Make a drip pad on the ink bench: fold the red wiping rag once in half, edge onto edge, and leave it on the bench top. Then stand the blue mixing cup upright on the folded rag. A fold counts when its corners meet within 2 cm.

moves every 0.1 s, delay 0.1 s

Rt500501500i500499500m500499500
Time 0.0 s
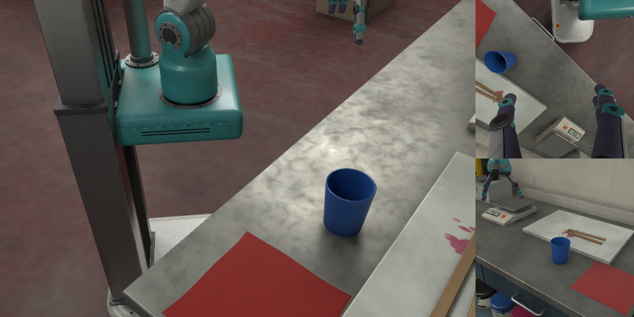C540 R548577434500600500490500599106t500437622i510562623m490562623e492528467

R500503495500501500500t500503501i500498501m500498501
R500508486500503500500t500514504i500490503m500490503
R500515474500505500500t500504501i500497501m500497501
R500521463500507500500t500512503i500490502m500490502
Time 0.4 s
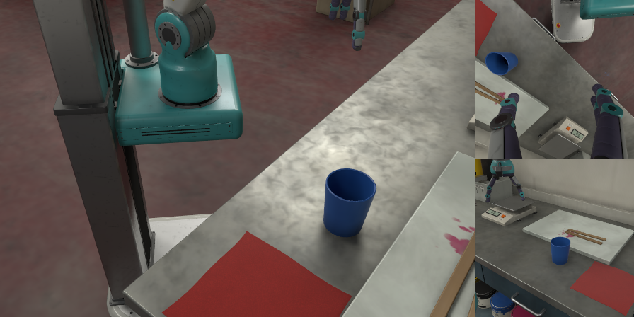C540 R548580428500600500494500600097t500445625i510557625m490557625e494529465

R499526454500509500500t500495497i500502498m500502498
R500529449500510500500t500503500i500498500m500498500
R500530447499510500500t500494497i500505498m500505498
R500531447499510500500t500495498
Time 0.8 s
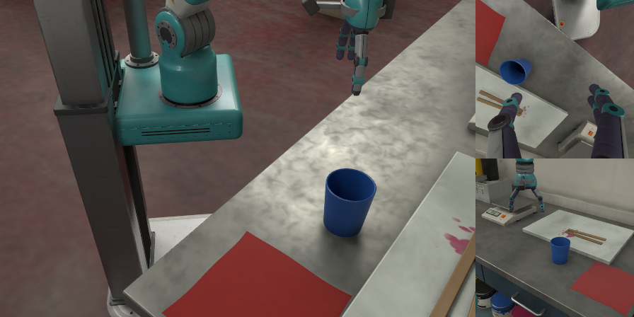C540 R548594405500600501509499600097t500444624i510556624m490556624e500534453

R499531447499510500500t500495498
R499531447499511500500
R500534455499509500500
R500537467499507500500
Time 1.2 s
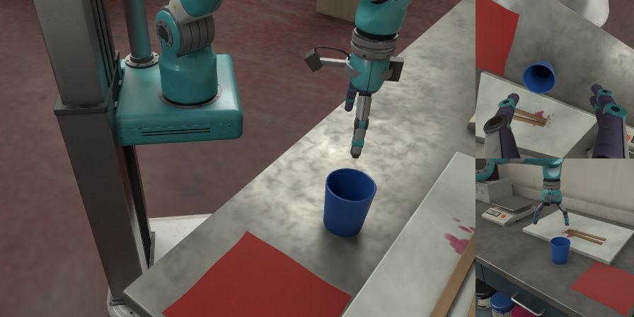C540 R547607386500600501522499597103t500441622i510558624m490558624e506545438

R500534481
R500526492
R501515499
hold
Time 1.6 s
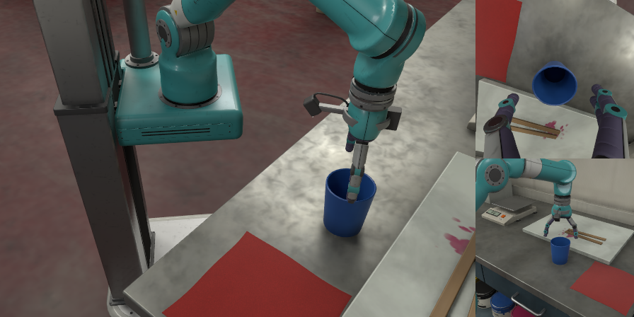C540 R547617382500600500524500597103t500441622i510558624m490558624e508550434

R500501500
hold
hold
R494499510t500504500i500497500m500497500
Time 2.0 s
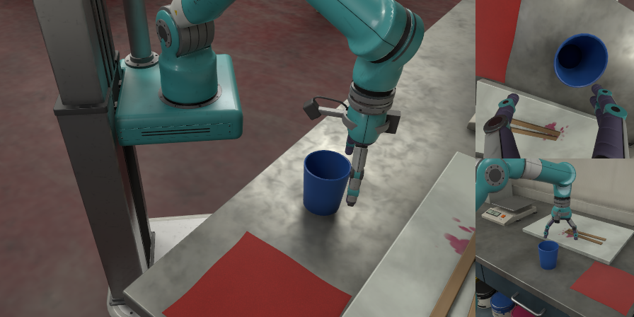C540 R547617382500600500524500597103t500441622i510558624m490558624e508549434

R488499521t500508502i500496501m500496501
R484500527t500503500i500498500m500498500
R484502525t500507501i500496501m500496501
R489505517t500514502i500489502m500489502
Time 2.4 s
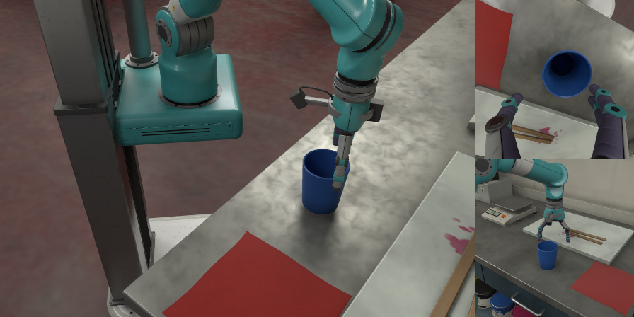C540 R542617392500600500524500597094t500447623i510555624m490555624e503541441

R495509509t500499500i500499500m500499500
R499520503t500505500i500495500m500495500
R500528500t500491498i500505498m500505498
R500528500
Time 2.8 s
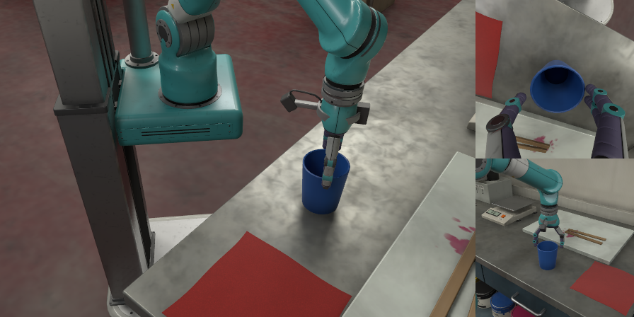C540 R540625394500600500524500597084t500452624i510550625m490550625e503541441

R500522500
R500514500i500503499m500503499
R500507500
hold
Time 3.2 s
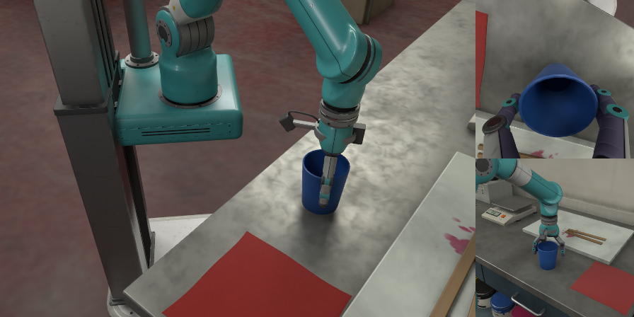C540 R540631394500600500524500597095t500445622i510554623m490554623e504543439

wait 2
Rt500509500i500491500m500491500
R500500500t500513500i500487500m500487500
Ri500488500m500488500
Rt500507500i500495500m500495500
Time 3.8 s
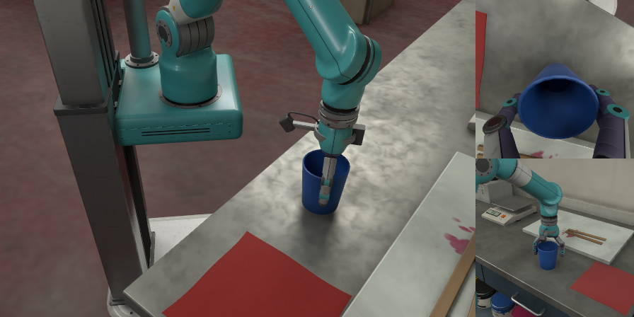C540 R540631394500600500524500597077t500454622i510546623m490546623e504543439

Rt500504500i500495500m500495500
Rt500501500i500499500m500499500
Rt500496500i500496500m500496500
Rt500499501i500493501m500495501
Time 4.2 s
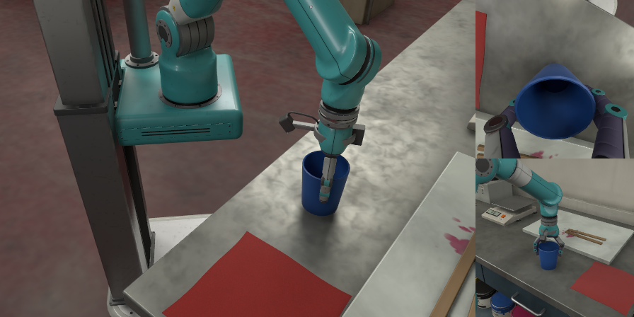C540 R540631394500600500524500597071t500457622i510543623m490541623e504543439

Rt500501501i500494501
Rt500508500i500492500m500492500
hold
hold
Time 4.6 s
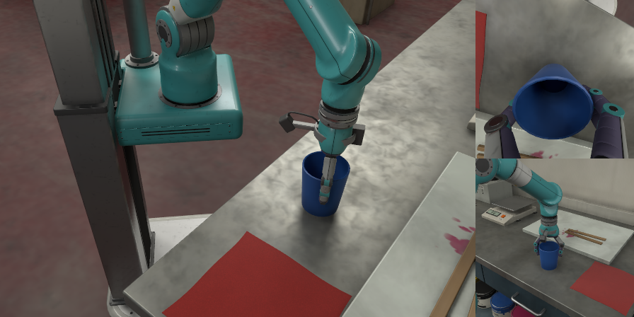C540 R540631394500600500524500597068t500456623i510540623m490537624e504543439

hold
R501489501
R504478503500501500500
R517474511500505500500
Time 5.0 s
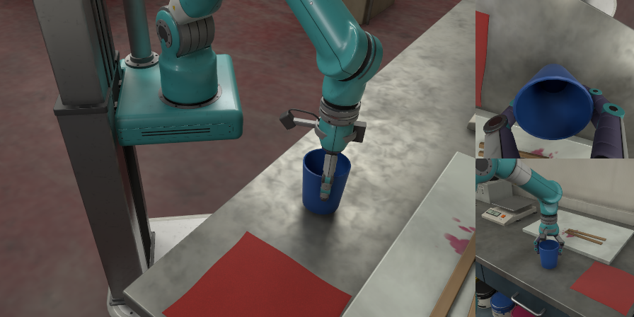C540 R541627394500600500525500597067t500457622i510539623m490537623e504542441

R531479519500510500500
R542488525500514500500
R547496529500515500500
R548500530500515499500
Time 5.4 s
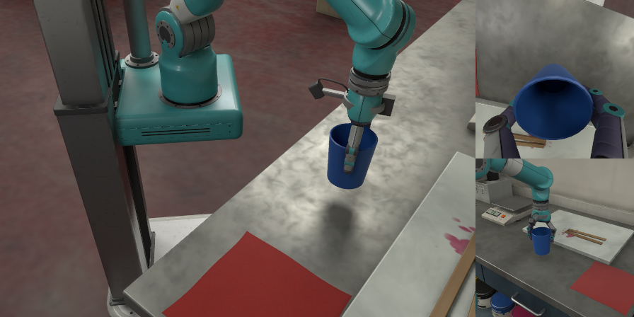C540 R559621405499600499544501590067t500457622i510539623m490537623e510543445

R549500531500516499500
R549500530501516499500
R548501529501515500500
R542504526500514499500
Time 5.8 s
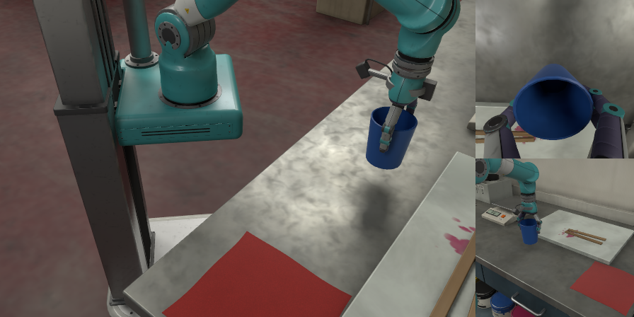C540 R577621416499600500561500580067t500457622i510539623m490537623e522550449

R534507522500512499500
R523513514500508499500
R513518507
R506520503
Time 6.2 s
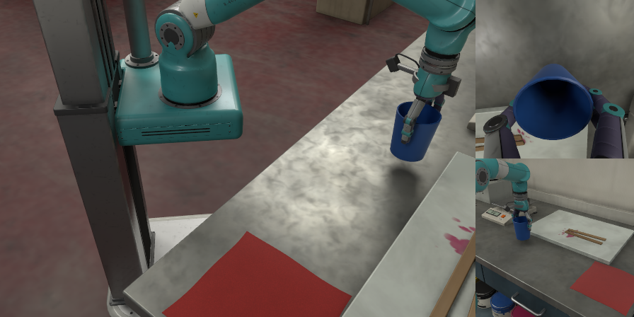C540 R587626423500600500570501572067t500457622i510539623m490537623e529557451

R502517501
R500511500
hold
hold
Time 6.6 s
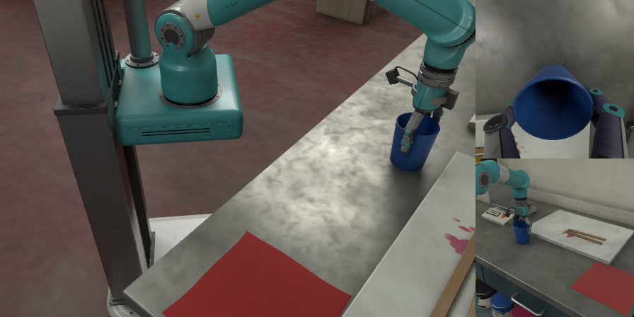C540 R588631423500600500570500572067t500457622i510539623m490537623e530558451

hold
Rt500505500i500495500m500496500
Rt500502500i500498500m500499500
Rt500499500i500501500m500501500
Rt500498500i500502500m500502500
Rt500497500i500503500m500503500
Rt500496500i500504500m500504500
Rt500488500i500512500m500515500
Rt500490500i500512500m500515500
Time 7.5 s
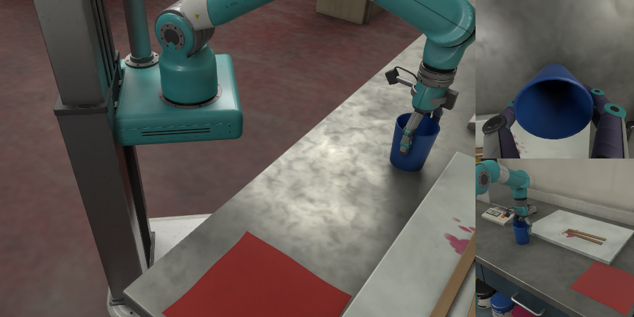C540 R588631423500600500570500572076t500452622i510544623m490541624e530558451

Rt500494500
hold
hold
hold
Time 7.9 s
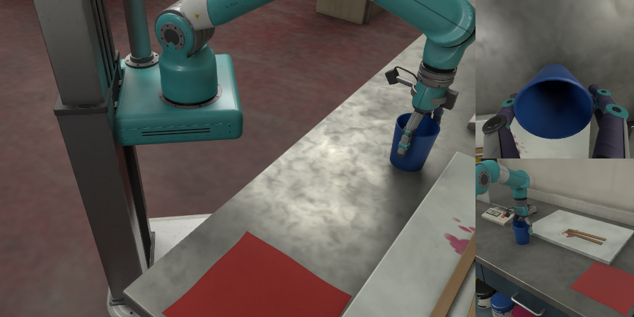C540 R588631423500600500570500572096t500444622i510554624m490555624e530558451

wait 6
R500498500
R500490500
R500481500
R500471500
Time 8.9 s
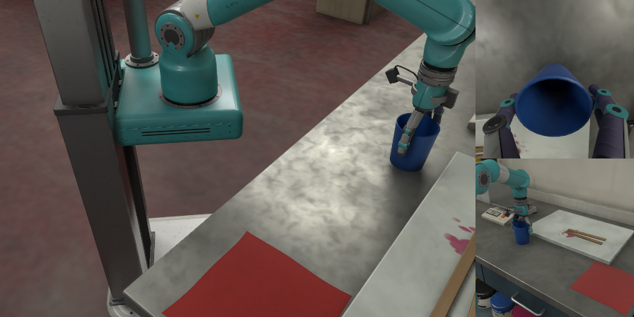C540 R588627423500600500570500572096t500444622i510554624m490555624e529557451

R500465500
R500469500
R500478500
R500489500
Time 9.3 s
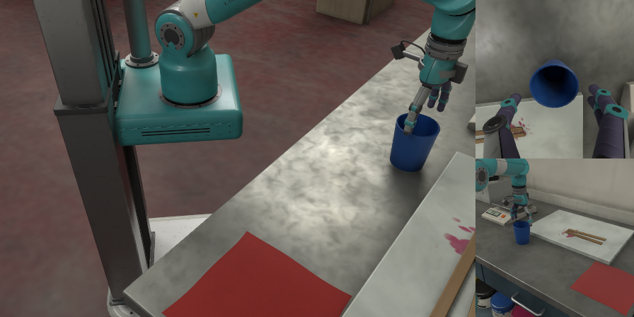C540 R588616423500600500570500572096t500444622i510554624m490555624e528555452

R500496500
hold
hold
R492500492500506500500t500505500i500497500m500497500
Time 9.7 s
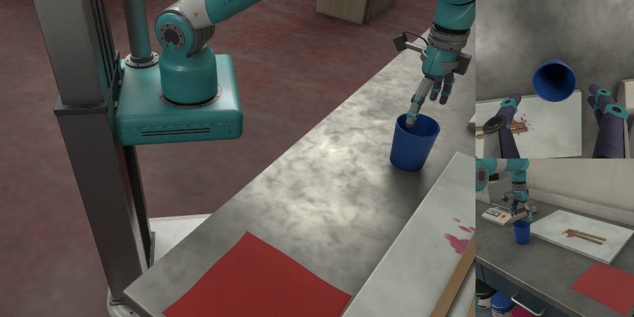C540 R588614423500600500570500572096t500444622i510554624m490555624e528555452

R482500482500512500500t500513500i500489500m500489500
R471500470500519500500
R463500462500525500500t500509500i500489500m500490500
R456499456500529500500i500489500m500490500
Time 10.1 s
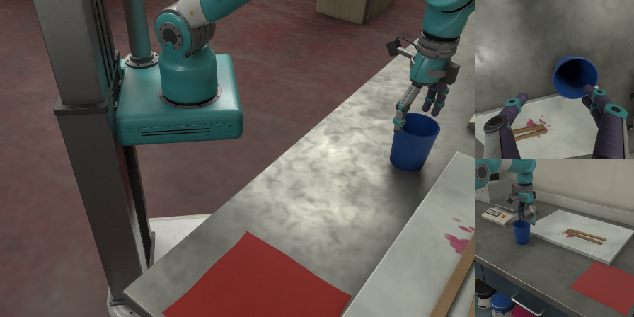C540 R575614410501600500588500547072t500457623i510542624m490543624e522550447

R453499453500531500500t500504500i500489500m500489500
R452499452500532500500t500505500i500490500m500490500
R453500453500532500500t500507500i500496500m500496500
R453500453500531500500t500508500i500496500m500495500
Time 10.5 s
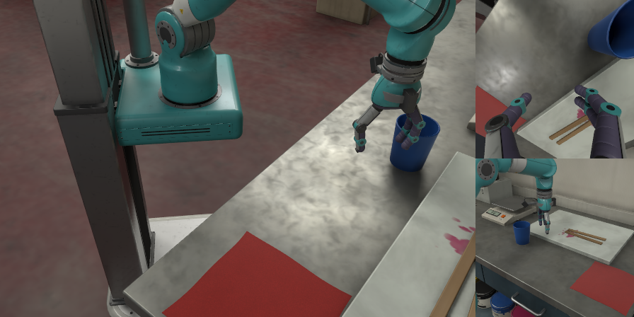C540 R557614393501600500600499509058t500461623i510533624m490534624e511547439

R453500453500531500500t500497500i500499500m500499500
R453499452500532500500t500500499i500495499m500495499
R454500453500532501500t500501500i500500499m500499500
R456506455499532501500t500506499i500497499m500497499
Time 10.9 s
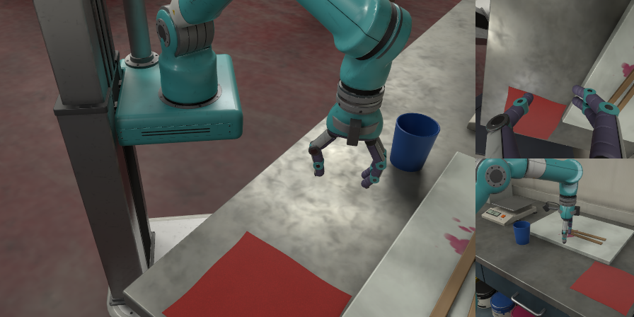C540 R535614371501600500591499459052t500464622i510530623m490531623e503551429

R460513459499531500500t500503500i500501500m500501500
R470523469499522500500i500499500m500498500
R481532480500510500500t500502500i500501500m500501500
R491538490500503500500
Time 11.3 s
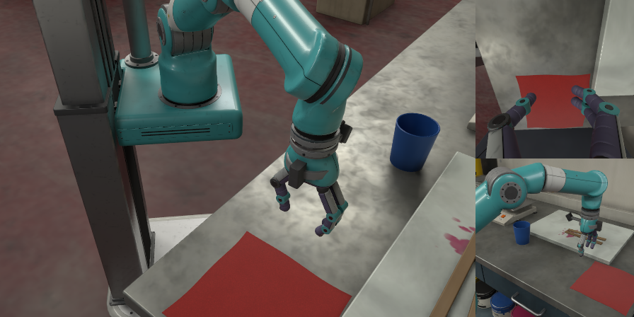C540 R524623360501600500577499437049t500466622i510530623m490530623e498559420

R496540496
R499534500
R500525500
R501513500
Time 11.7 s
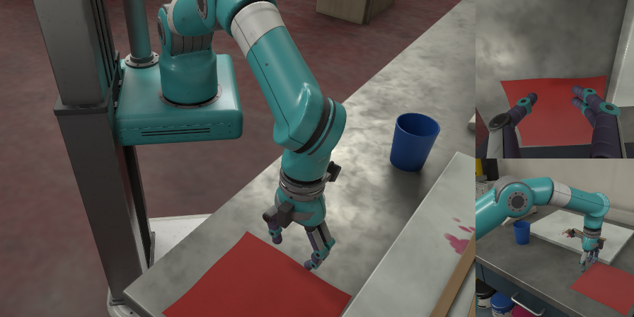C540 R523637359501600500577499436048t500468622i510531623m490531623e499563418

hold
hold
hold
R499506498
R498512496500501500500
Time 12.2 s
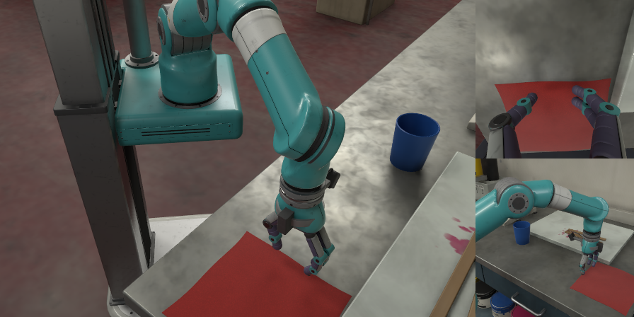C540 R524638359501600500577499436048t500468622i510531623m490531623e499563417

R498512496
R499508499
R500505500
R500504500
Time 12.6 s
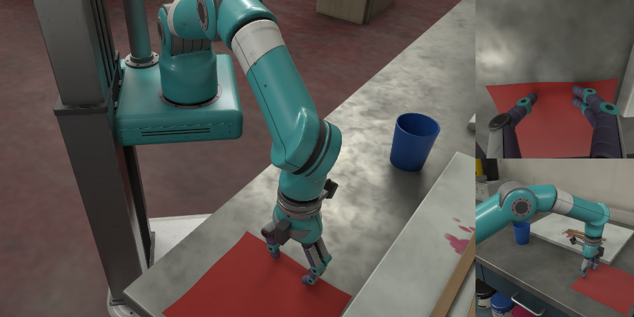C540 R523642358501600500576499435048t500468622i510531623m490531623e499566416

hold
hold
R501501501
R505501508500501500500
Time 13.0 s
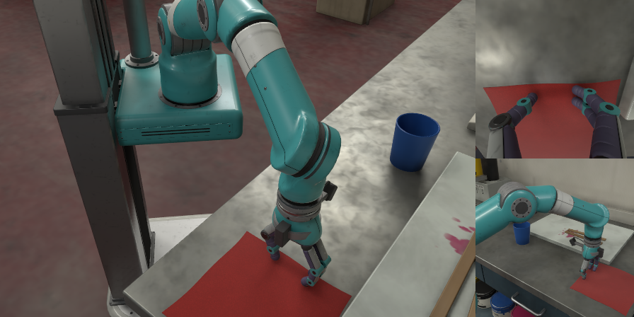C540 R523643358501600500576499435048t500468622i510531623m490531623e499566416

R510501516500502500500
R515501524500503500500
R518501529500504500500
R519501532500504500500
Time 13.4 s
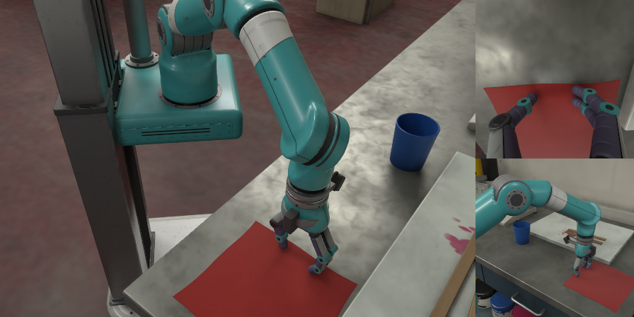C540 R528643366501600499574499432048t500468622i510531623m490531623e502560421

R519501533500504500500t500500501
R519502532500504500500
R519501532500504500500
R520502532501504500500
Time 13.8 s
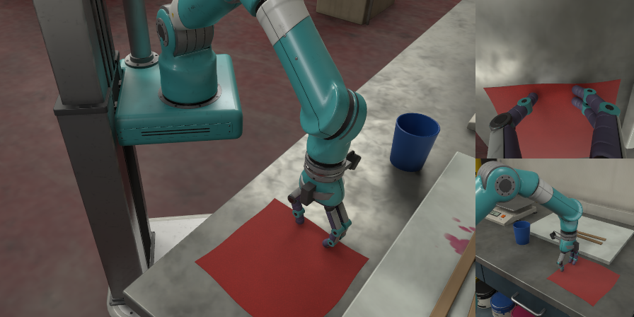C540 R536643379500600499570499429047t500469622i510531623m490531623e505553428

R520502532501504500500
R519502531500504499500
R518501530500503499500
R514502524500503500500
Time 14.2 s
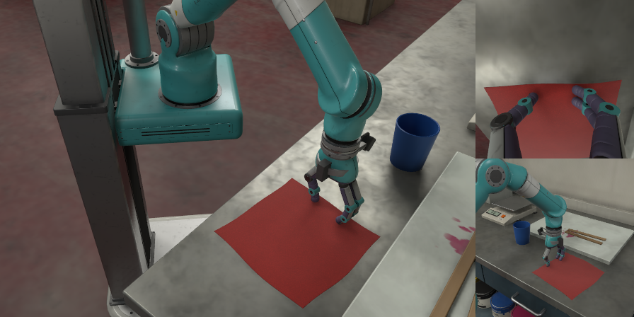C540 R545643394500600499566499425047t500469622i510531623m490531623e509549435

R510502516t500499500
R506502508
hold
Rt500499500
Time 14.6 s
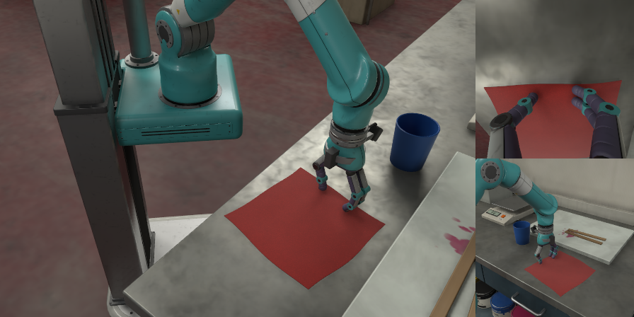C540 R547643397500600499565499424047t500469622i510531623m490531623e511548437

R500501500
Rt500505500i500497500m500496500
Rt500504501i500498501m500497501
Ri500498501
Rt500504501i500498501m500497501
R500502499t500505500i500497500m500496500
Rt500506500i500497500m500496500
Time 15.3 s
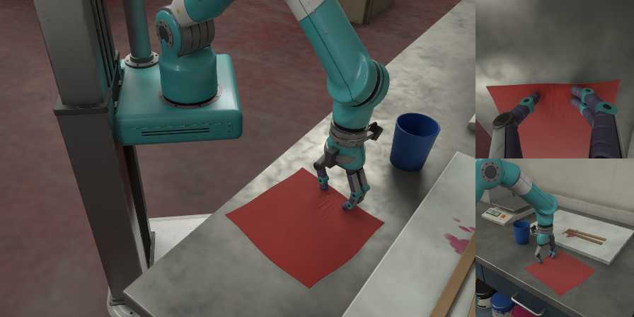C540 R547643397500600499565499424041t500473623i510528624m490528624e510548437

Rt500506500i500496500m500496500
Rt500505500m500496500
Rt500505499i500497500m500496500
Rt500505499i500497500m500496500
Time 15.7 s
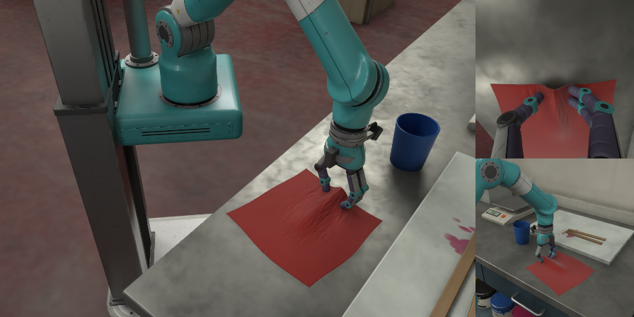C540 R547643397500600499565499424031t500478623i510524624m490524624e510548437

Rt500505500i500497500m500496500
Ri500497500m500496500
Rt500502500i500497500m500496500
Ri500497500m500496500
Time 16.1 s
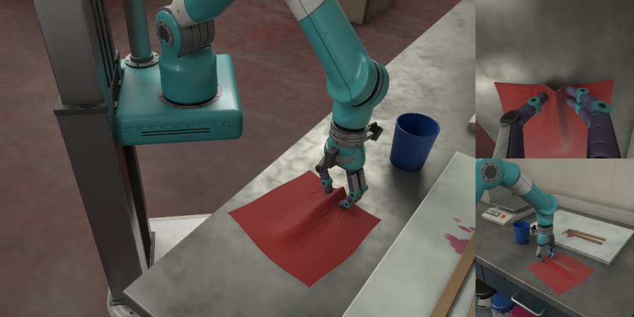C540 R547643397500600499565499424023t500483622i510521623m490521624e510548437

Ri500497500m500496500
R500501499t500496500i500500499m500500499
R500493500t500492500i500503500m500504500
R500484500500501500500t500491500i500504500m500505500
R502480501498509500500t500495500
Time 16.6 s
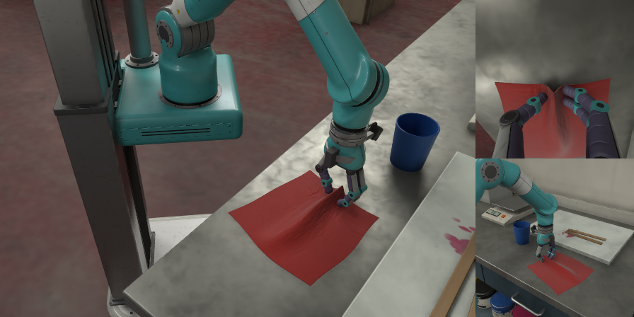C540 R547640397500600499565499424028t500478622i510520623m490521623e510547438

R504484503494520500500t500499500m500501500
R505491503491530501500t500501500
R504496503490536501500
R503499502489538501500t500501500
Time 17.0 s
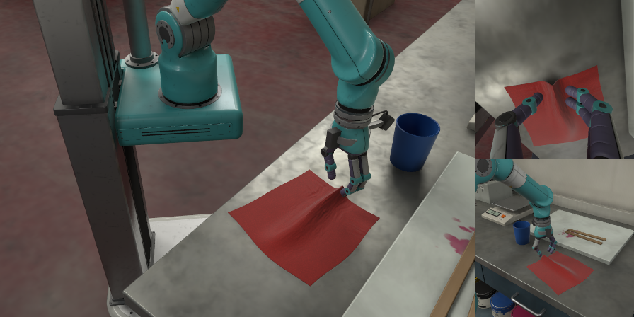C540 R548635398498599490538492408031t500476622i510522623m490522623e510544443

R503500503489539501500
R504501503489539501500
R504501503489540501500
R504501502489540501500
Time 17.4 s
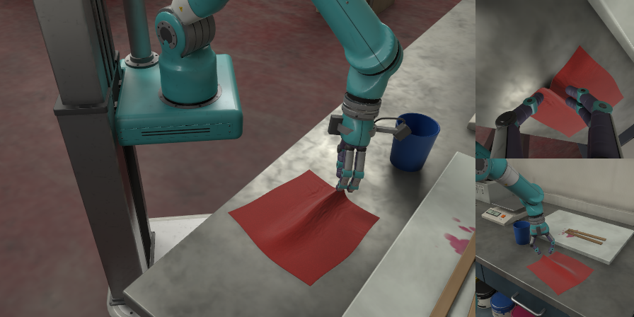C540 R549635399485596478478475406030t500477622i510522623m490522623e514545446

R504502502489539502500
R504503502489538502500
R503503501489535501500
R501505500492527501500
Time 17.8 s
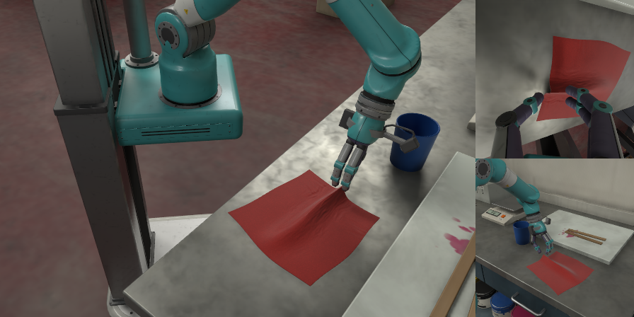C540 R550636399472593475439462431030t500477622i510522623m490522623e520551446

R499509499495517500500
R496511496498508500500
R491510494
R488507492
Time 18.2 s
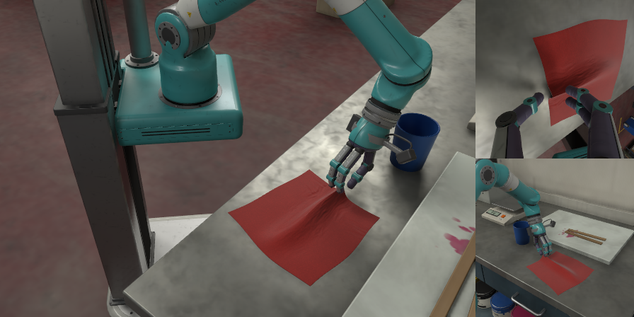C540 R549639398466591476425458448030t500477622i510522623m490522623e522554444

R487503491
R488500492
R489500492
R493500495
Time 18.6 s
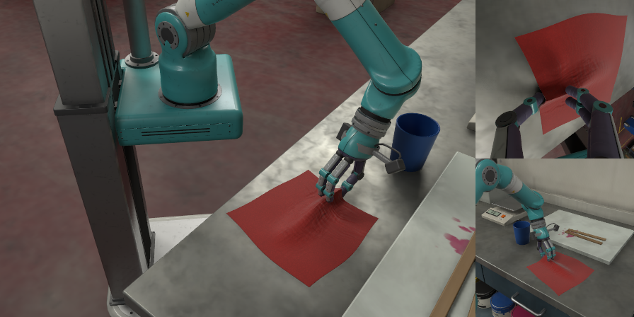C540 R544641394466591476426458448030t500477622i510522623m490522623e520553442

R497500498
hold
hold
Rt500505500i500495500m500495500
R501500501
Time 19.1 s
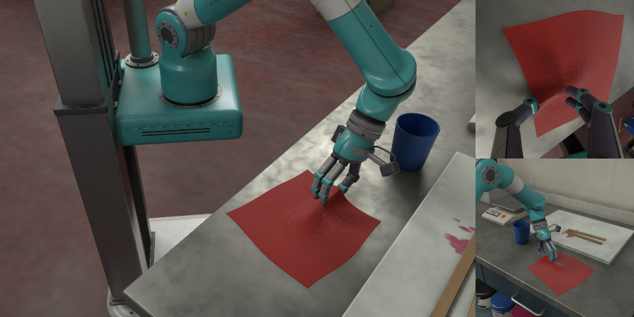C540 R543641394466591476426458448026t500479622i510520623m490520623e519552442

R502500501t500505500i500495500m500495500
R502500501t500505500i500495500m500495500
R502500501t500505500i500495500m500495500
Rt500505500i500495500m500495500
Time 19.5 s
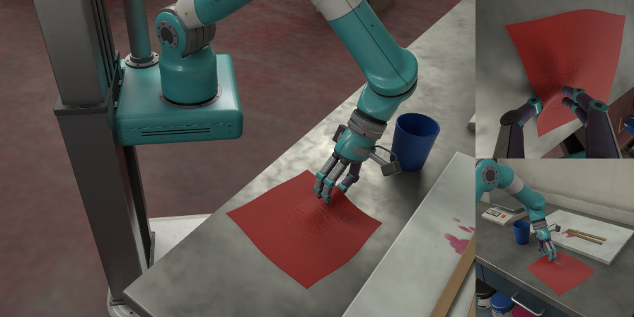C540 R544641394466591476426458448016t500485622i510515623m490515623e520553442

R502500501t500505500i500495500m500494500
R502500501t500505500i500495500m500494500
R502500502t500505500i500495500m500494500
Rt500505500i500495500m500494500
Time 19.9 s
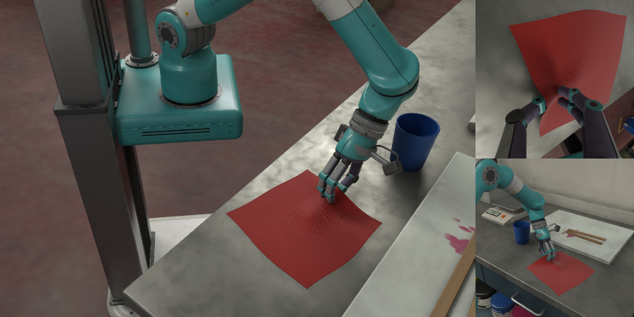C540 R544641395466591476426458448004t500490622i510510623m490509624e520553442

Rt500505500i500495500m500494500
Rt500505500i500495500m500494500
Rt500505500i500494500m500494500
Rt500506499i500494499m500494499
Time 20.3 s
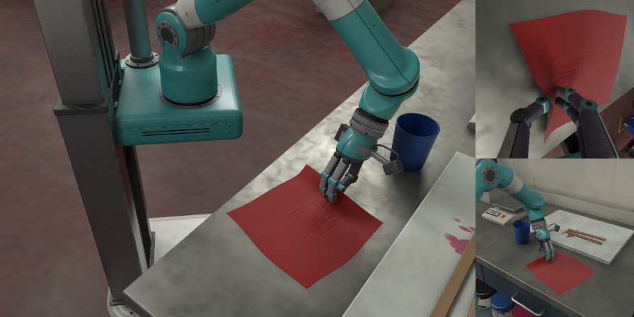C540 R544641395466591476426458448000t500494623i510506624m490505625e520553442

Rt500503499m500496498
Rt500507497i500494498m500492497
Rt500510495i500492496m500490495
Rt500513494i500490496m500488495
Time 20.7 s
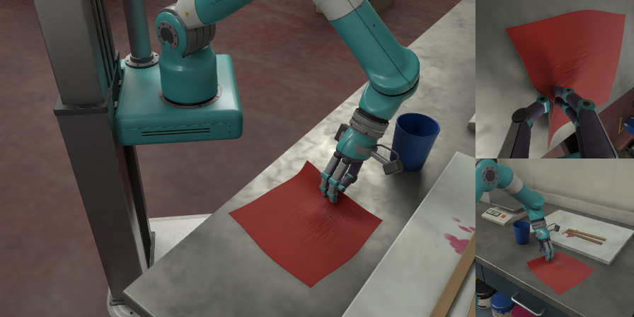C540 R544641395466591476426458448000t500494623i510504624m490504625e520553442

hold
Ri500491496m500489495
hold
hold
R498490497507498490500
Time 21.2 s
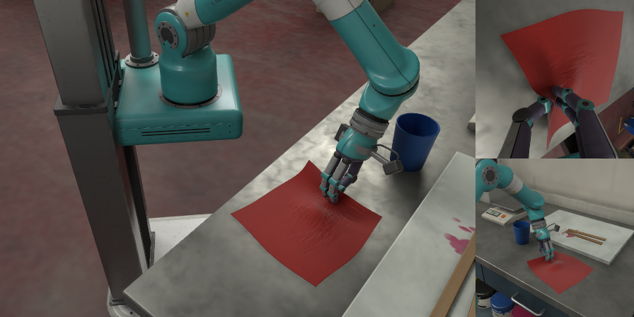C540 R544641395466591476426458448000t500495623i510503624m490503625e520553442

R495481494515496480500
R489476489521495474500
R486478486524493472500
R481482482525491472500
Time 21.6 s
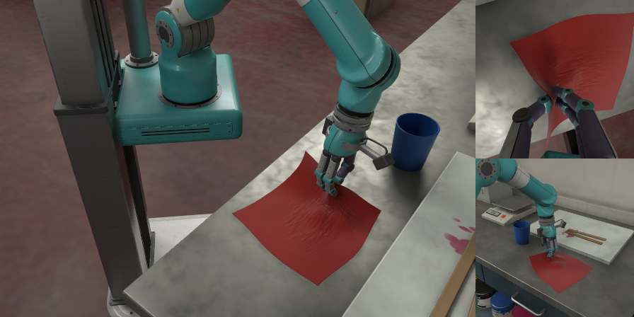C540 R541633392499600501422499437000t500496623i510503624m490503625e506545437

R476488478525490472500
R471497474523491474500
R467505471521493477500
R464514470518497481500
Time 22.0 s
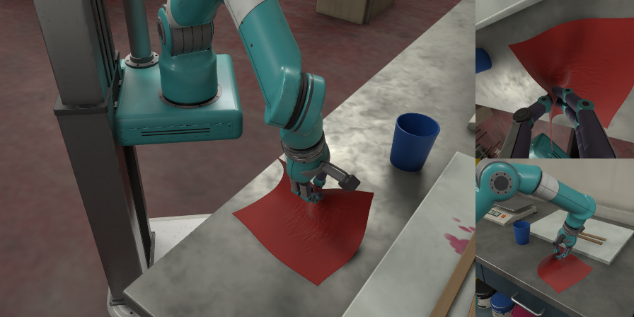C540 R530630382532588534439547436000t500496623i510503624m490503625e493555421

R465520471516501484500
R473524479515507485500
R483524488513512486500
R492516496508510491500t500510495
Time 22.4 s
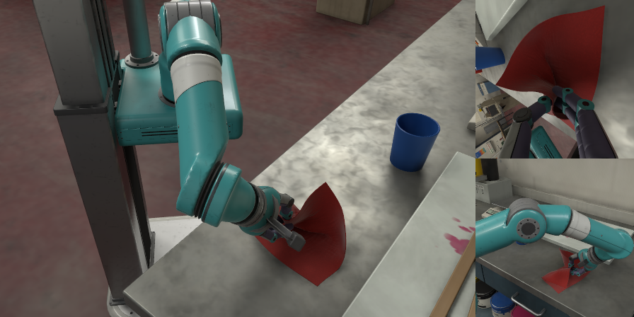C540 R519638373554570547448572454000t500496623i510503624m490503625e482575408

hold
R501501500501501499500
R501500500
hold
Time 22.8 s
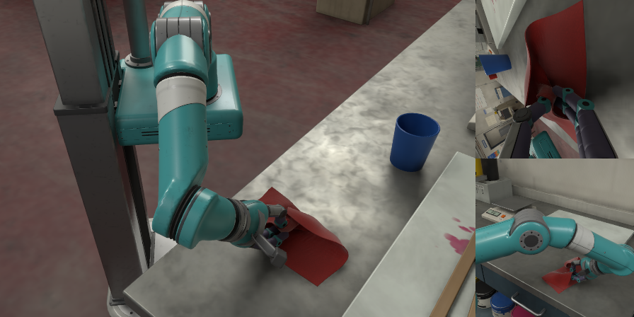C540 R519640373559566547449575458000t500496622i510503624m490503625e480577407

hold
hold
hold
hold
hold
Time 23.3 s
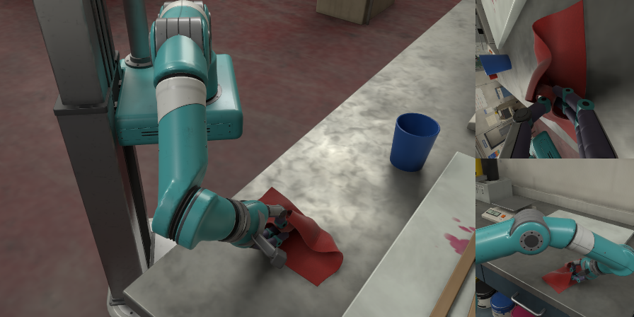C540 R519640373559566547448575458000t500496622i510503624m490503625e480577407

hold
hold
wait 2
R504493501500505511500
R509486503499510522500
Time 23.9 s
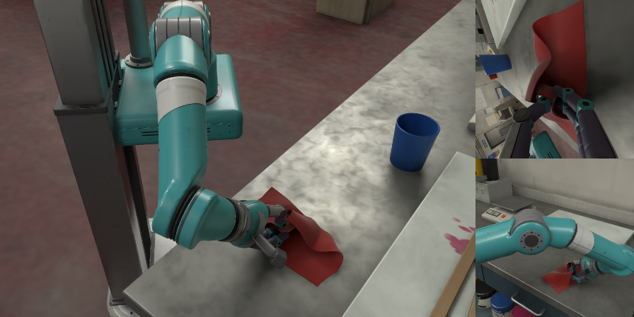C540 R519639373556569546444572460000t500496622i510503624m490503625e481575408

R513480505499513529500
R514479505499514531500
R515479505496515531500
R517479506494515530500
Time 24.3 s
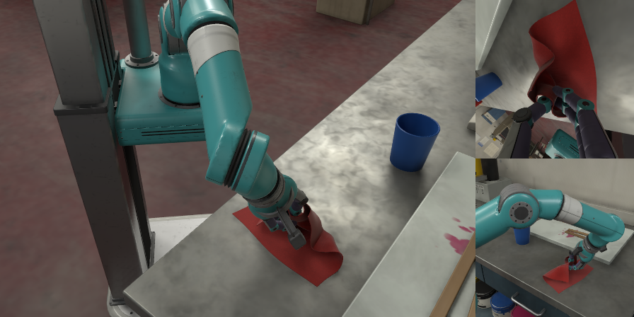C540 R524632375530589535413540473000t500496623i510503624m490503624e491562416

R517480506493514528500
R514484505494512524500
R509491503496508515500
hold
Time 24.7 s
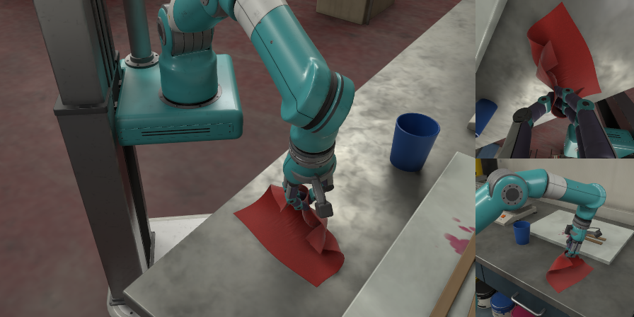C540 R530625376504597524401507486000t500496623i510503624m490503624e500558422

R500500500
hold
hold
hold
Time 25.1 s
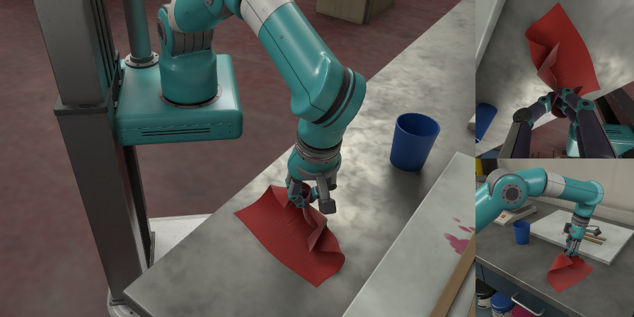C540 R529625376503597524401507487000t500496623i510503624m490502624e500558422

hold
hold
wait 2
R496509495497495509500
R493519491494491517500
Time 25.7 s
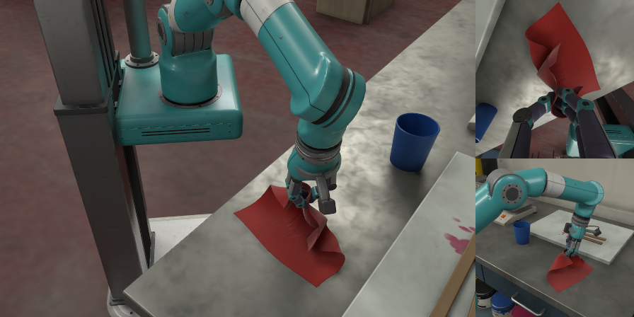C540 R529626376499597523401502484000t500496623i510503624m490503624e501559421

R497526491492499515500
R500527494491510508500
R498525496493518498500
R494521496496520489500
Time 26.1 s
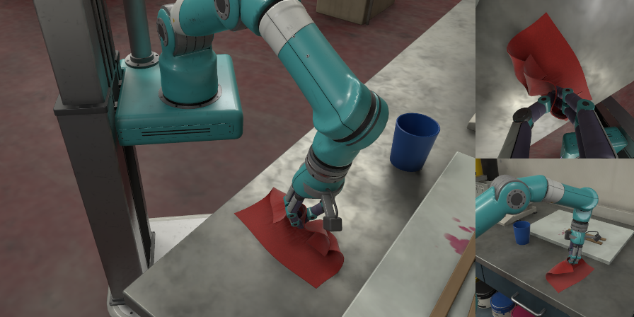C540 R527636373486598514401487490000t500496623i510503624m490502624e505562421

R483512495501511485500
R476505495503497485500
R480500497498478490500
R487500501492465495500
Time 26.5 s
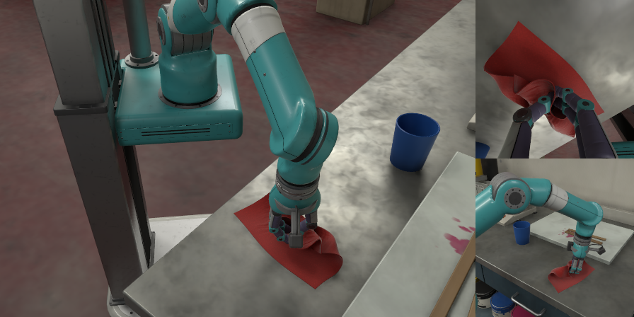C540 R521641371506599515400506498000t500496622i510503624m490502624e496558419

R493499503488461499500
R494499503489465500500
R496499501493478500500
hold
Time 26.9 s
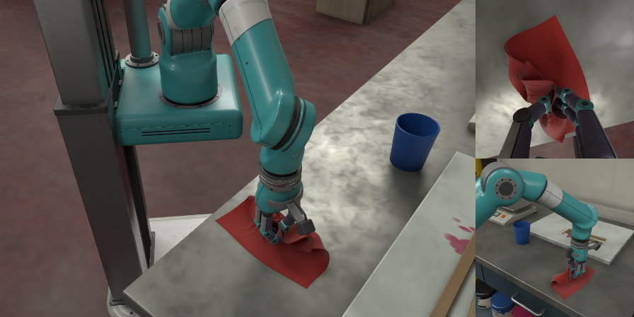C540 R518640372503600503414504449000t500497622i510501623m490503624e495552424

hold
hold
R514490503486507497500
R527480506471513494500
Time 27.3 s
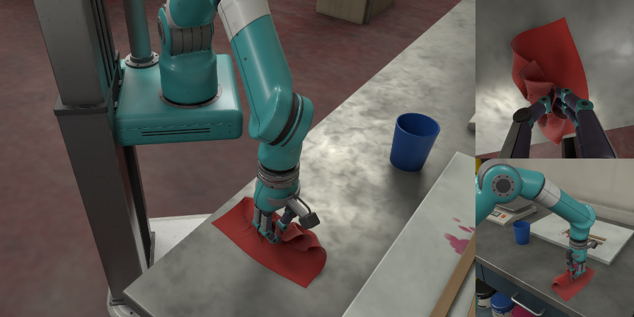C540 R518640371503600501416503447000t500497622i510501623m490503624e495549427

R531476509469513494500
R528480508474510496500
R527484507478509497500
R532486515489501505500
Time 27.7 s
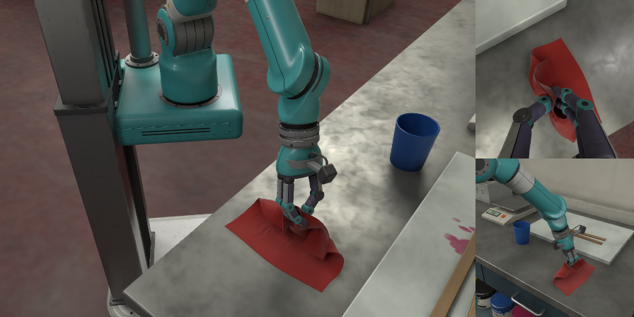C540 R531631374506590456407489464000t500497622i510501623m490503625e499539442

R537490525504491517500
R538499530516483526500
R537508533523479528500
R530517531526479524500
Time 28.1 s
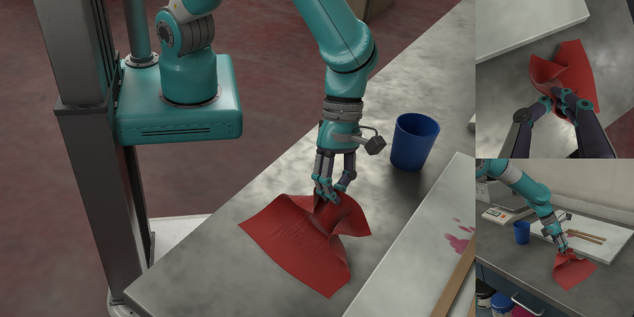C540 R544629384489594467420472448000t500497622i510501623m490503625e512545443

R522524527526480520500
R512521518519486513500
hold
hold
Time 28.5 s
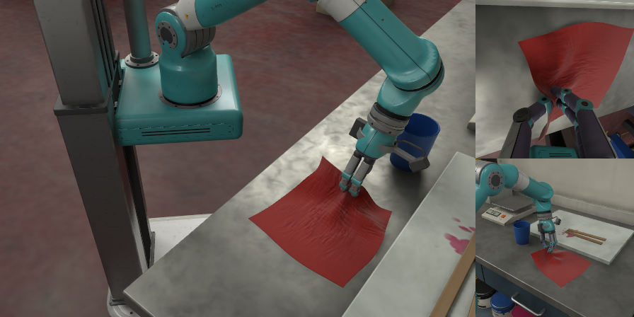C540 R552637394470595490442474423000t500497622i510501623m490503624e522558438

hold
hold
hold
R500500500
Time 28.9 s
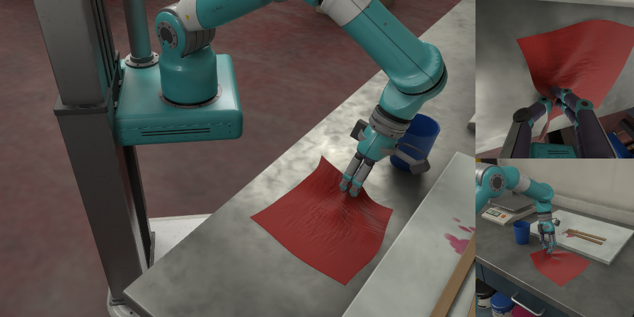C540 R552637394470595491442474423000t500497622i510501623m490503624e522558438

hold
R500502501496502500500
R501506504487506500500
R501509507481509500500
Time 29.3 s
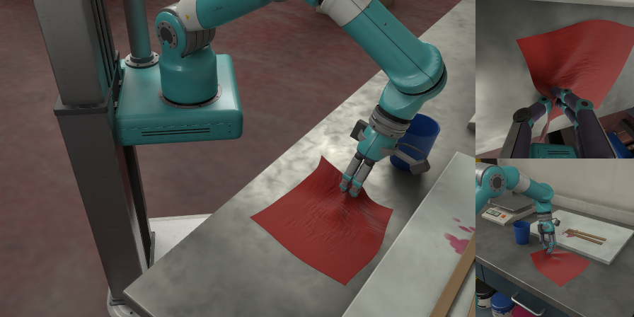C540 R552637394470595487440471425000t500497622i510501623m490503624e522556440

R502509507479510500500
R501507505483507500500
R501504503
hold
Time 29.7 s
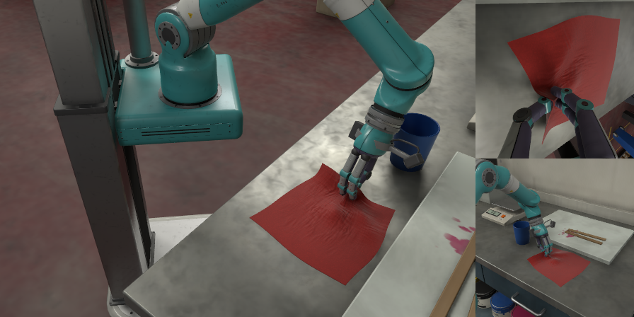C540 R552641396467589467433454442000t500497622i510501623m490503624e524555445

hold
hold
R500498500503500498500i500494497
R500497500505499496500t500501498i500503499m500499498
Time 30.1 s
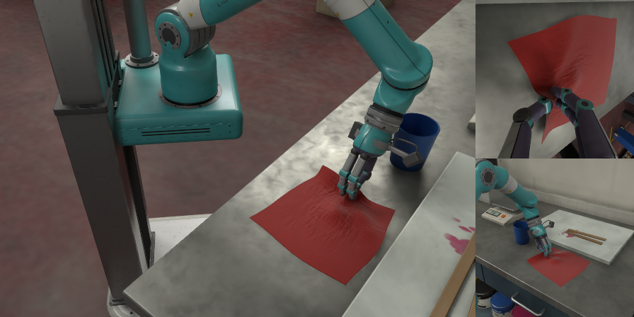C540 R552641396468589468433455441000t500497622i510501623m490503624e524555445

R501496501506498495500t500484500i500518501m500516499
R501496502507498495500t500474500i500526501m500524499
R502496501507498494500t500472501i500527501m500525500
R501496501507498494500t500483500m500519500
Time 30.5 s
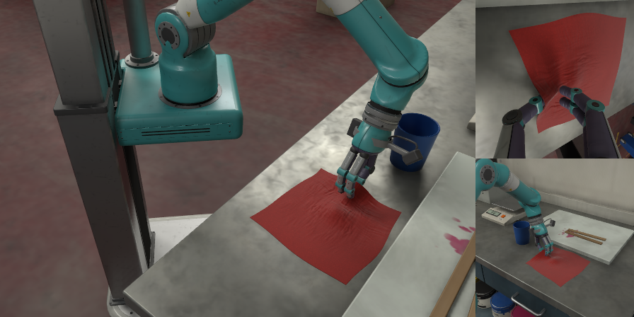C540 R553639397476594476431466436032t500476623i510522624m490521624e521552444

R501496501507497494500m500510499
R501495501507498494500i500503500
R501488499510499491500i500501500m500501500
R502483498512497489500
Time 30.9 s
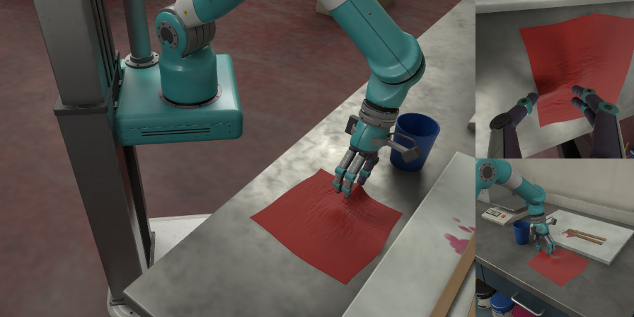C540 R554636397486598486430480431048t500468622i510531623m490531623e517550442

R504486497510483492500
R506493496506467496500
R508498495504458499500
R510500494503455500500
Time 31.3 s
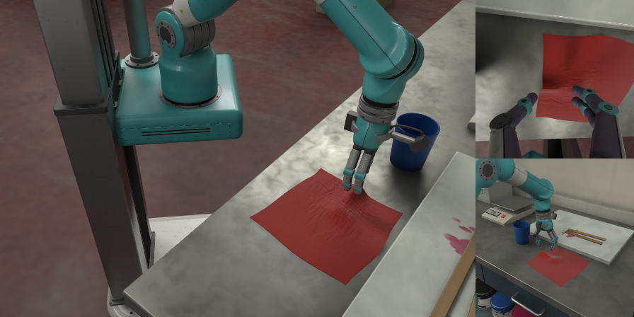C540 R557632396497600495469494405048t500468622i510531623m490531623e514549440

R511501494502454500500
R511501494502453500500
R510501494502453500500
R510501494502454500500
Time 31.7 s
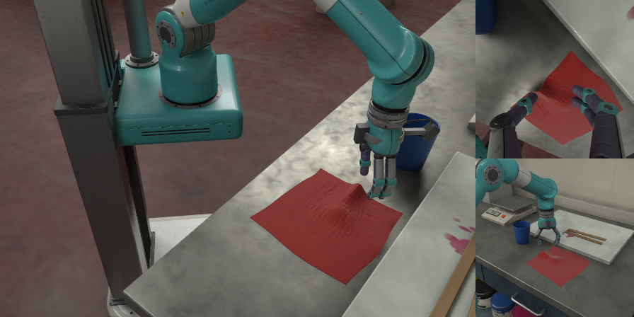C540 R561633393500600496526497404048t500468622i510531623m490531623e516552438

R510503495502457500500
R508505496502463500500
R505510497501477500500
R502513498
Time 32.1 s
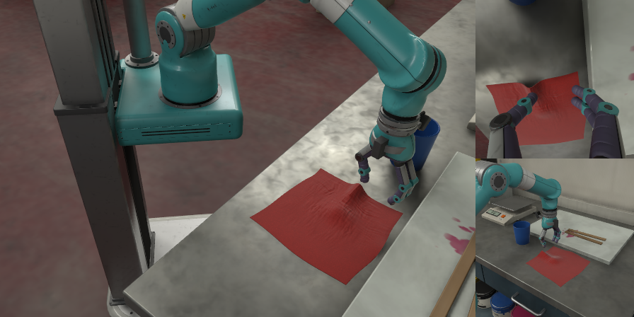C540 R564635392501600499570499428048t500468622i510531623m490531623e518557435

R501510499500498500500
hold
hold
hold
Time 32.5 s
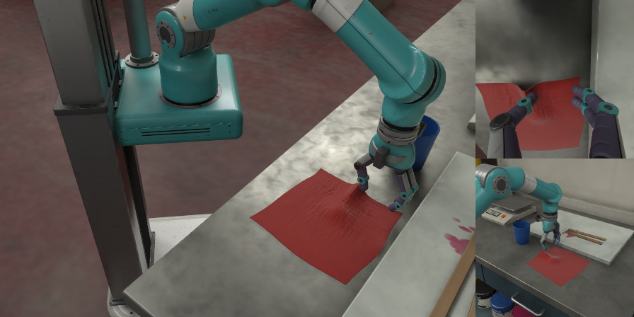C540 R564638392501600499571499430048t500468622i510531623m490531623e519558435

R497506501
R495512502
R496513502
R498509501
R499506500
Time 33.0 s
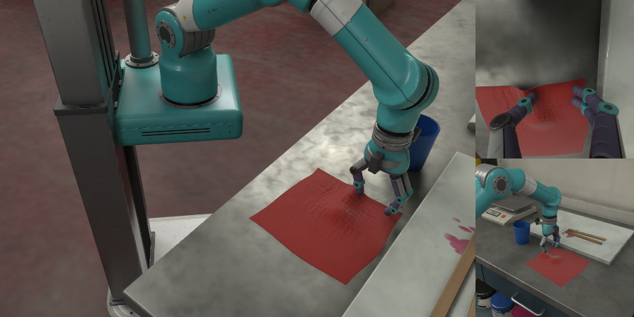C540 R563642392501600499571499429048t500468622i510531623m490531623e519559434

R500504500
hold
hold
Rt500507500i500494500m500494500
Rt500506500i500496500m500496500
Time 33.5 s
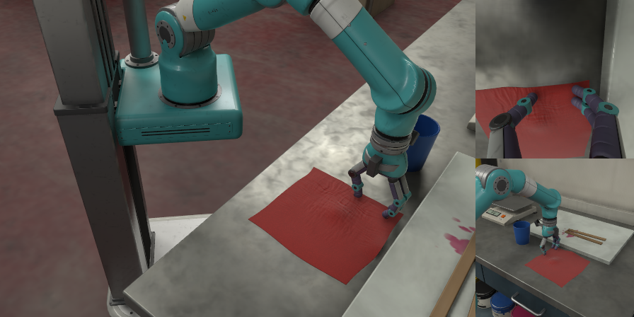C540 R563643392501600499571499429044t500470622i510529623m490529623e519559434

Rt500506500i500496500m500496500
Rt500506500i500496500m500496500
Ri500496500
Rt500505500i500496500m500496500
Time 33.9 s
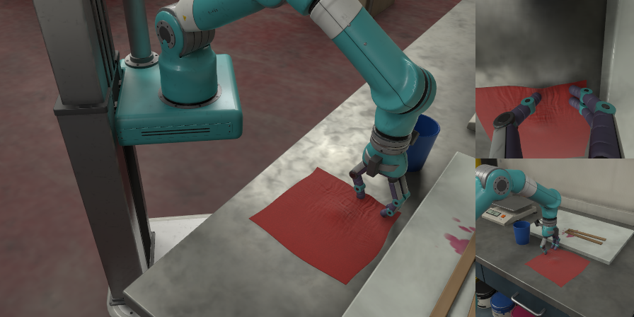C540 R563643392501600499571499429036t500475622i510525623m490526623e519559434

Rt500505500i500496500m500496500
Rt500505500i500496500m500496500
Rt500505500i500496500m500496500
Rt500505500i500496500m500496500
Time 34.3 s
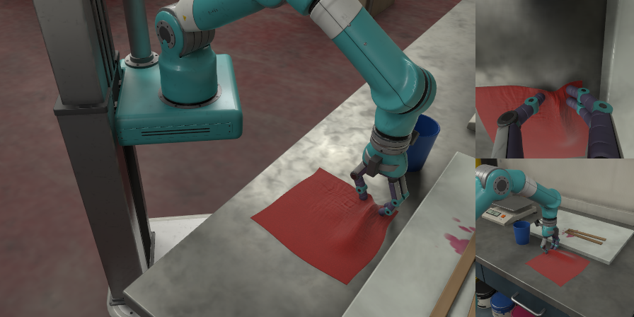C540 R563643392501600499571499429026t500481622i510521623m490522623e519559434

Ri500496500m500496500
Ri500496500m500496500
Ri500496500m500496500
Rm500496500
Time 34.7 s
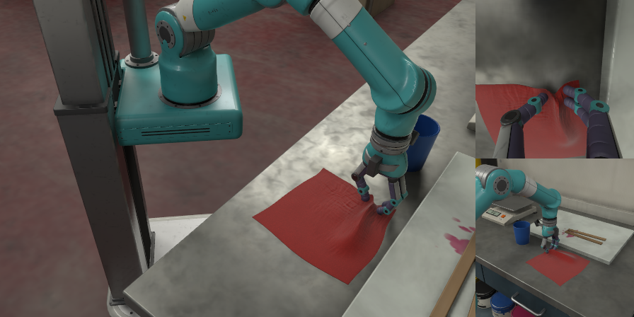C540 R563643392501600499571499429020t500484622i510517623m490518623e519559434

Ri500498500
hold
hold
R500492500t500498500i500502500m500501500
R501483501499502500500t500492500i500508500m500507500
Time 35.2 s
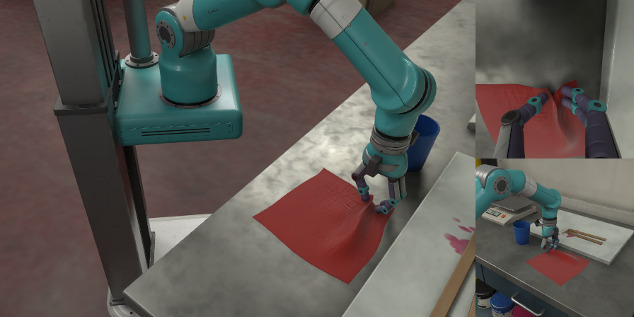C540 R563642392501600499571499429018t500484622i510516623m490516623e519558434

R502482503496514499500t500493500i500507500m500506500
R502489505493527500500t500496500i500504500
R503495505490536500500
R503498504489540500500
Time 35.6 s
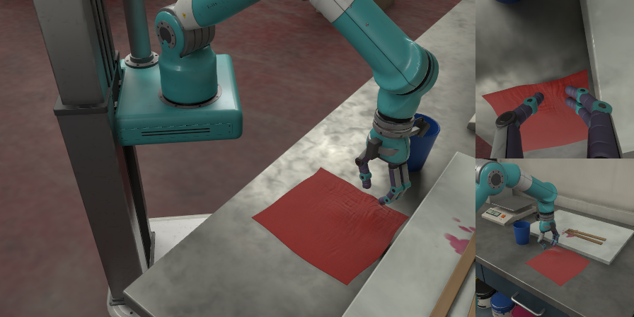C540 R563637393499600490545492411030t500477622i510522623m490522623e518554439

R503500504488543500500
R502500503488544500500
R503501503488544500500
R503501504488543500500
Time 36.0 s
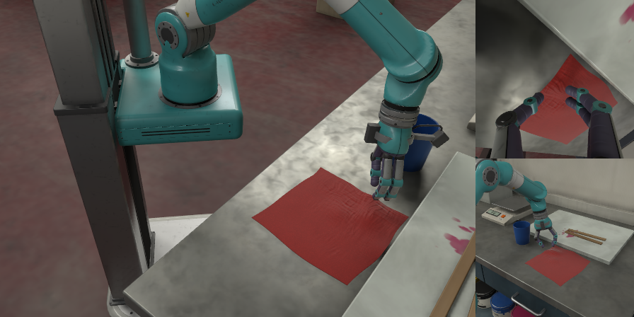C540 R564637395487596476478474406030t500477622i510522623m490522623e522554443

R503502504489541500500
R503502503489537500500
R502502502492529500500
R501502502494520500500
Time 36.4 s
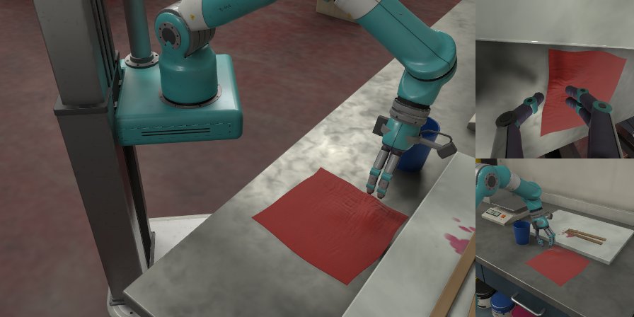C540 R565637396475593472441463428030t500477622i510522623m490522623e527560444

R501501501497510500500
hold
hold
hold
R495502507509500491500
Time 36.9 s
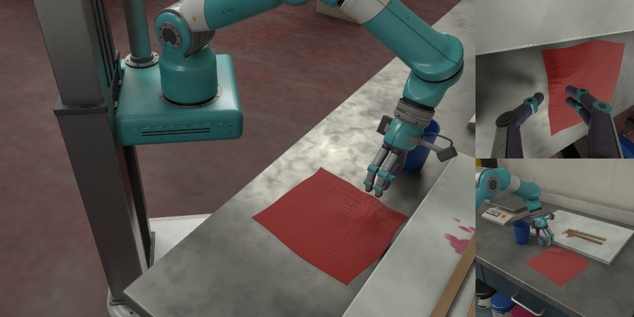C540 R565637396473592472435461435030t500477622i510522623m490522623e529561444

R490506513518500482500
R488507513523500478500
R491507508522500479500
R495507504514500485500
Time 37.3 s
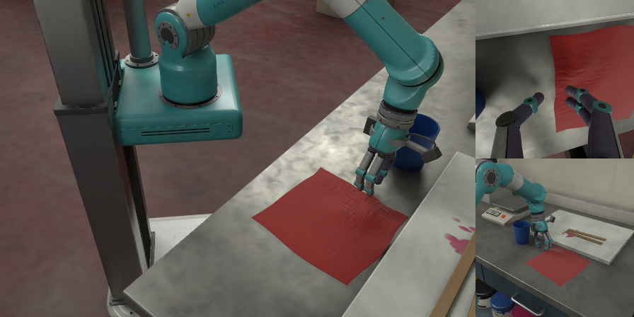C540 R562640401495600496430494429030t500477622i510521623m490522623e518553440

R498507501506500493500
R500506501502500498500
R501504499
R502502497
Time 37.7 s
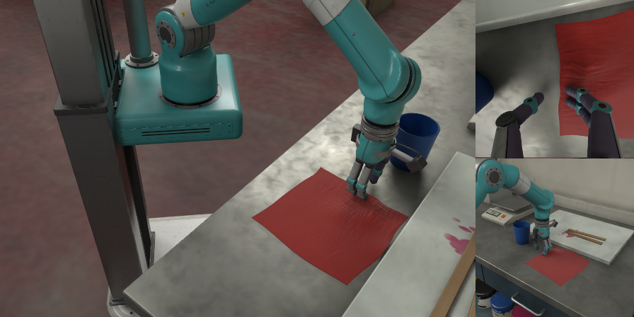C540 R562642402505600505429507429030t500477622i510521623m490522623e517553438

R505502495
R509502492i500501500
R510502490
R510502490
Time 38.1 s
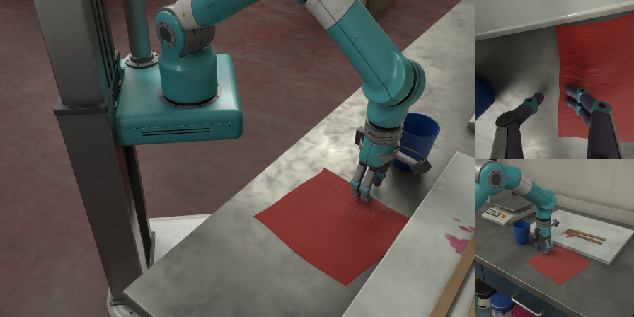C540 R564642399505600505429507429029t500477622i510521623m490521623e519556436

R509501492m500501501
R506500495i500502501
R503498497498500502500
R502493500493500507500m500502501
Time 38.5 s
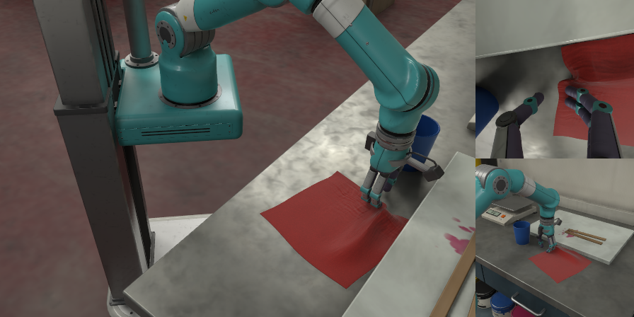C540 R567642396505600505429507430030t500477622i510522623m490521623e520559435

R502488501487500513500m500501500
R504487499483500517500i500499500
R506491495481500519500
R507497493482500517500m500499500
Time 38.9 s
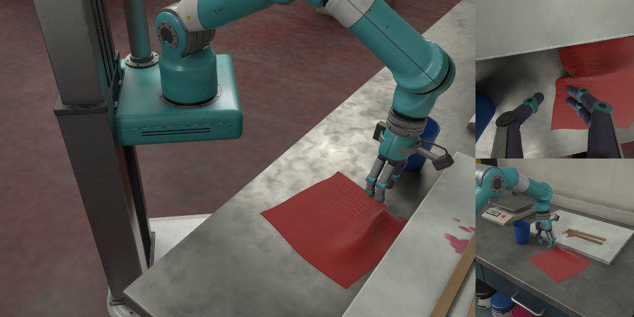C540 R568638395483597483432476431030t500477622i510522623m490522623e527562441

R506501495486500513500
R503501497492500508500
R501501499
hold
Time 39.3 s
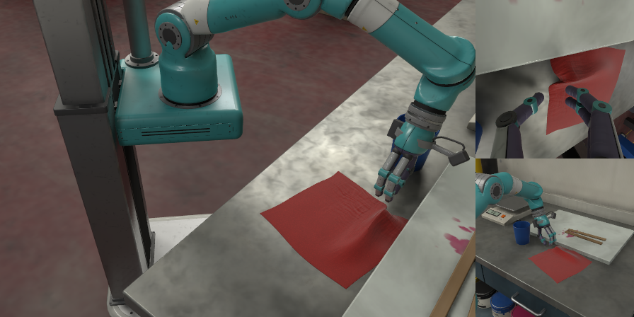C540 R569638393471591470436458436030t500477622i510522623m490521623e532568443

hold
R487499504509500491500
R475499507518500482500
R469502507523500477500
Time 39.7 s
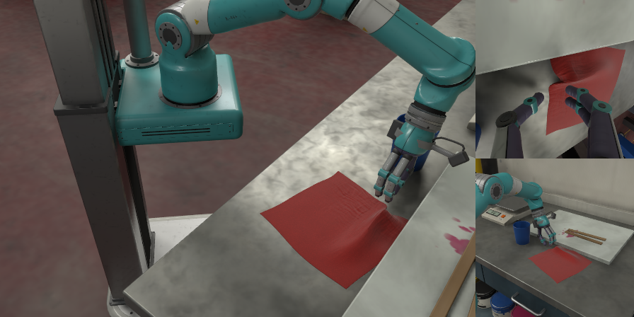C540 R566638395478595478433468433030t500477622i510522623m490521623e525559441

R474509504523500478500
R485511501516500484500
R493510500508501491500
R498507500503500497500
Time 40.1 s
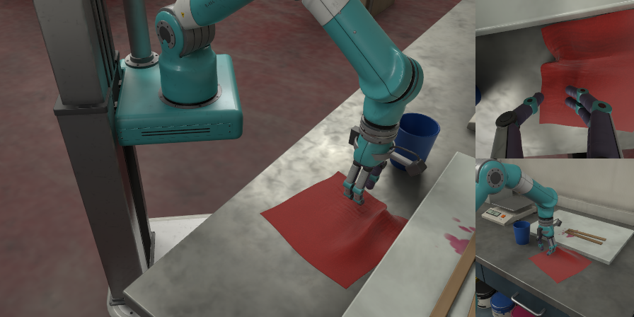C540 R558641396504600503430505429030t500477622i510522623m490521623e515553436

R499504501
R496502503m500501500
R492502506
R487502509
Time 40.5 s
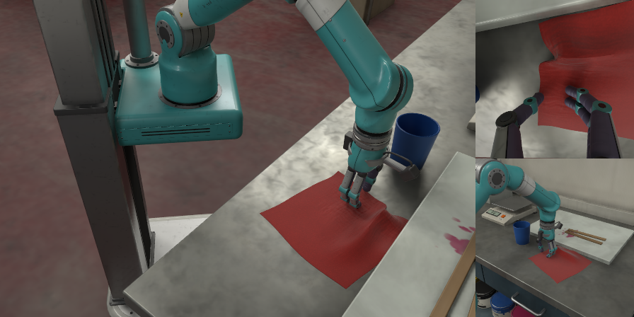C540 R556642398506600505430507429029t500477622i510521623m490520623e514552436

R484502510
R484502511i500502500
R487501510m500503501
R492500506
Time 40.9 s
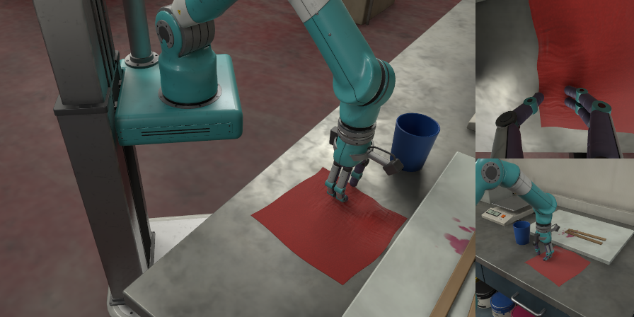C540 R551642401506600504430507429029t500477622i510520623m490520623e511547438

R497497502i500502501
R500488500499500501500
R501480500498500502500i500500501m500501500
R501484500i500499500m500499500
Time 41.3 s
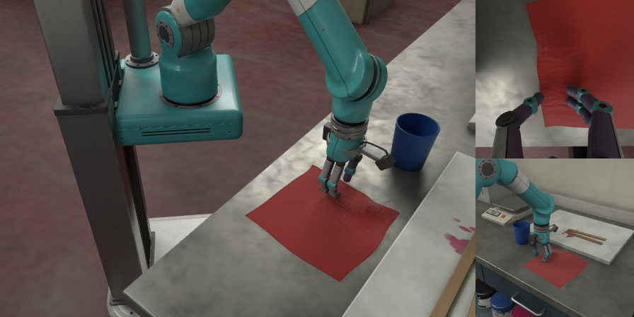C540 R549639402505600504430506429031t500477622i510523623m490523624e509545441

hold
hold
hold
R506497497499482500500t500496500i500504500m500504500
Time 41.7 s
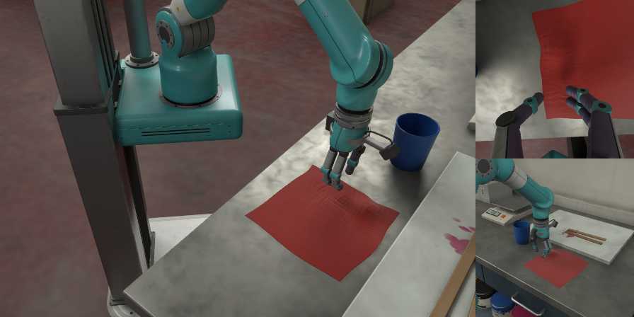C540 R549637402504600503430505429030t500477622i510522623m490522623e509545441

R511494493498463501500t500491500i500509500m500509500
R515496490498452501500
R516499489498449500500
R517500489498448500500
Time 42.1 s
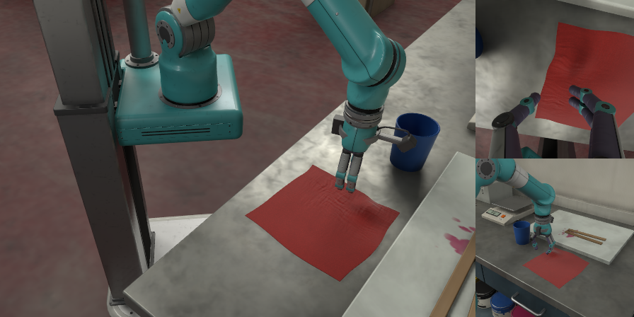C540 R554635399501600502474502404045t500470622i510529623m490529624e513548439

R518500489498448500500
R517501489498450500500
R514502490498455499500
R510505493499468499500
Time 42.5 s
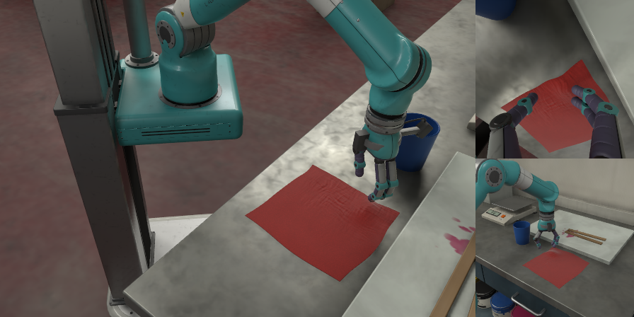C540 R561635395501600500544500410047t500469622i510530623m490531623e517554437

R506508496499482500500
R503506498499493500500
hold
hold
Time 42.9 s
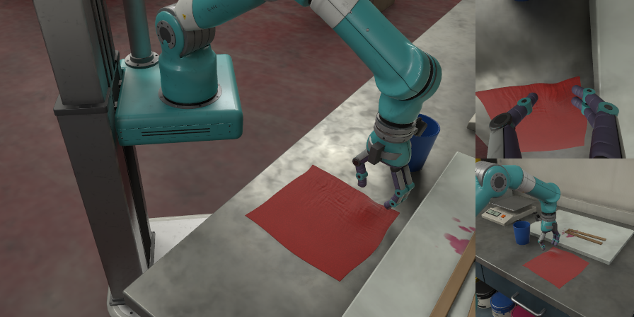C540 R563638393501600499564499423047t500469622i510530623m490531623e518556436

R490502508
R481505516
R478507518
R483509514
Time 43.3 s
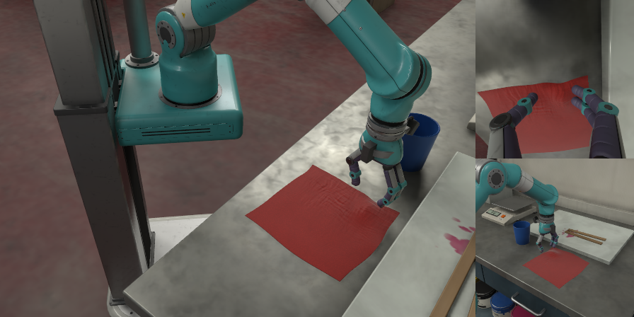C540 R558639397501600499564498423047t500469622i510530623m490531623e515551439

R491509508
R496508503
R499506500
R500505500
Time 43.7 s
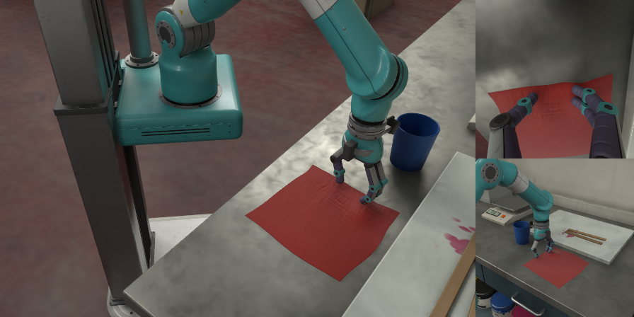C540 R555642400501600499564498423047t500469622i510530623m490531623e514550439

hold
hold
Rt500506500i500494500m500494500
Rt500505501i500496501m500496501
Rt500505501i500496501
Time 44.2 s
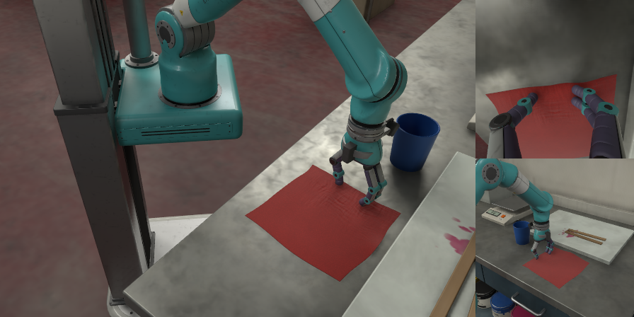C540 R555643400501600499564498423042t500471622i510528624m490528624e514550439

Rt500505500i500496500m500496500
Rt500506500i500495500m500495500
Rt500506500i500495500m500495500
Rt500506500i500495500m500495500
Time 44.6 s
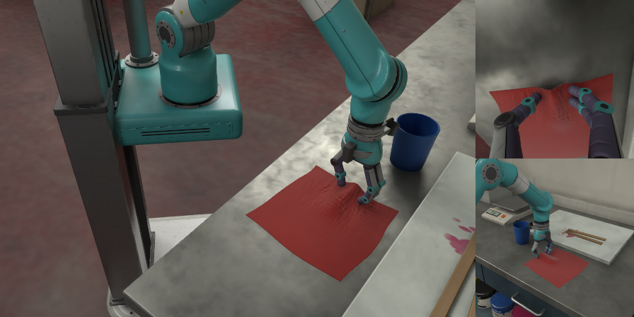C540 R555643400501600499564498423034t500476622i510524624m490525624e514550439

Rt500506500i500495500m500495500
Rt500506500i500495500m500495500
Rt500505500i500495500m500495500
Ri500495500m500495500
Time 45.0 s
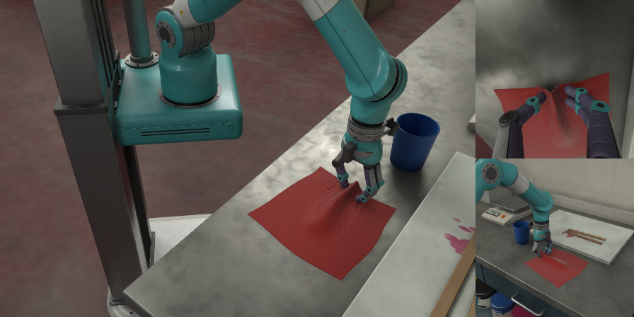C540 R555643400501600499564498423022t500483622i510519624m490520624e514550439

Rt500502500i500495500m500495500
Ri500497499
hold
hold
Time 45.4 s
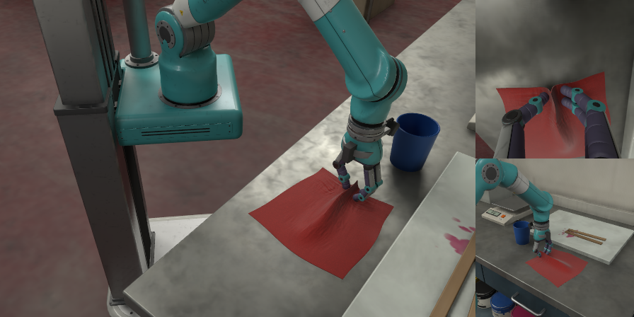C540 R555643400501600499564498423014t500485622i510514623m490515623e514550439

Rm500499500
Rt500498500i500502500m500501500
R500494500t500491500i500508500m500508499
R501483501t500489500m500510499
R502481502496512500500t500493500m500507500
R502489504491529500500t500498500m500502500
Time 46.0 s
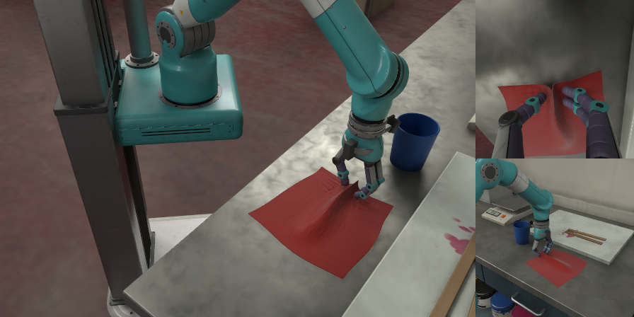C540 R555638400501600498563498422029t500477622i510520623m490521623e513548441

R503496505487542501500t500501500
R503500505486547501500
R503501504485549500500
R503502504484549500500
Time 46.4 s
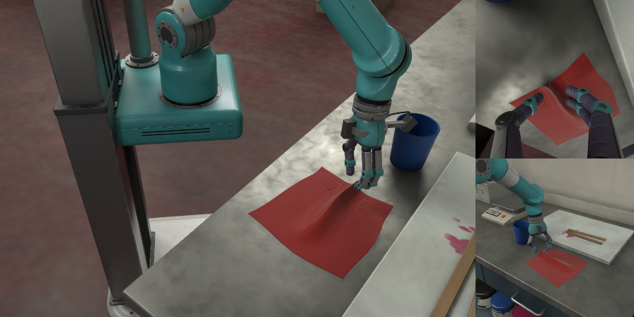C540 R556637402494598482510482402031t500477622i510522623m490522623e516546447

R503502503485548501500
R504503503486546501500
R503503503488538500500
R502502502491527500500
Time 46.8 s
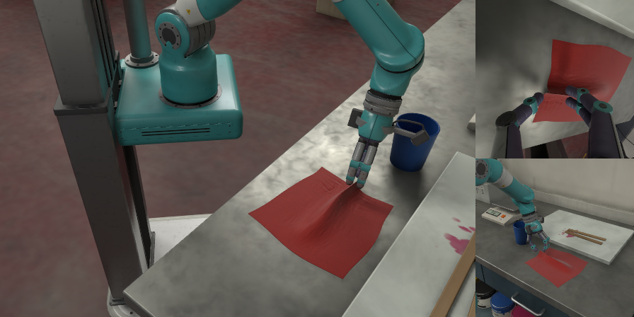C540 R557638403476593471449463422030t500477622i510522623m490522623e523551448

R501501501495515500500
hold
hold
R500500500500500500500
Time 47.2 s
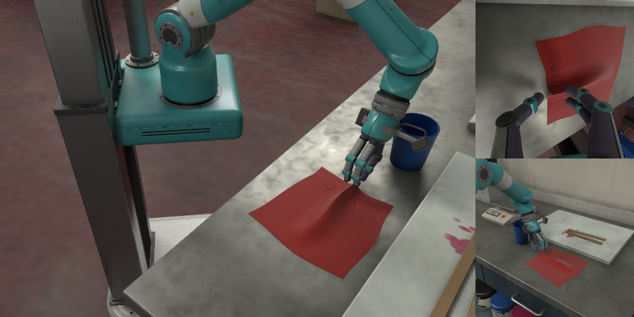C540 R557638403471591470436458436030t500477622i510522623m490522623e525553448

hold
R508500494508500493500
R520499487518500483500
R520502485523500477500
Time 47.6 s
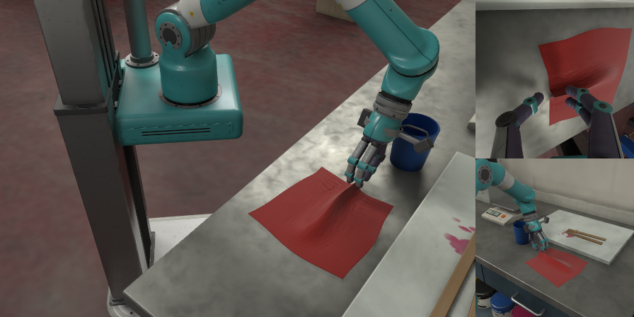C540 R562638400485598485431479431030t500477622i510522623m490522623e523554445

R513508489523500476500
R506509495517500482500
R502508498508500490500
R501507500
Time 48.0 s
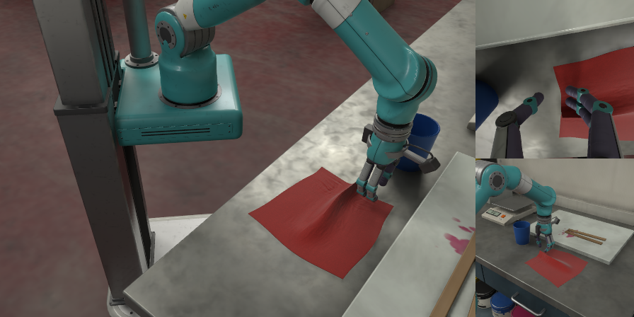C540 R565641399505600504429506430030t500477622i510522623m490522623e519556437

R500505500501500499500
R501503498
R503501496
R505501495
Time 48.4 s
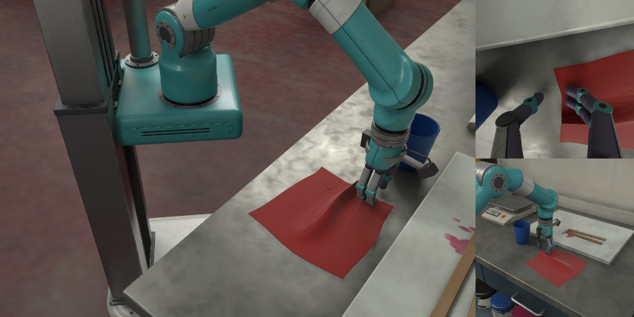C540 R566642398506600505429508430030t500477622i510521623m490521622e519557436

R505501494i500501501m500501501
R504500495
R502499498
R500493501494499507500m500501501
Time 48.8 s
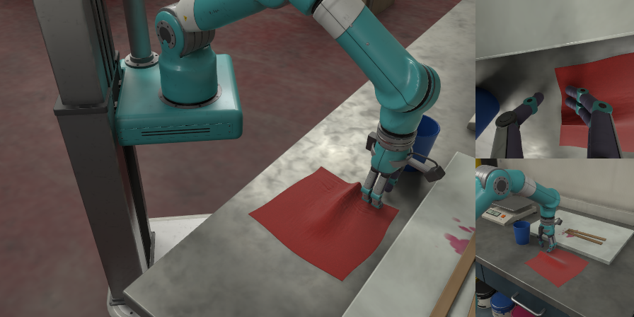C540 R567642396505600505429507430030t500477622i510522623m490522623e520559435

R498487504485500515500
R487488512477500522500
R472495521474500526500m500499500
R473499518480500519500
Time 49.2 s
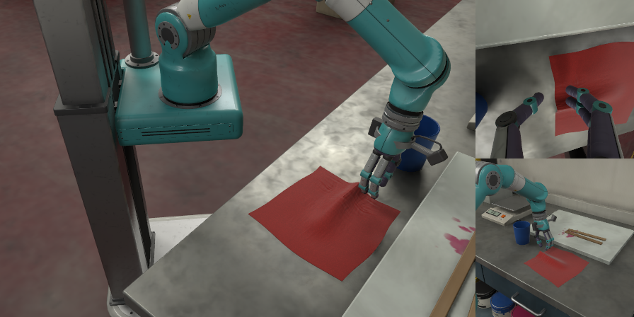C540 R561639400478595478433469433031t500477622i510522623m490522624e524555445

R487500509490500509500
Rm500500499
R499500500
hold
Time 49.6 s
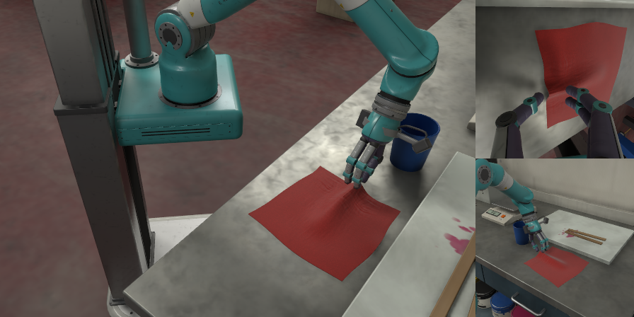C540 R557638402471591470436458436030t500477622i510522623m490522623e525553448

hold
R500502500
R499505500
R497506498
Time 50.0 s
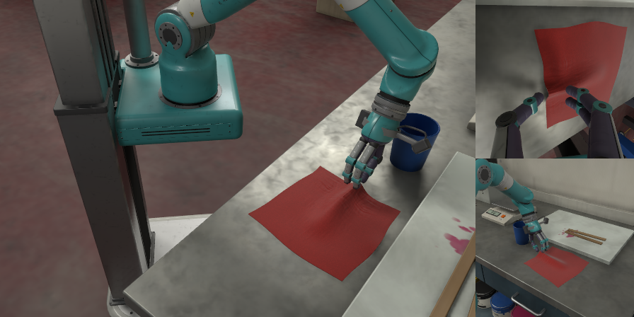C540 R557639402471591470436458436030t500477622i510522623m490522623e525554448

R495505496
R494503494
R492501492
R491500490
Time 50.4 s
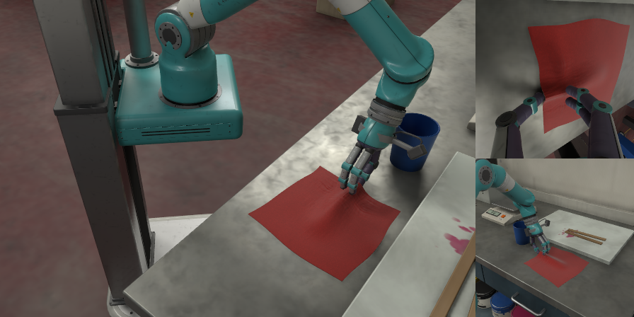C540 R555641400471591470436458436030t500477622i510522623m490522623e524554446

R491500490
R494500494
hold
hold
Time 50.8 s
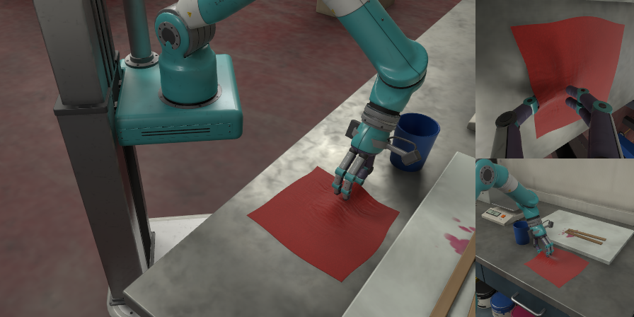C540 R552641397471591470436458436030t500477622i510522623m490522623e523553445

R503500497
R506500494
R508501492
R509501492
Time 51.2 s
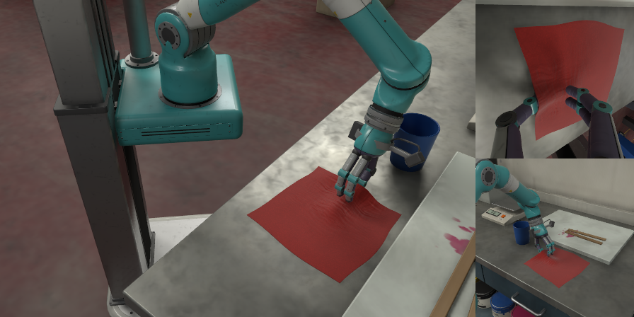C540 R554641395471591470436458436030t500478622i510522623m490522623e524555444

R508500492
R507500493
R504500496
hold
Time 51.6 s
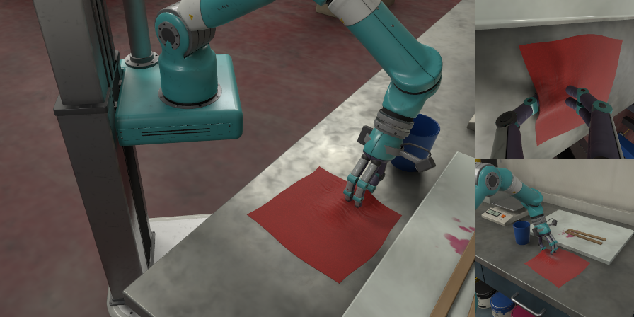C540 R557641393471591470436458436030t500478622i510522623m490522623e525558443

hold
R501500497
R502500495
R502500496
hold
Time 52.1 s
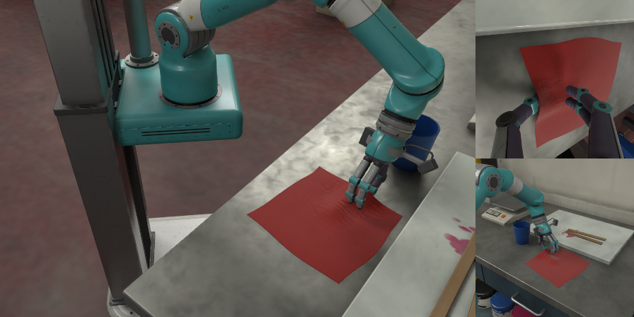C540 R557641392471591470436458436030t500478622i510522623m490522623e526559442

hold
hold
R501500500t500505500i500494499m500496500
R501500501
R501500501t500505500i500494500m500496500
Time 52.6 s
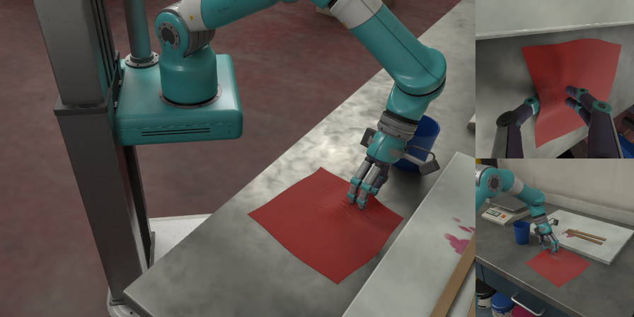C540 R558641392471591470436458436024t500481622i510519623m490520623e526559442

R501499501t500505500i500496500m500496500
R502500501t500505500i500496500m500496500
R502500502t500505500i500495500m500496500
Rt500505500i500495500m500496500
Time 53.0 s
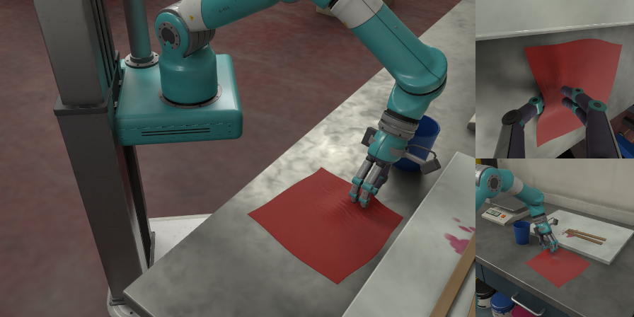C540 R558641392471591470436458436014t500486622i510514623m490515623e526559442

R501500502t500505500i500495500m500496500
R502500501t500505500i500495500m500496500
R502500501t500505500i500495500m500496500
Rt500505500i500495500m500496500
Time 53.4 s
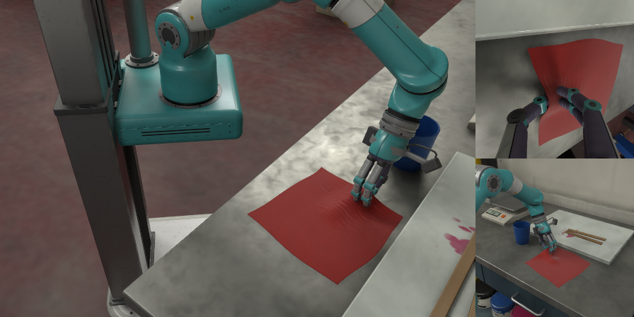C540 R559641393471591470436458436002t500493622i510508623m490510623e526560442

R500500501t500505500i500495500m500496500
Rt500505500i500495500m500496500
Rt500505500i500494500m500495500
Rt500505499i500493499m500495500
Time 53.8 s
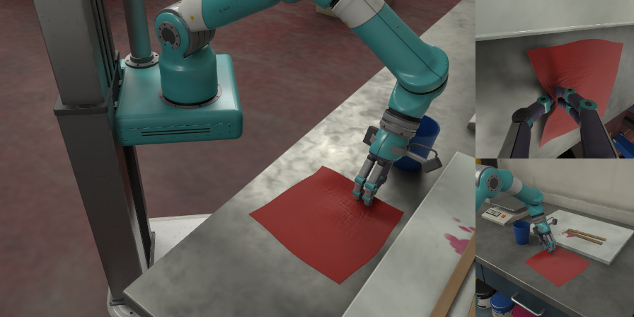C540 R559641393471591470436458436000t500495624i510505625m490506624e526560443

Rt500503499m500495500
Ri500496498m500493499
Rm500493499
Rt500507497i500494497m500496498
Rt500511495i500491496m500494496
Rt500514493i500489495m500491495
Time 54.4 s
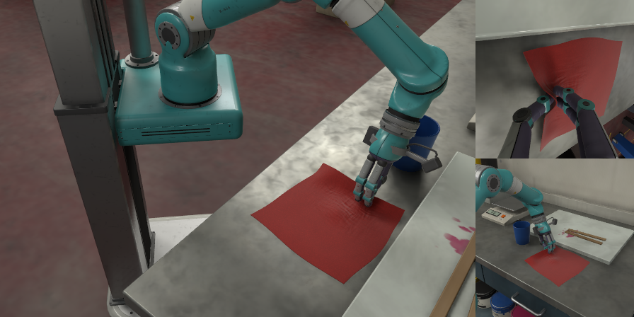C540 R559641393471591470436458436000t500494624i510504624m490505625e526560443

hold
hold
hold
R498487497507506491500
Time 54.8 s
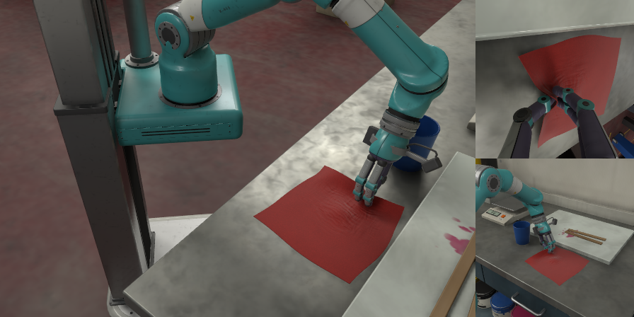C540 R559641393471591470436458436000t500495623i510504624m490506624e526560443

R495474494516512481500
R485467484523515474500
R476470476526514472500
R468480466527512473500
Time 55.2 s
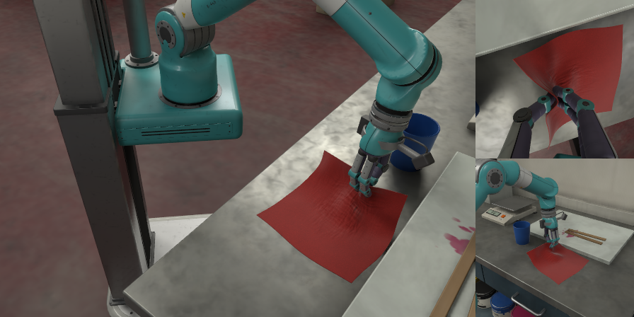C540 R552628386504600505416507445000t500496623i510504624m490506624e513553434

R462493461526508475500
R461510459524504477500
R464523462520500479500
R472530472513496483500
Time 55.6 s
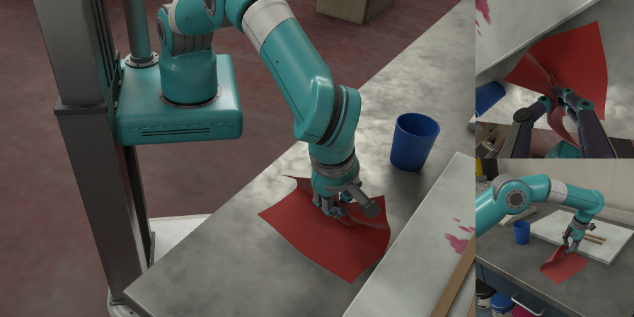C540 R539631372533589532421544457000t500496623i510504624m490506624e498568415

R481531481507493486500
R491520491503494492500
R497508497
hold
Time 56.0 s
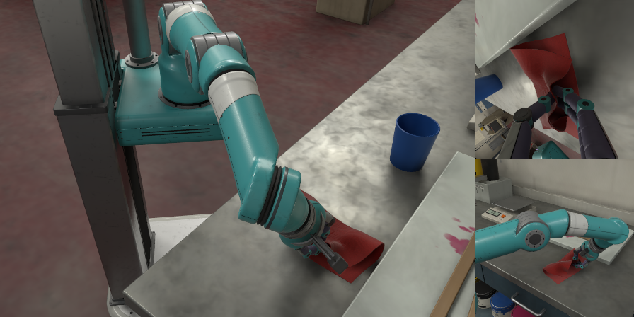C540 R534640368541581541431557456000t500496623i510504624m490506624e494584407

hold
hold
hold
hold
hold
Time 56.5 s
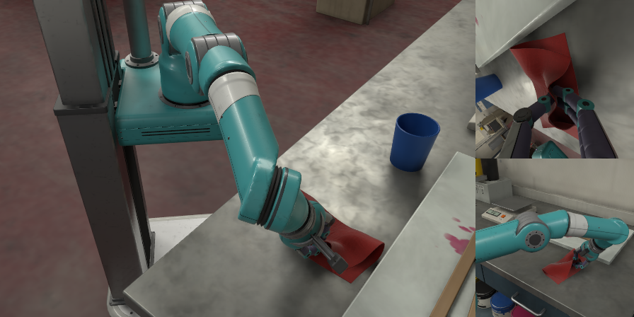C540 R534639368541582541431557455000t500496623i510504624m490506624e494584407

R500499500496500504500m500491496
R500498500492500507500t500502498i500499499m500500499
R500497500490500509500t500482501i500519501m500518501
R499496500490500510500t500467500i500529500m500527500
R499497499490500510500t500468500i500534499m500531499
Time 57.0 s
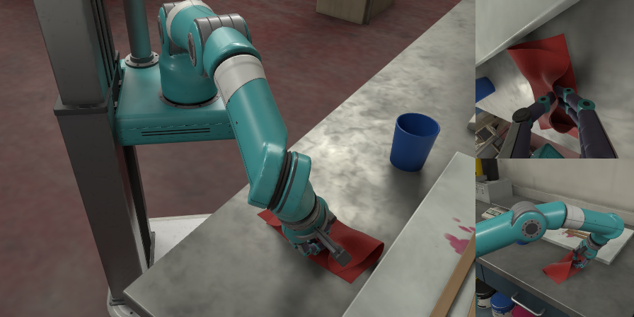C540 R534639367533589532426545450009t500488623i510511625m490513624e496573411

R500497500490500510500t500477498
R500497500491500510500i500513498
R500497500491500510500
R499497499490500510500
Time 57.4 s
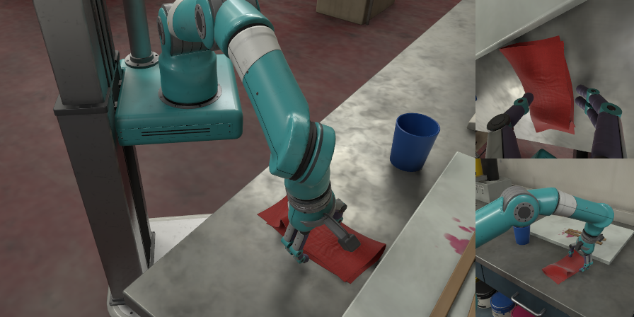C540 R533638367519596519421527445064t500460622i510539623m490538623e499566416

R499495499490500510500
R500487500490500509500
R500480501491503509500
R499482503494516508500
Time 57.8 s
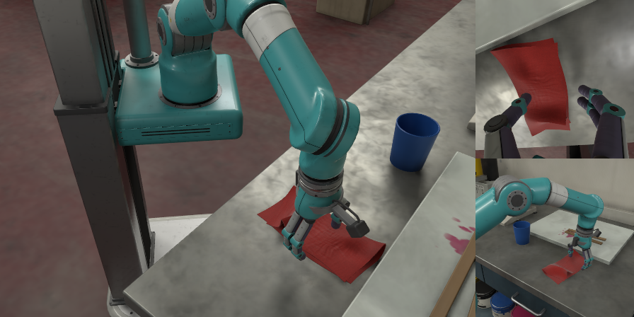C540 R533634366506600505418508443066t500459622i510540623m490539623e502559422

R497489504497531505500
R497495504499542502500
R498498505500546501500
R498500505501547501500
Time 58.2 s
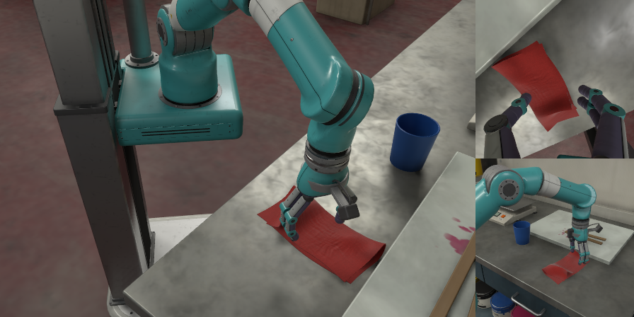C540 R532630368501600500401501486066t500459622i510540623m490539623e502555424

R498500505501547501500
R497499505500545500500
R497499505500542500500
R498500504501532500500
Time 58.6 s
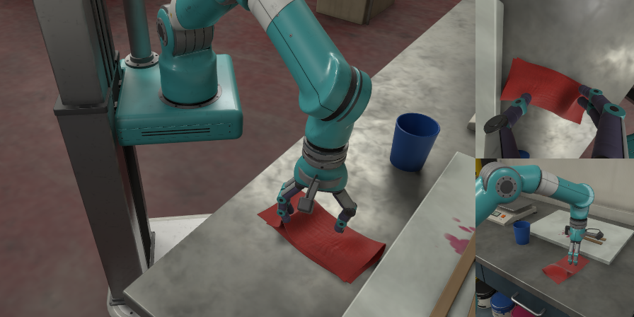C540 R531630370500600500412500548066t500459622i510540623m490539623e501553426

R499501502501522500500
R499500501500511500500
R500500501500504501500
R500500500
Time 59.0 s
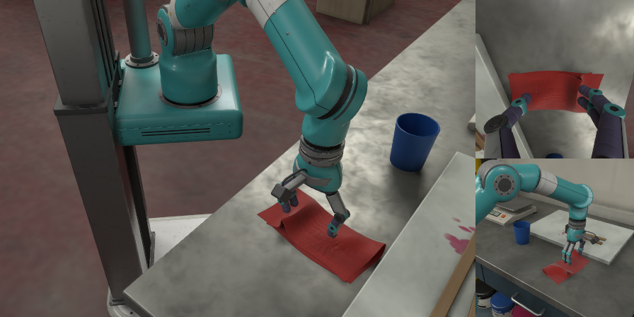C540 R530630371500600501429499571066t500459622i510540623m490539623e501553426

R500500500500500500500
hold
hold
R494500508500503500500t500501500i500499500
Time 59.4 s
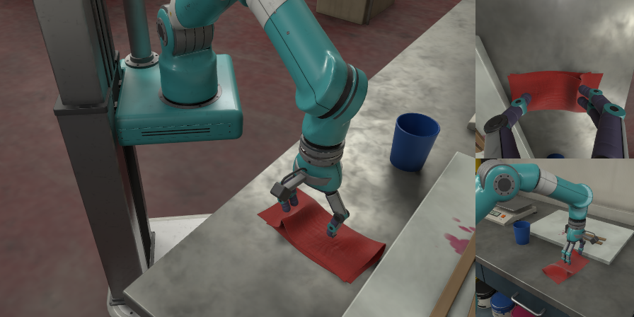C540 R530630371500600501429499571066t500459622i510540623m490539623e501553426

R489501514500506500500
R488505515500506500500
R491510511501504500500
R496514506
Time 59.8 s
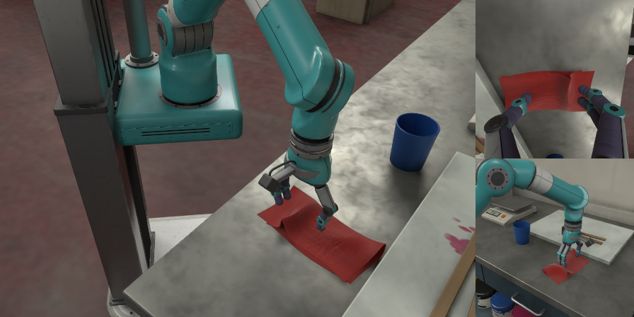C540 R526631376500600501434500575065t500460622i510539623m490539623e499548429

R498516502
R500518500
R500518500
R500516500
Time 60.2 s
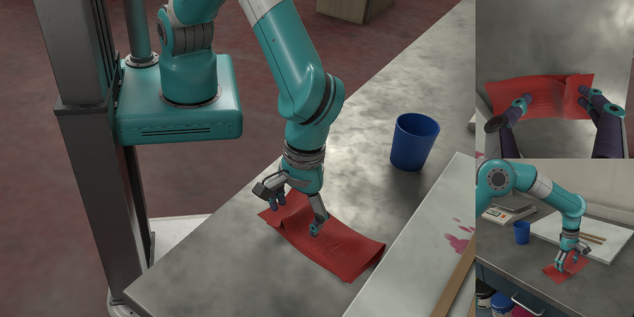C540 R526638377500600502435499576065t500460622i510539623m490539623e500551427

R500514500
R500508500
R500503500
Rm500499500
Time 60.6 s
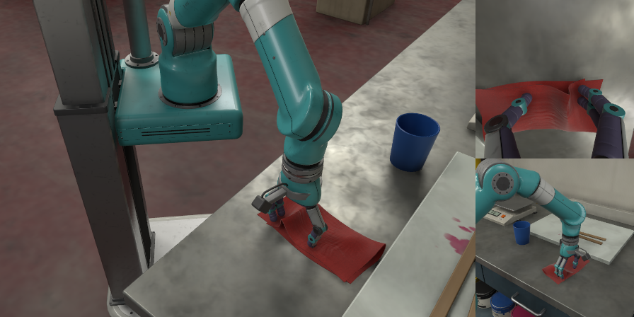C540 R526642377500600501435499576065t500460622i510539623m490540623e500552426

hold
Rt500495500i500505500m500504500
R500501501t500485500i500515500m500515500
R499500502500501501500t500482499i500518499m500517499
R498500503t500483499i500517499m500516499
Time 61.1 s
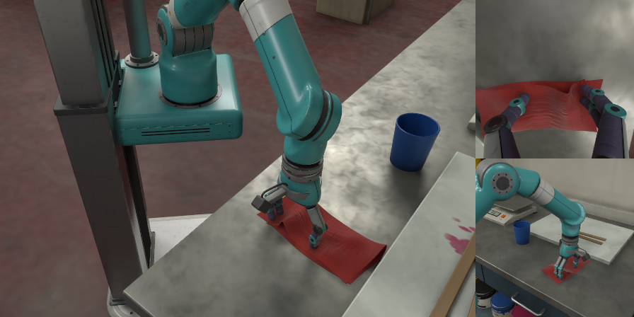C540 R525642377500600501435499576086t500450622i510550623m490550623e500552427

R498501503t500488498i500507499
R498500502t500494498i500498500m500499500
R498500502
R498500502t500501500m500495501
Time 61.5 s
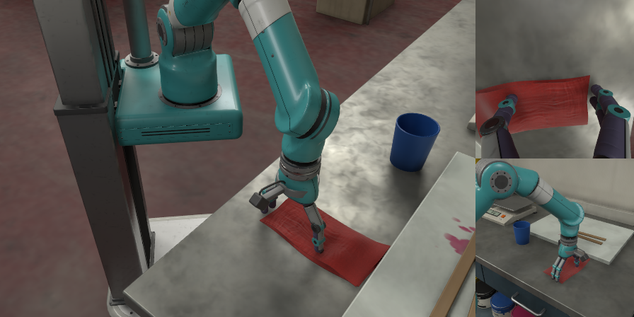C540 R524643378499600501436499577102t500439620i510555623m490555623e500551427

R498500503t500506501i500498500
R498500503500501500500t500507502
R499501502
R499501501t500504501
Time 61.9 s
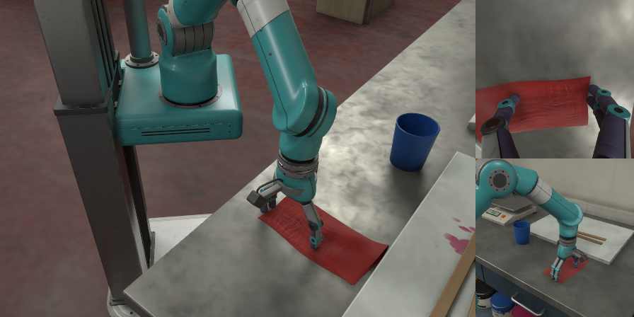C540 R524643379500600501436499577094t500444622i510553623m490553623e499550428

Rt500503501i500496501m500498500
Rt500507502i500493501m500495501
Rt500509502i500492501m500493501
Rt500507502m500495501
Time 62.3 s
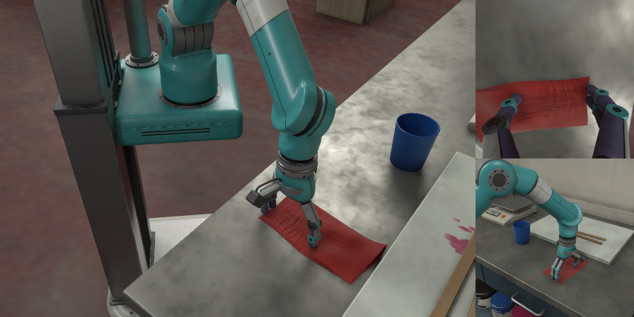C540 R524643379500600501436499577087t500447623i510547624m490549624e499550428

Rt500504501i500498500m500498500
Rt500502500
hold
hold
R500490501
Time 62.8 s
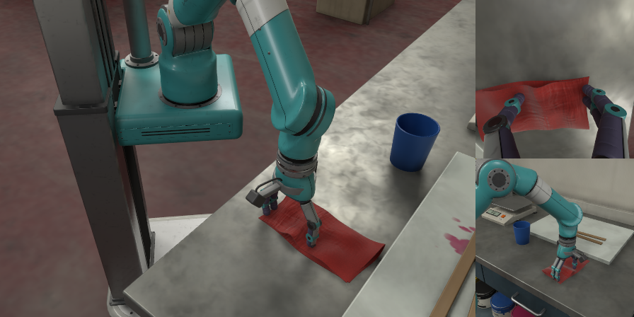C540 R524642379500600501436499577083t500449623i510545624m490547624e499550428

R501477502t500501500i500502500m500501500
R509462506500499500500t500496500i500507500m500506500
R519456513500497500500t500491499i500512499m500510499
R534462523500494500500t500491499i500511499m500510499
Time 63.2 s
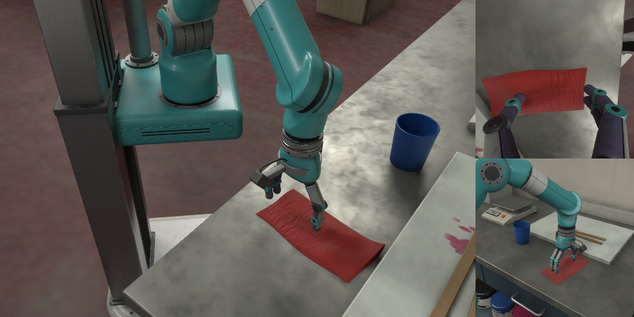C540 R529627383500600501434499575095t500444623i510553623m490554624e499544434

R545472532500492500500
R551479536500491500500
R552481537501491500500t500499500
R553484538501491499500i500501500
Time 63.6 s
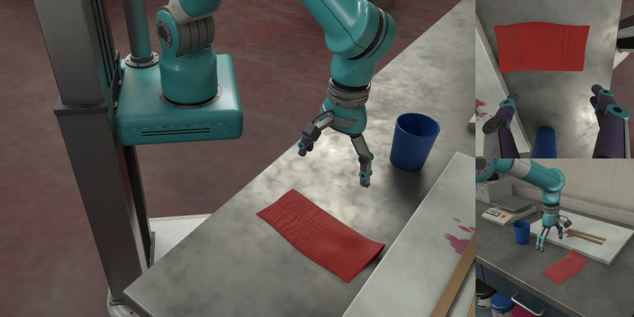C540 R547619396499600500426499567103t500440622i510558623m490558623e506542442

R554488538500492499500
R555494538500492499500
R554499538500491499500
R551502536501492499500
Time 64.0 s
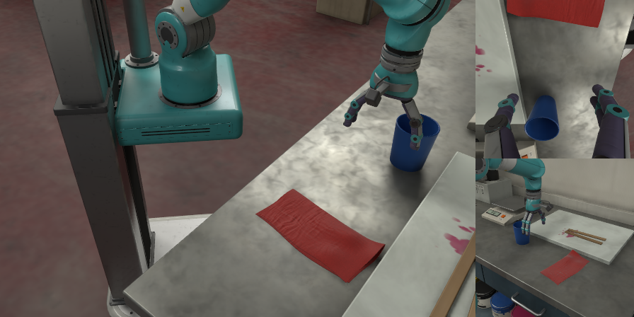C540 R570615412500600500418500558104t500440622i510559623m490558623e517546448

R545503532501493499500
R534503524500494500500
R522502515500496500500
R511501507
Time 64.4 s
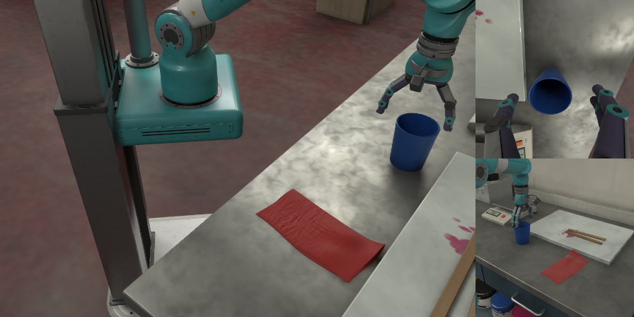C540 R585617423499600500414499551104t500440622i510559623m490558623e526553451

hold
R500500499500500499500
hold
hold
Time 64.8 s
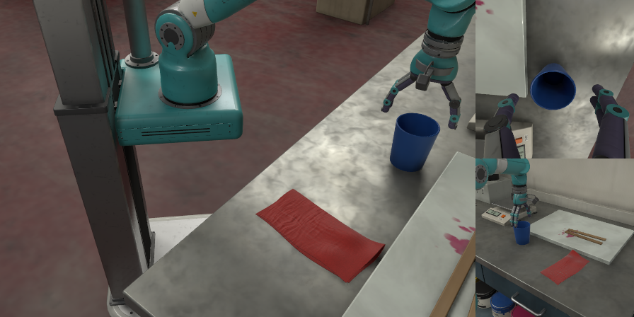C540 R585617422500600500414500551104t500440622i510559623m490558623e527553452

R502508503t500505500i500495500m500496500
R505517505t500504501i500497501m500498501
R504525504t500507502i500494502m500495502
R502529501t500500501i500499500m500499500
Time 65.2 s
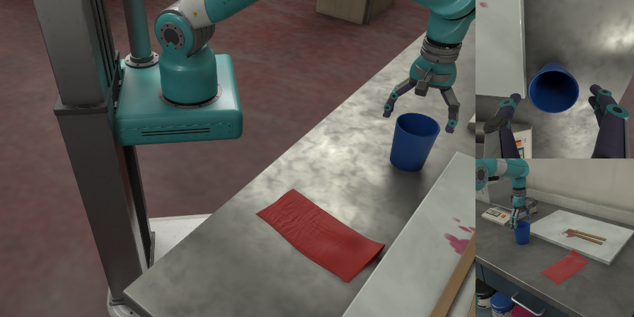C540 R587623424500600500414500551096t500445623i510555624m490556624e528555452

R500526500t500503500i500496500m500497500
R500520500t500506501i500495501m500495501
R500510500t500500499i500500499m500500499
Rt500500499i500499500m500500499
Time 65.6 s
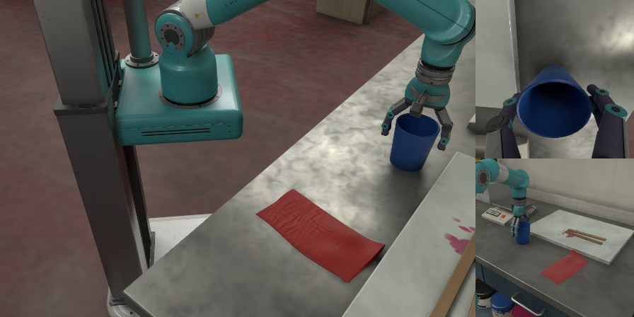C540 R587631424500600500414500551088t500449624i510551624m490552625e529557451

Rt500496499i500503499m500502499
R500500500t500498499
Rt500503499i500497499m500497499
Rt500513500i500489500m500489500
Ri500488500m500489500
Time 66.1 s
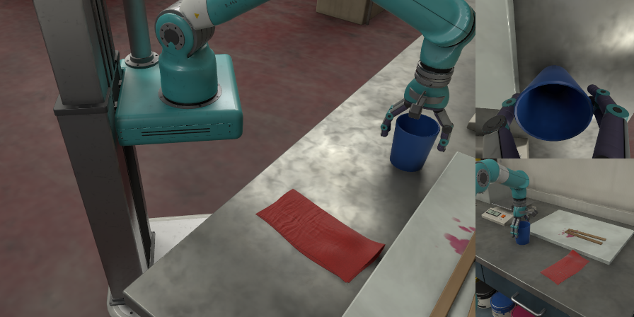C540 R587631424500600500414500551084t500450622i510549623m490549623e529557451

Rt500509500i500495500m500490500
Rt500505500i500495500m500496500
Rt500498500i500499500m500500499
Rt500496500i500496500m500498500
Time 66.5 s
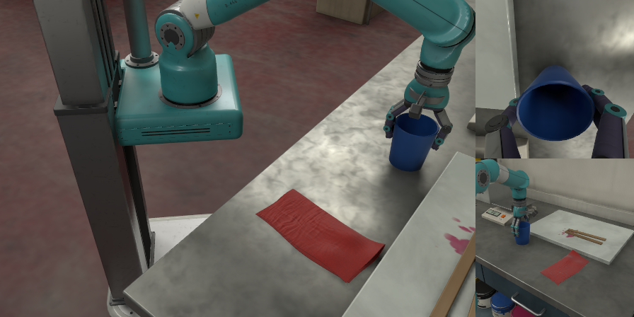C540 R587631424500600500414500551070t500458623i510542623m490542623e529557451

Rt500500501i500494500m500496500
Rt500505500i500491500m500492500
Rt500507500i500491500m500492500
hold
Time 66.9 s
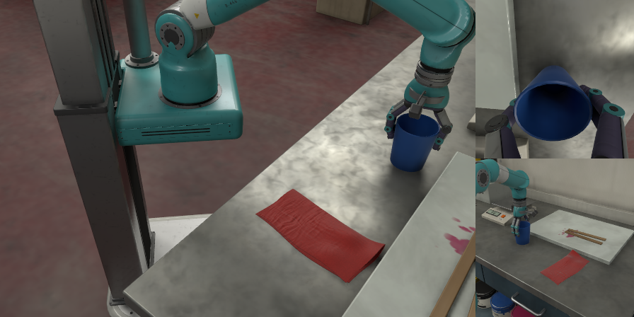C540 R587631424500600500414500551067t500457623i510539623m490538623e529557451

Rt500507500m500494500
hold
R500498500
R500489500
R498478498t500505500
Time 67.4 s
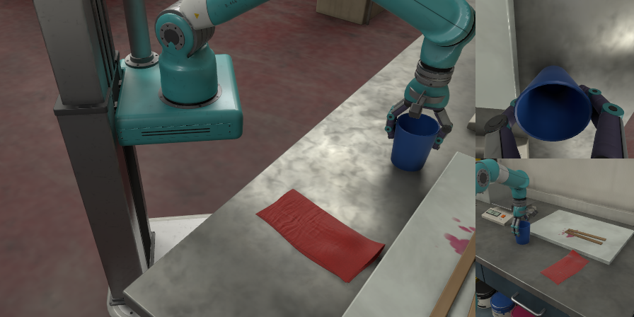C540 R587629424500600500414500551066t500457623i510538623m490538623e529557451

R489471490m500495500
R478471481t500504500i500494500m500496500
R468481471t500504500
R461492466i500495500
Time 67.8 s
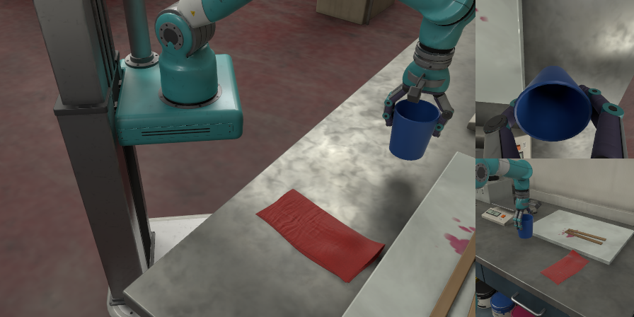C540 R577619415501600500414500551067t500457622i510538623m490537623e523550449

R459499463t500503500m500497500
R459500463i500496500
R459500463
R459500463m500498500
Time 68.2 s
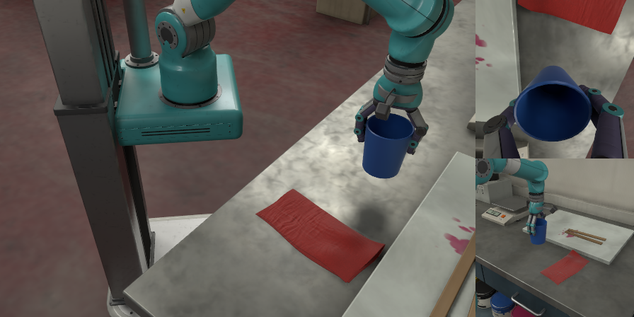C540 R562619402501600501414500551067t500456622i510538623m490537623e513546443

R459500463
R459500463
R460500464
R462502466
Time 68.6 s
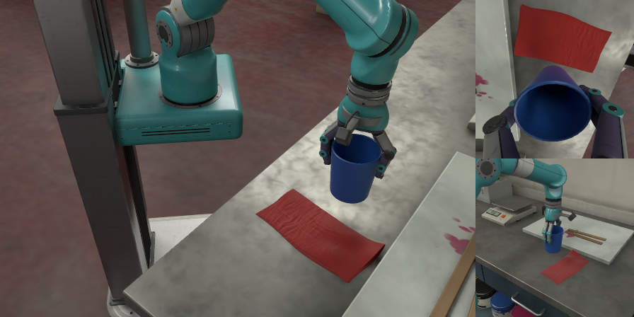C540 R544619386501600501414500551067t500456622i510538623m490538623e505546437

R469507473
R478513481
R489518489
R495521495
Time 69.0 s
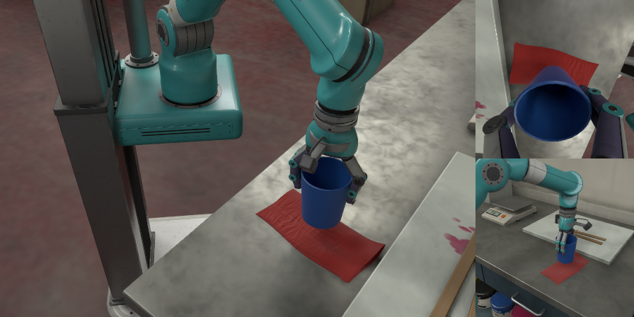C540 R535624378500600501414500551067t500456622i510538623m490538623e502548431

R499520499
R500517500
R500510500
hold
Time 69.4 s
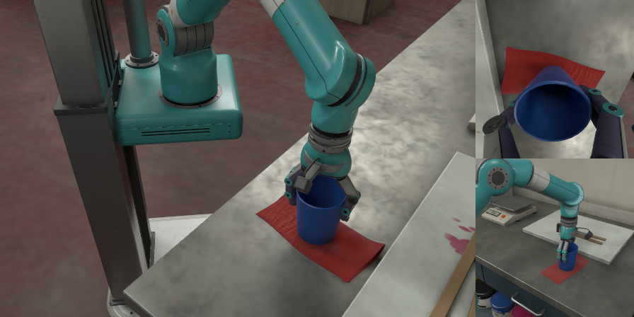C540 R534630377500600500414500551067t500456622i510538623m490538623e503550430

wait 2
Ri500497500
Rt500501500i500499500m500499500
Rt500499500i500501500m500501500
Rt500498500i500502500m500502500
Rt500496500i500503500m500504500
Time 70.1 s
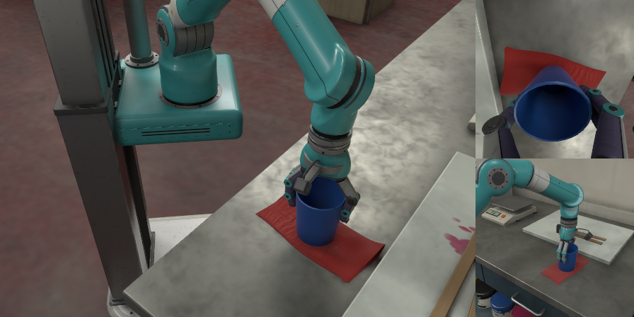C540 R534630377500600500414500551071t500454622i510540623m490539623e503550430

Rt500495500i500505500m500505500
Rt500489500i500513500m500513500
Rt500490501i500517500m500517500
Rt500492500
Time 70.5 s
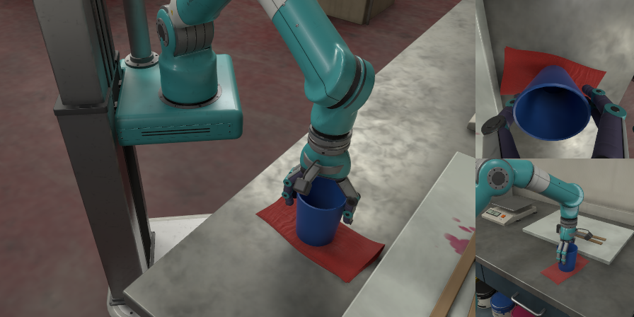C540 R534630377500600500414500551092t500445622i510551624m490550624e503550430

Rt500495499m500508499
Rt500498500
hold
Rm500501500
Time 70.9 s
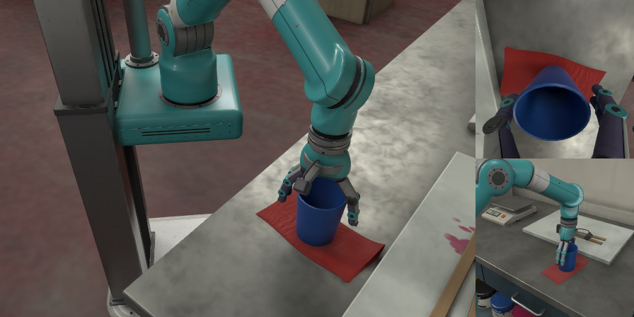C540 R534630377500600500414500551103t500441622i510559623m490558623e503550430

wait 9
R500499500
R500491500
R500481500
R500469500
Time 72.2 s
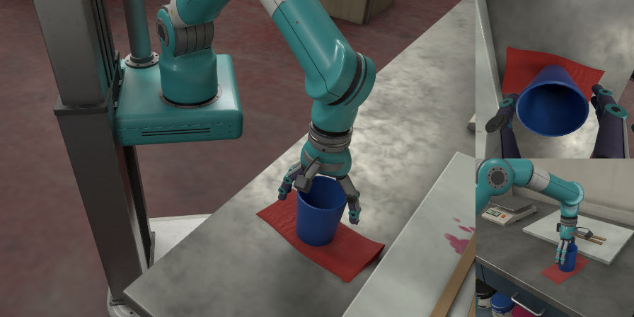C540 R534627377500600500414500551104t500441623i510559623m490559623e502549431

R500460501
R497455505
R494454509
R492456512
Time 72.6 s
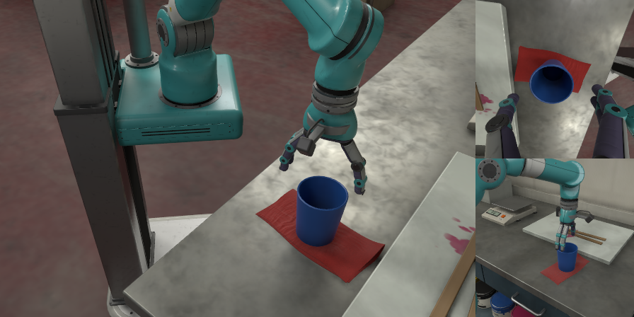C540 R533609379500600500414500551104t500441623i510559623m490559623e499544435

R493461513
R494472510
R496482507
R498491503
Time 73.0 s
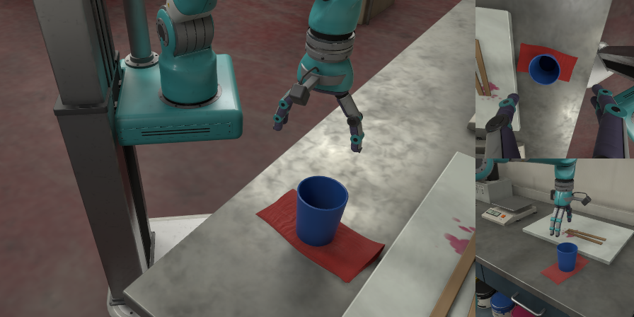C540 R530596383500600500414500551104t500441623i510559623m490559623e497539440

hold
hold
R500500500
hold
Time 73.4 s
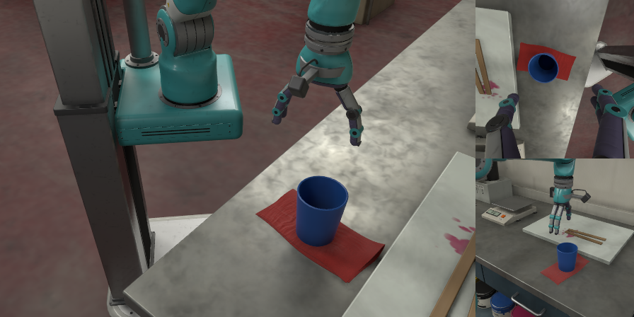C540 R530595383500600500414500551104t500441623i510559623m490559623e497539440

hold
hold
hold
hold
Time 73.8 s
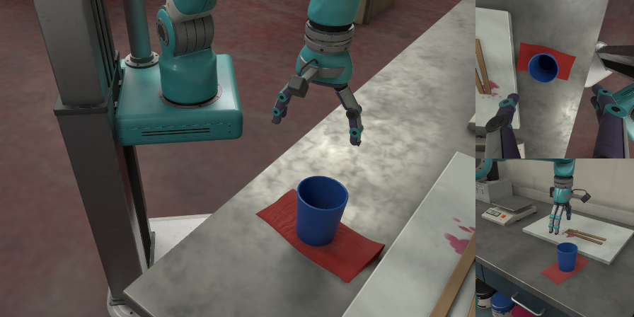C540 R530595383500600500414500551104t500441623i510559623m490559623e497539440

hold
hold
hold
hold
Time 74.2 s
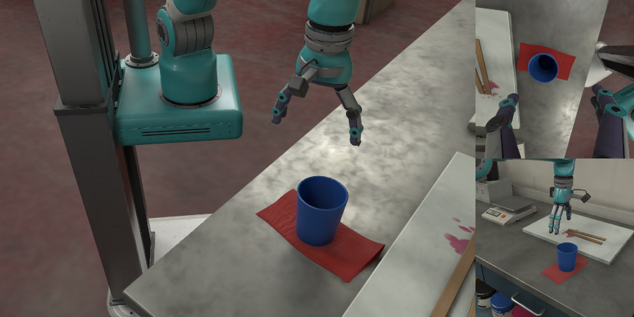C540 R530595384500600500414500551104t500441623i510559623m490559623e497539440

done
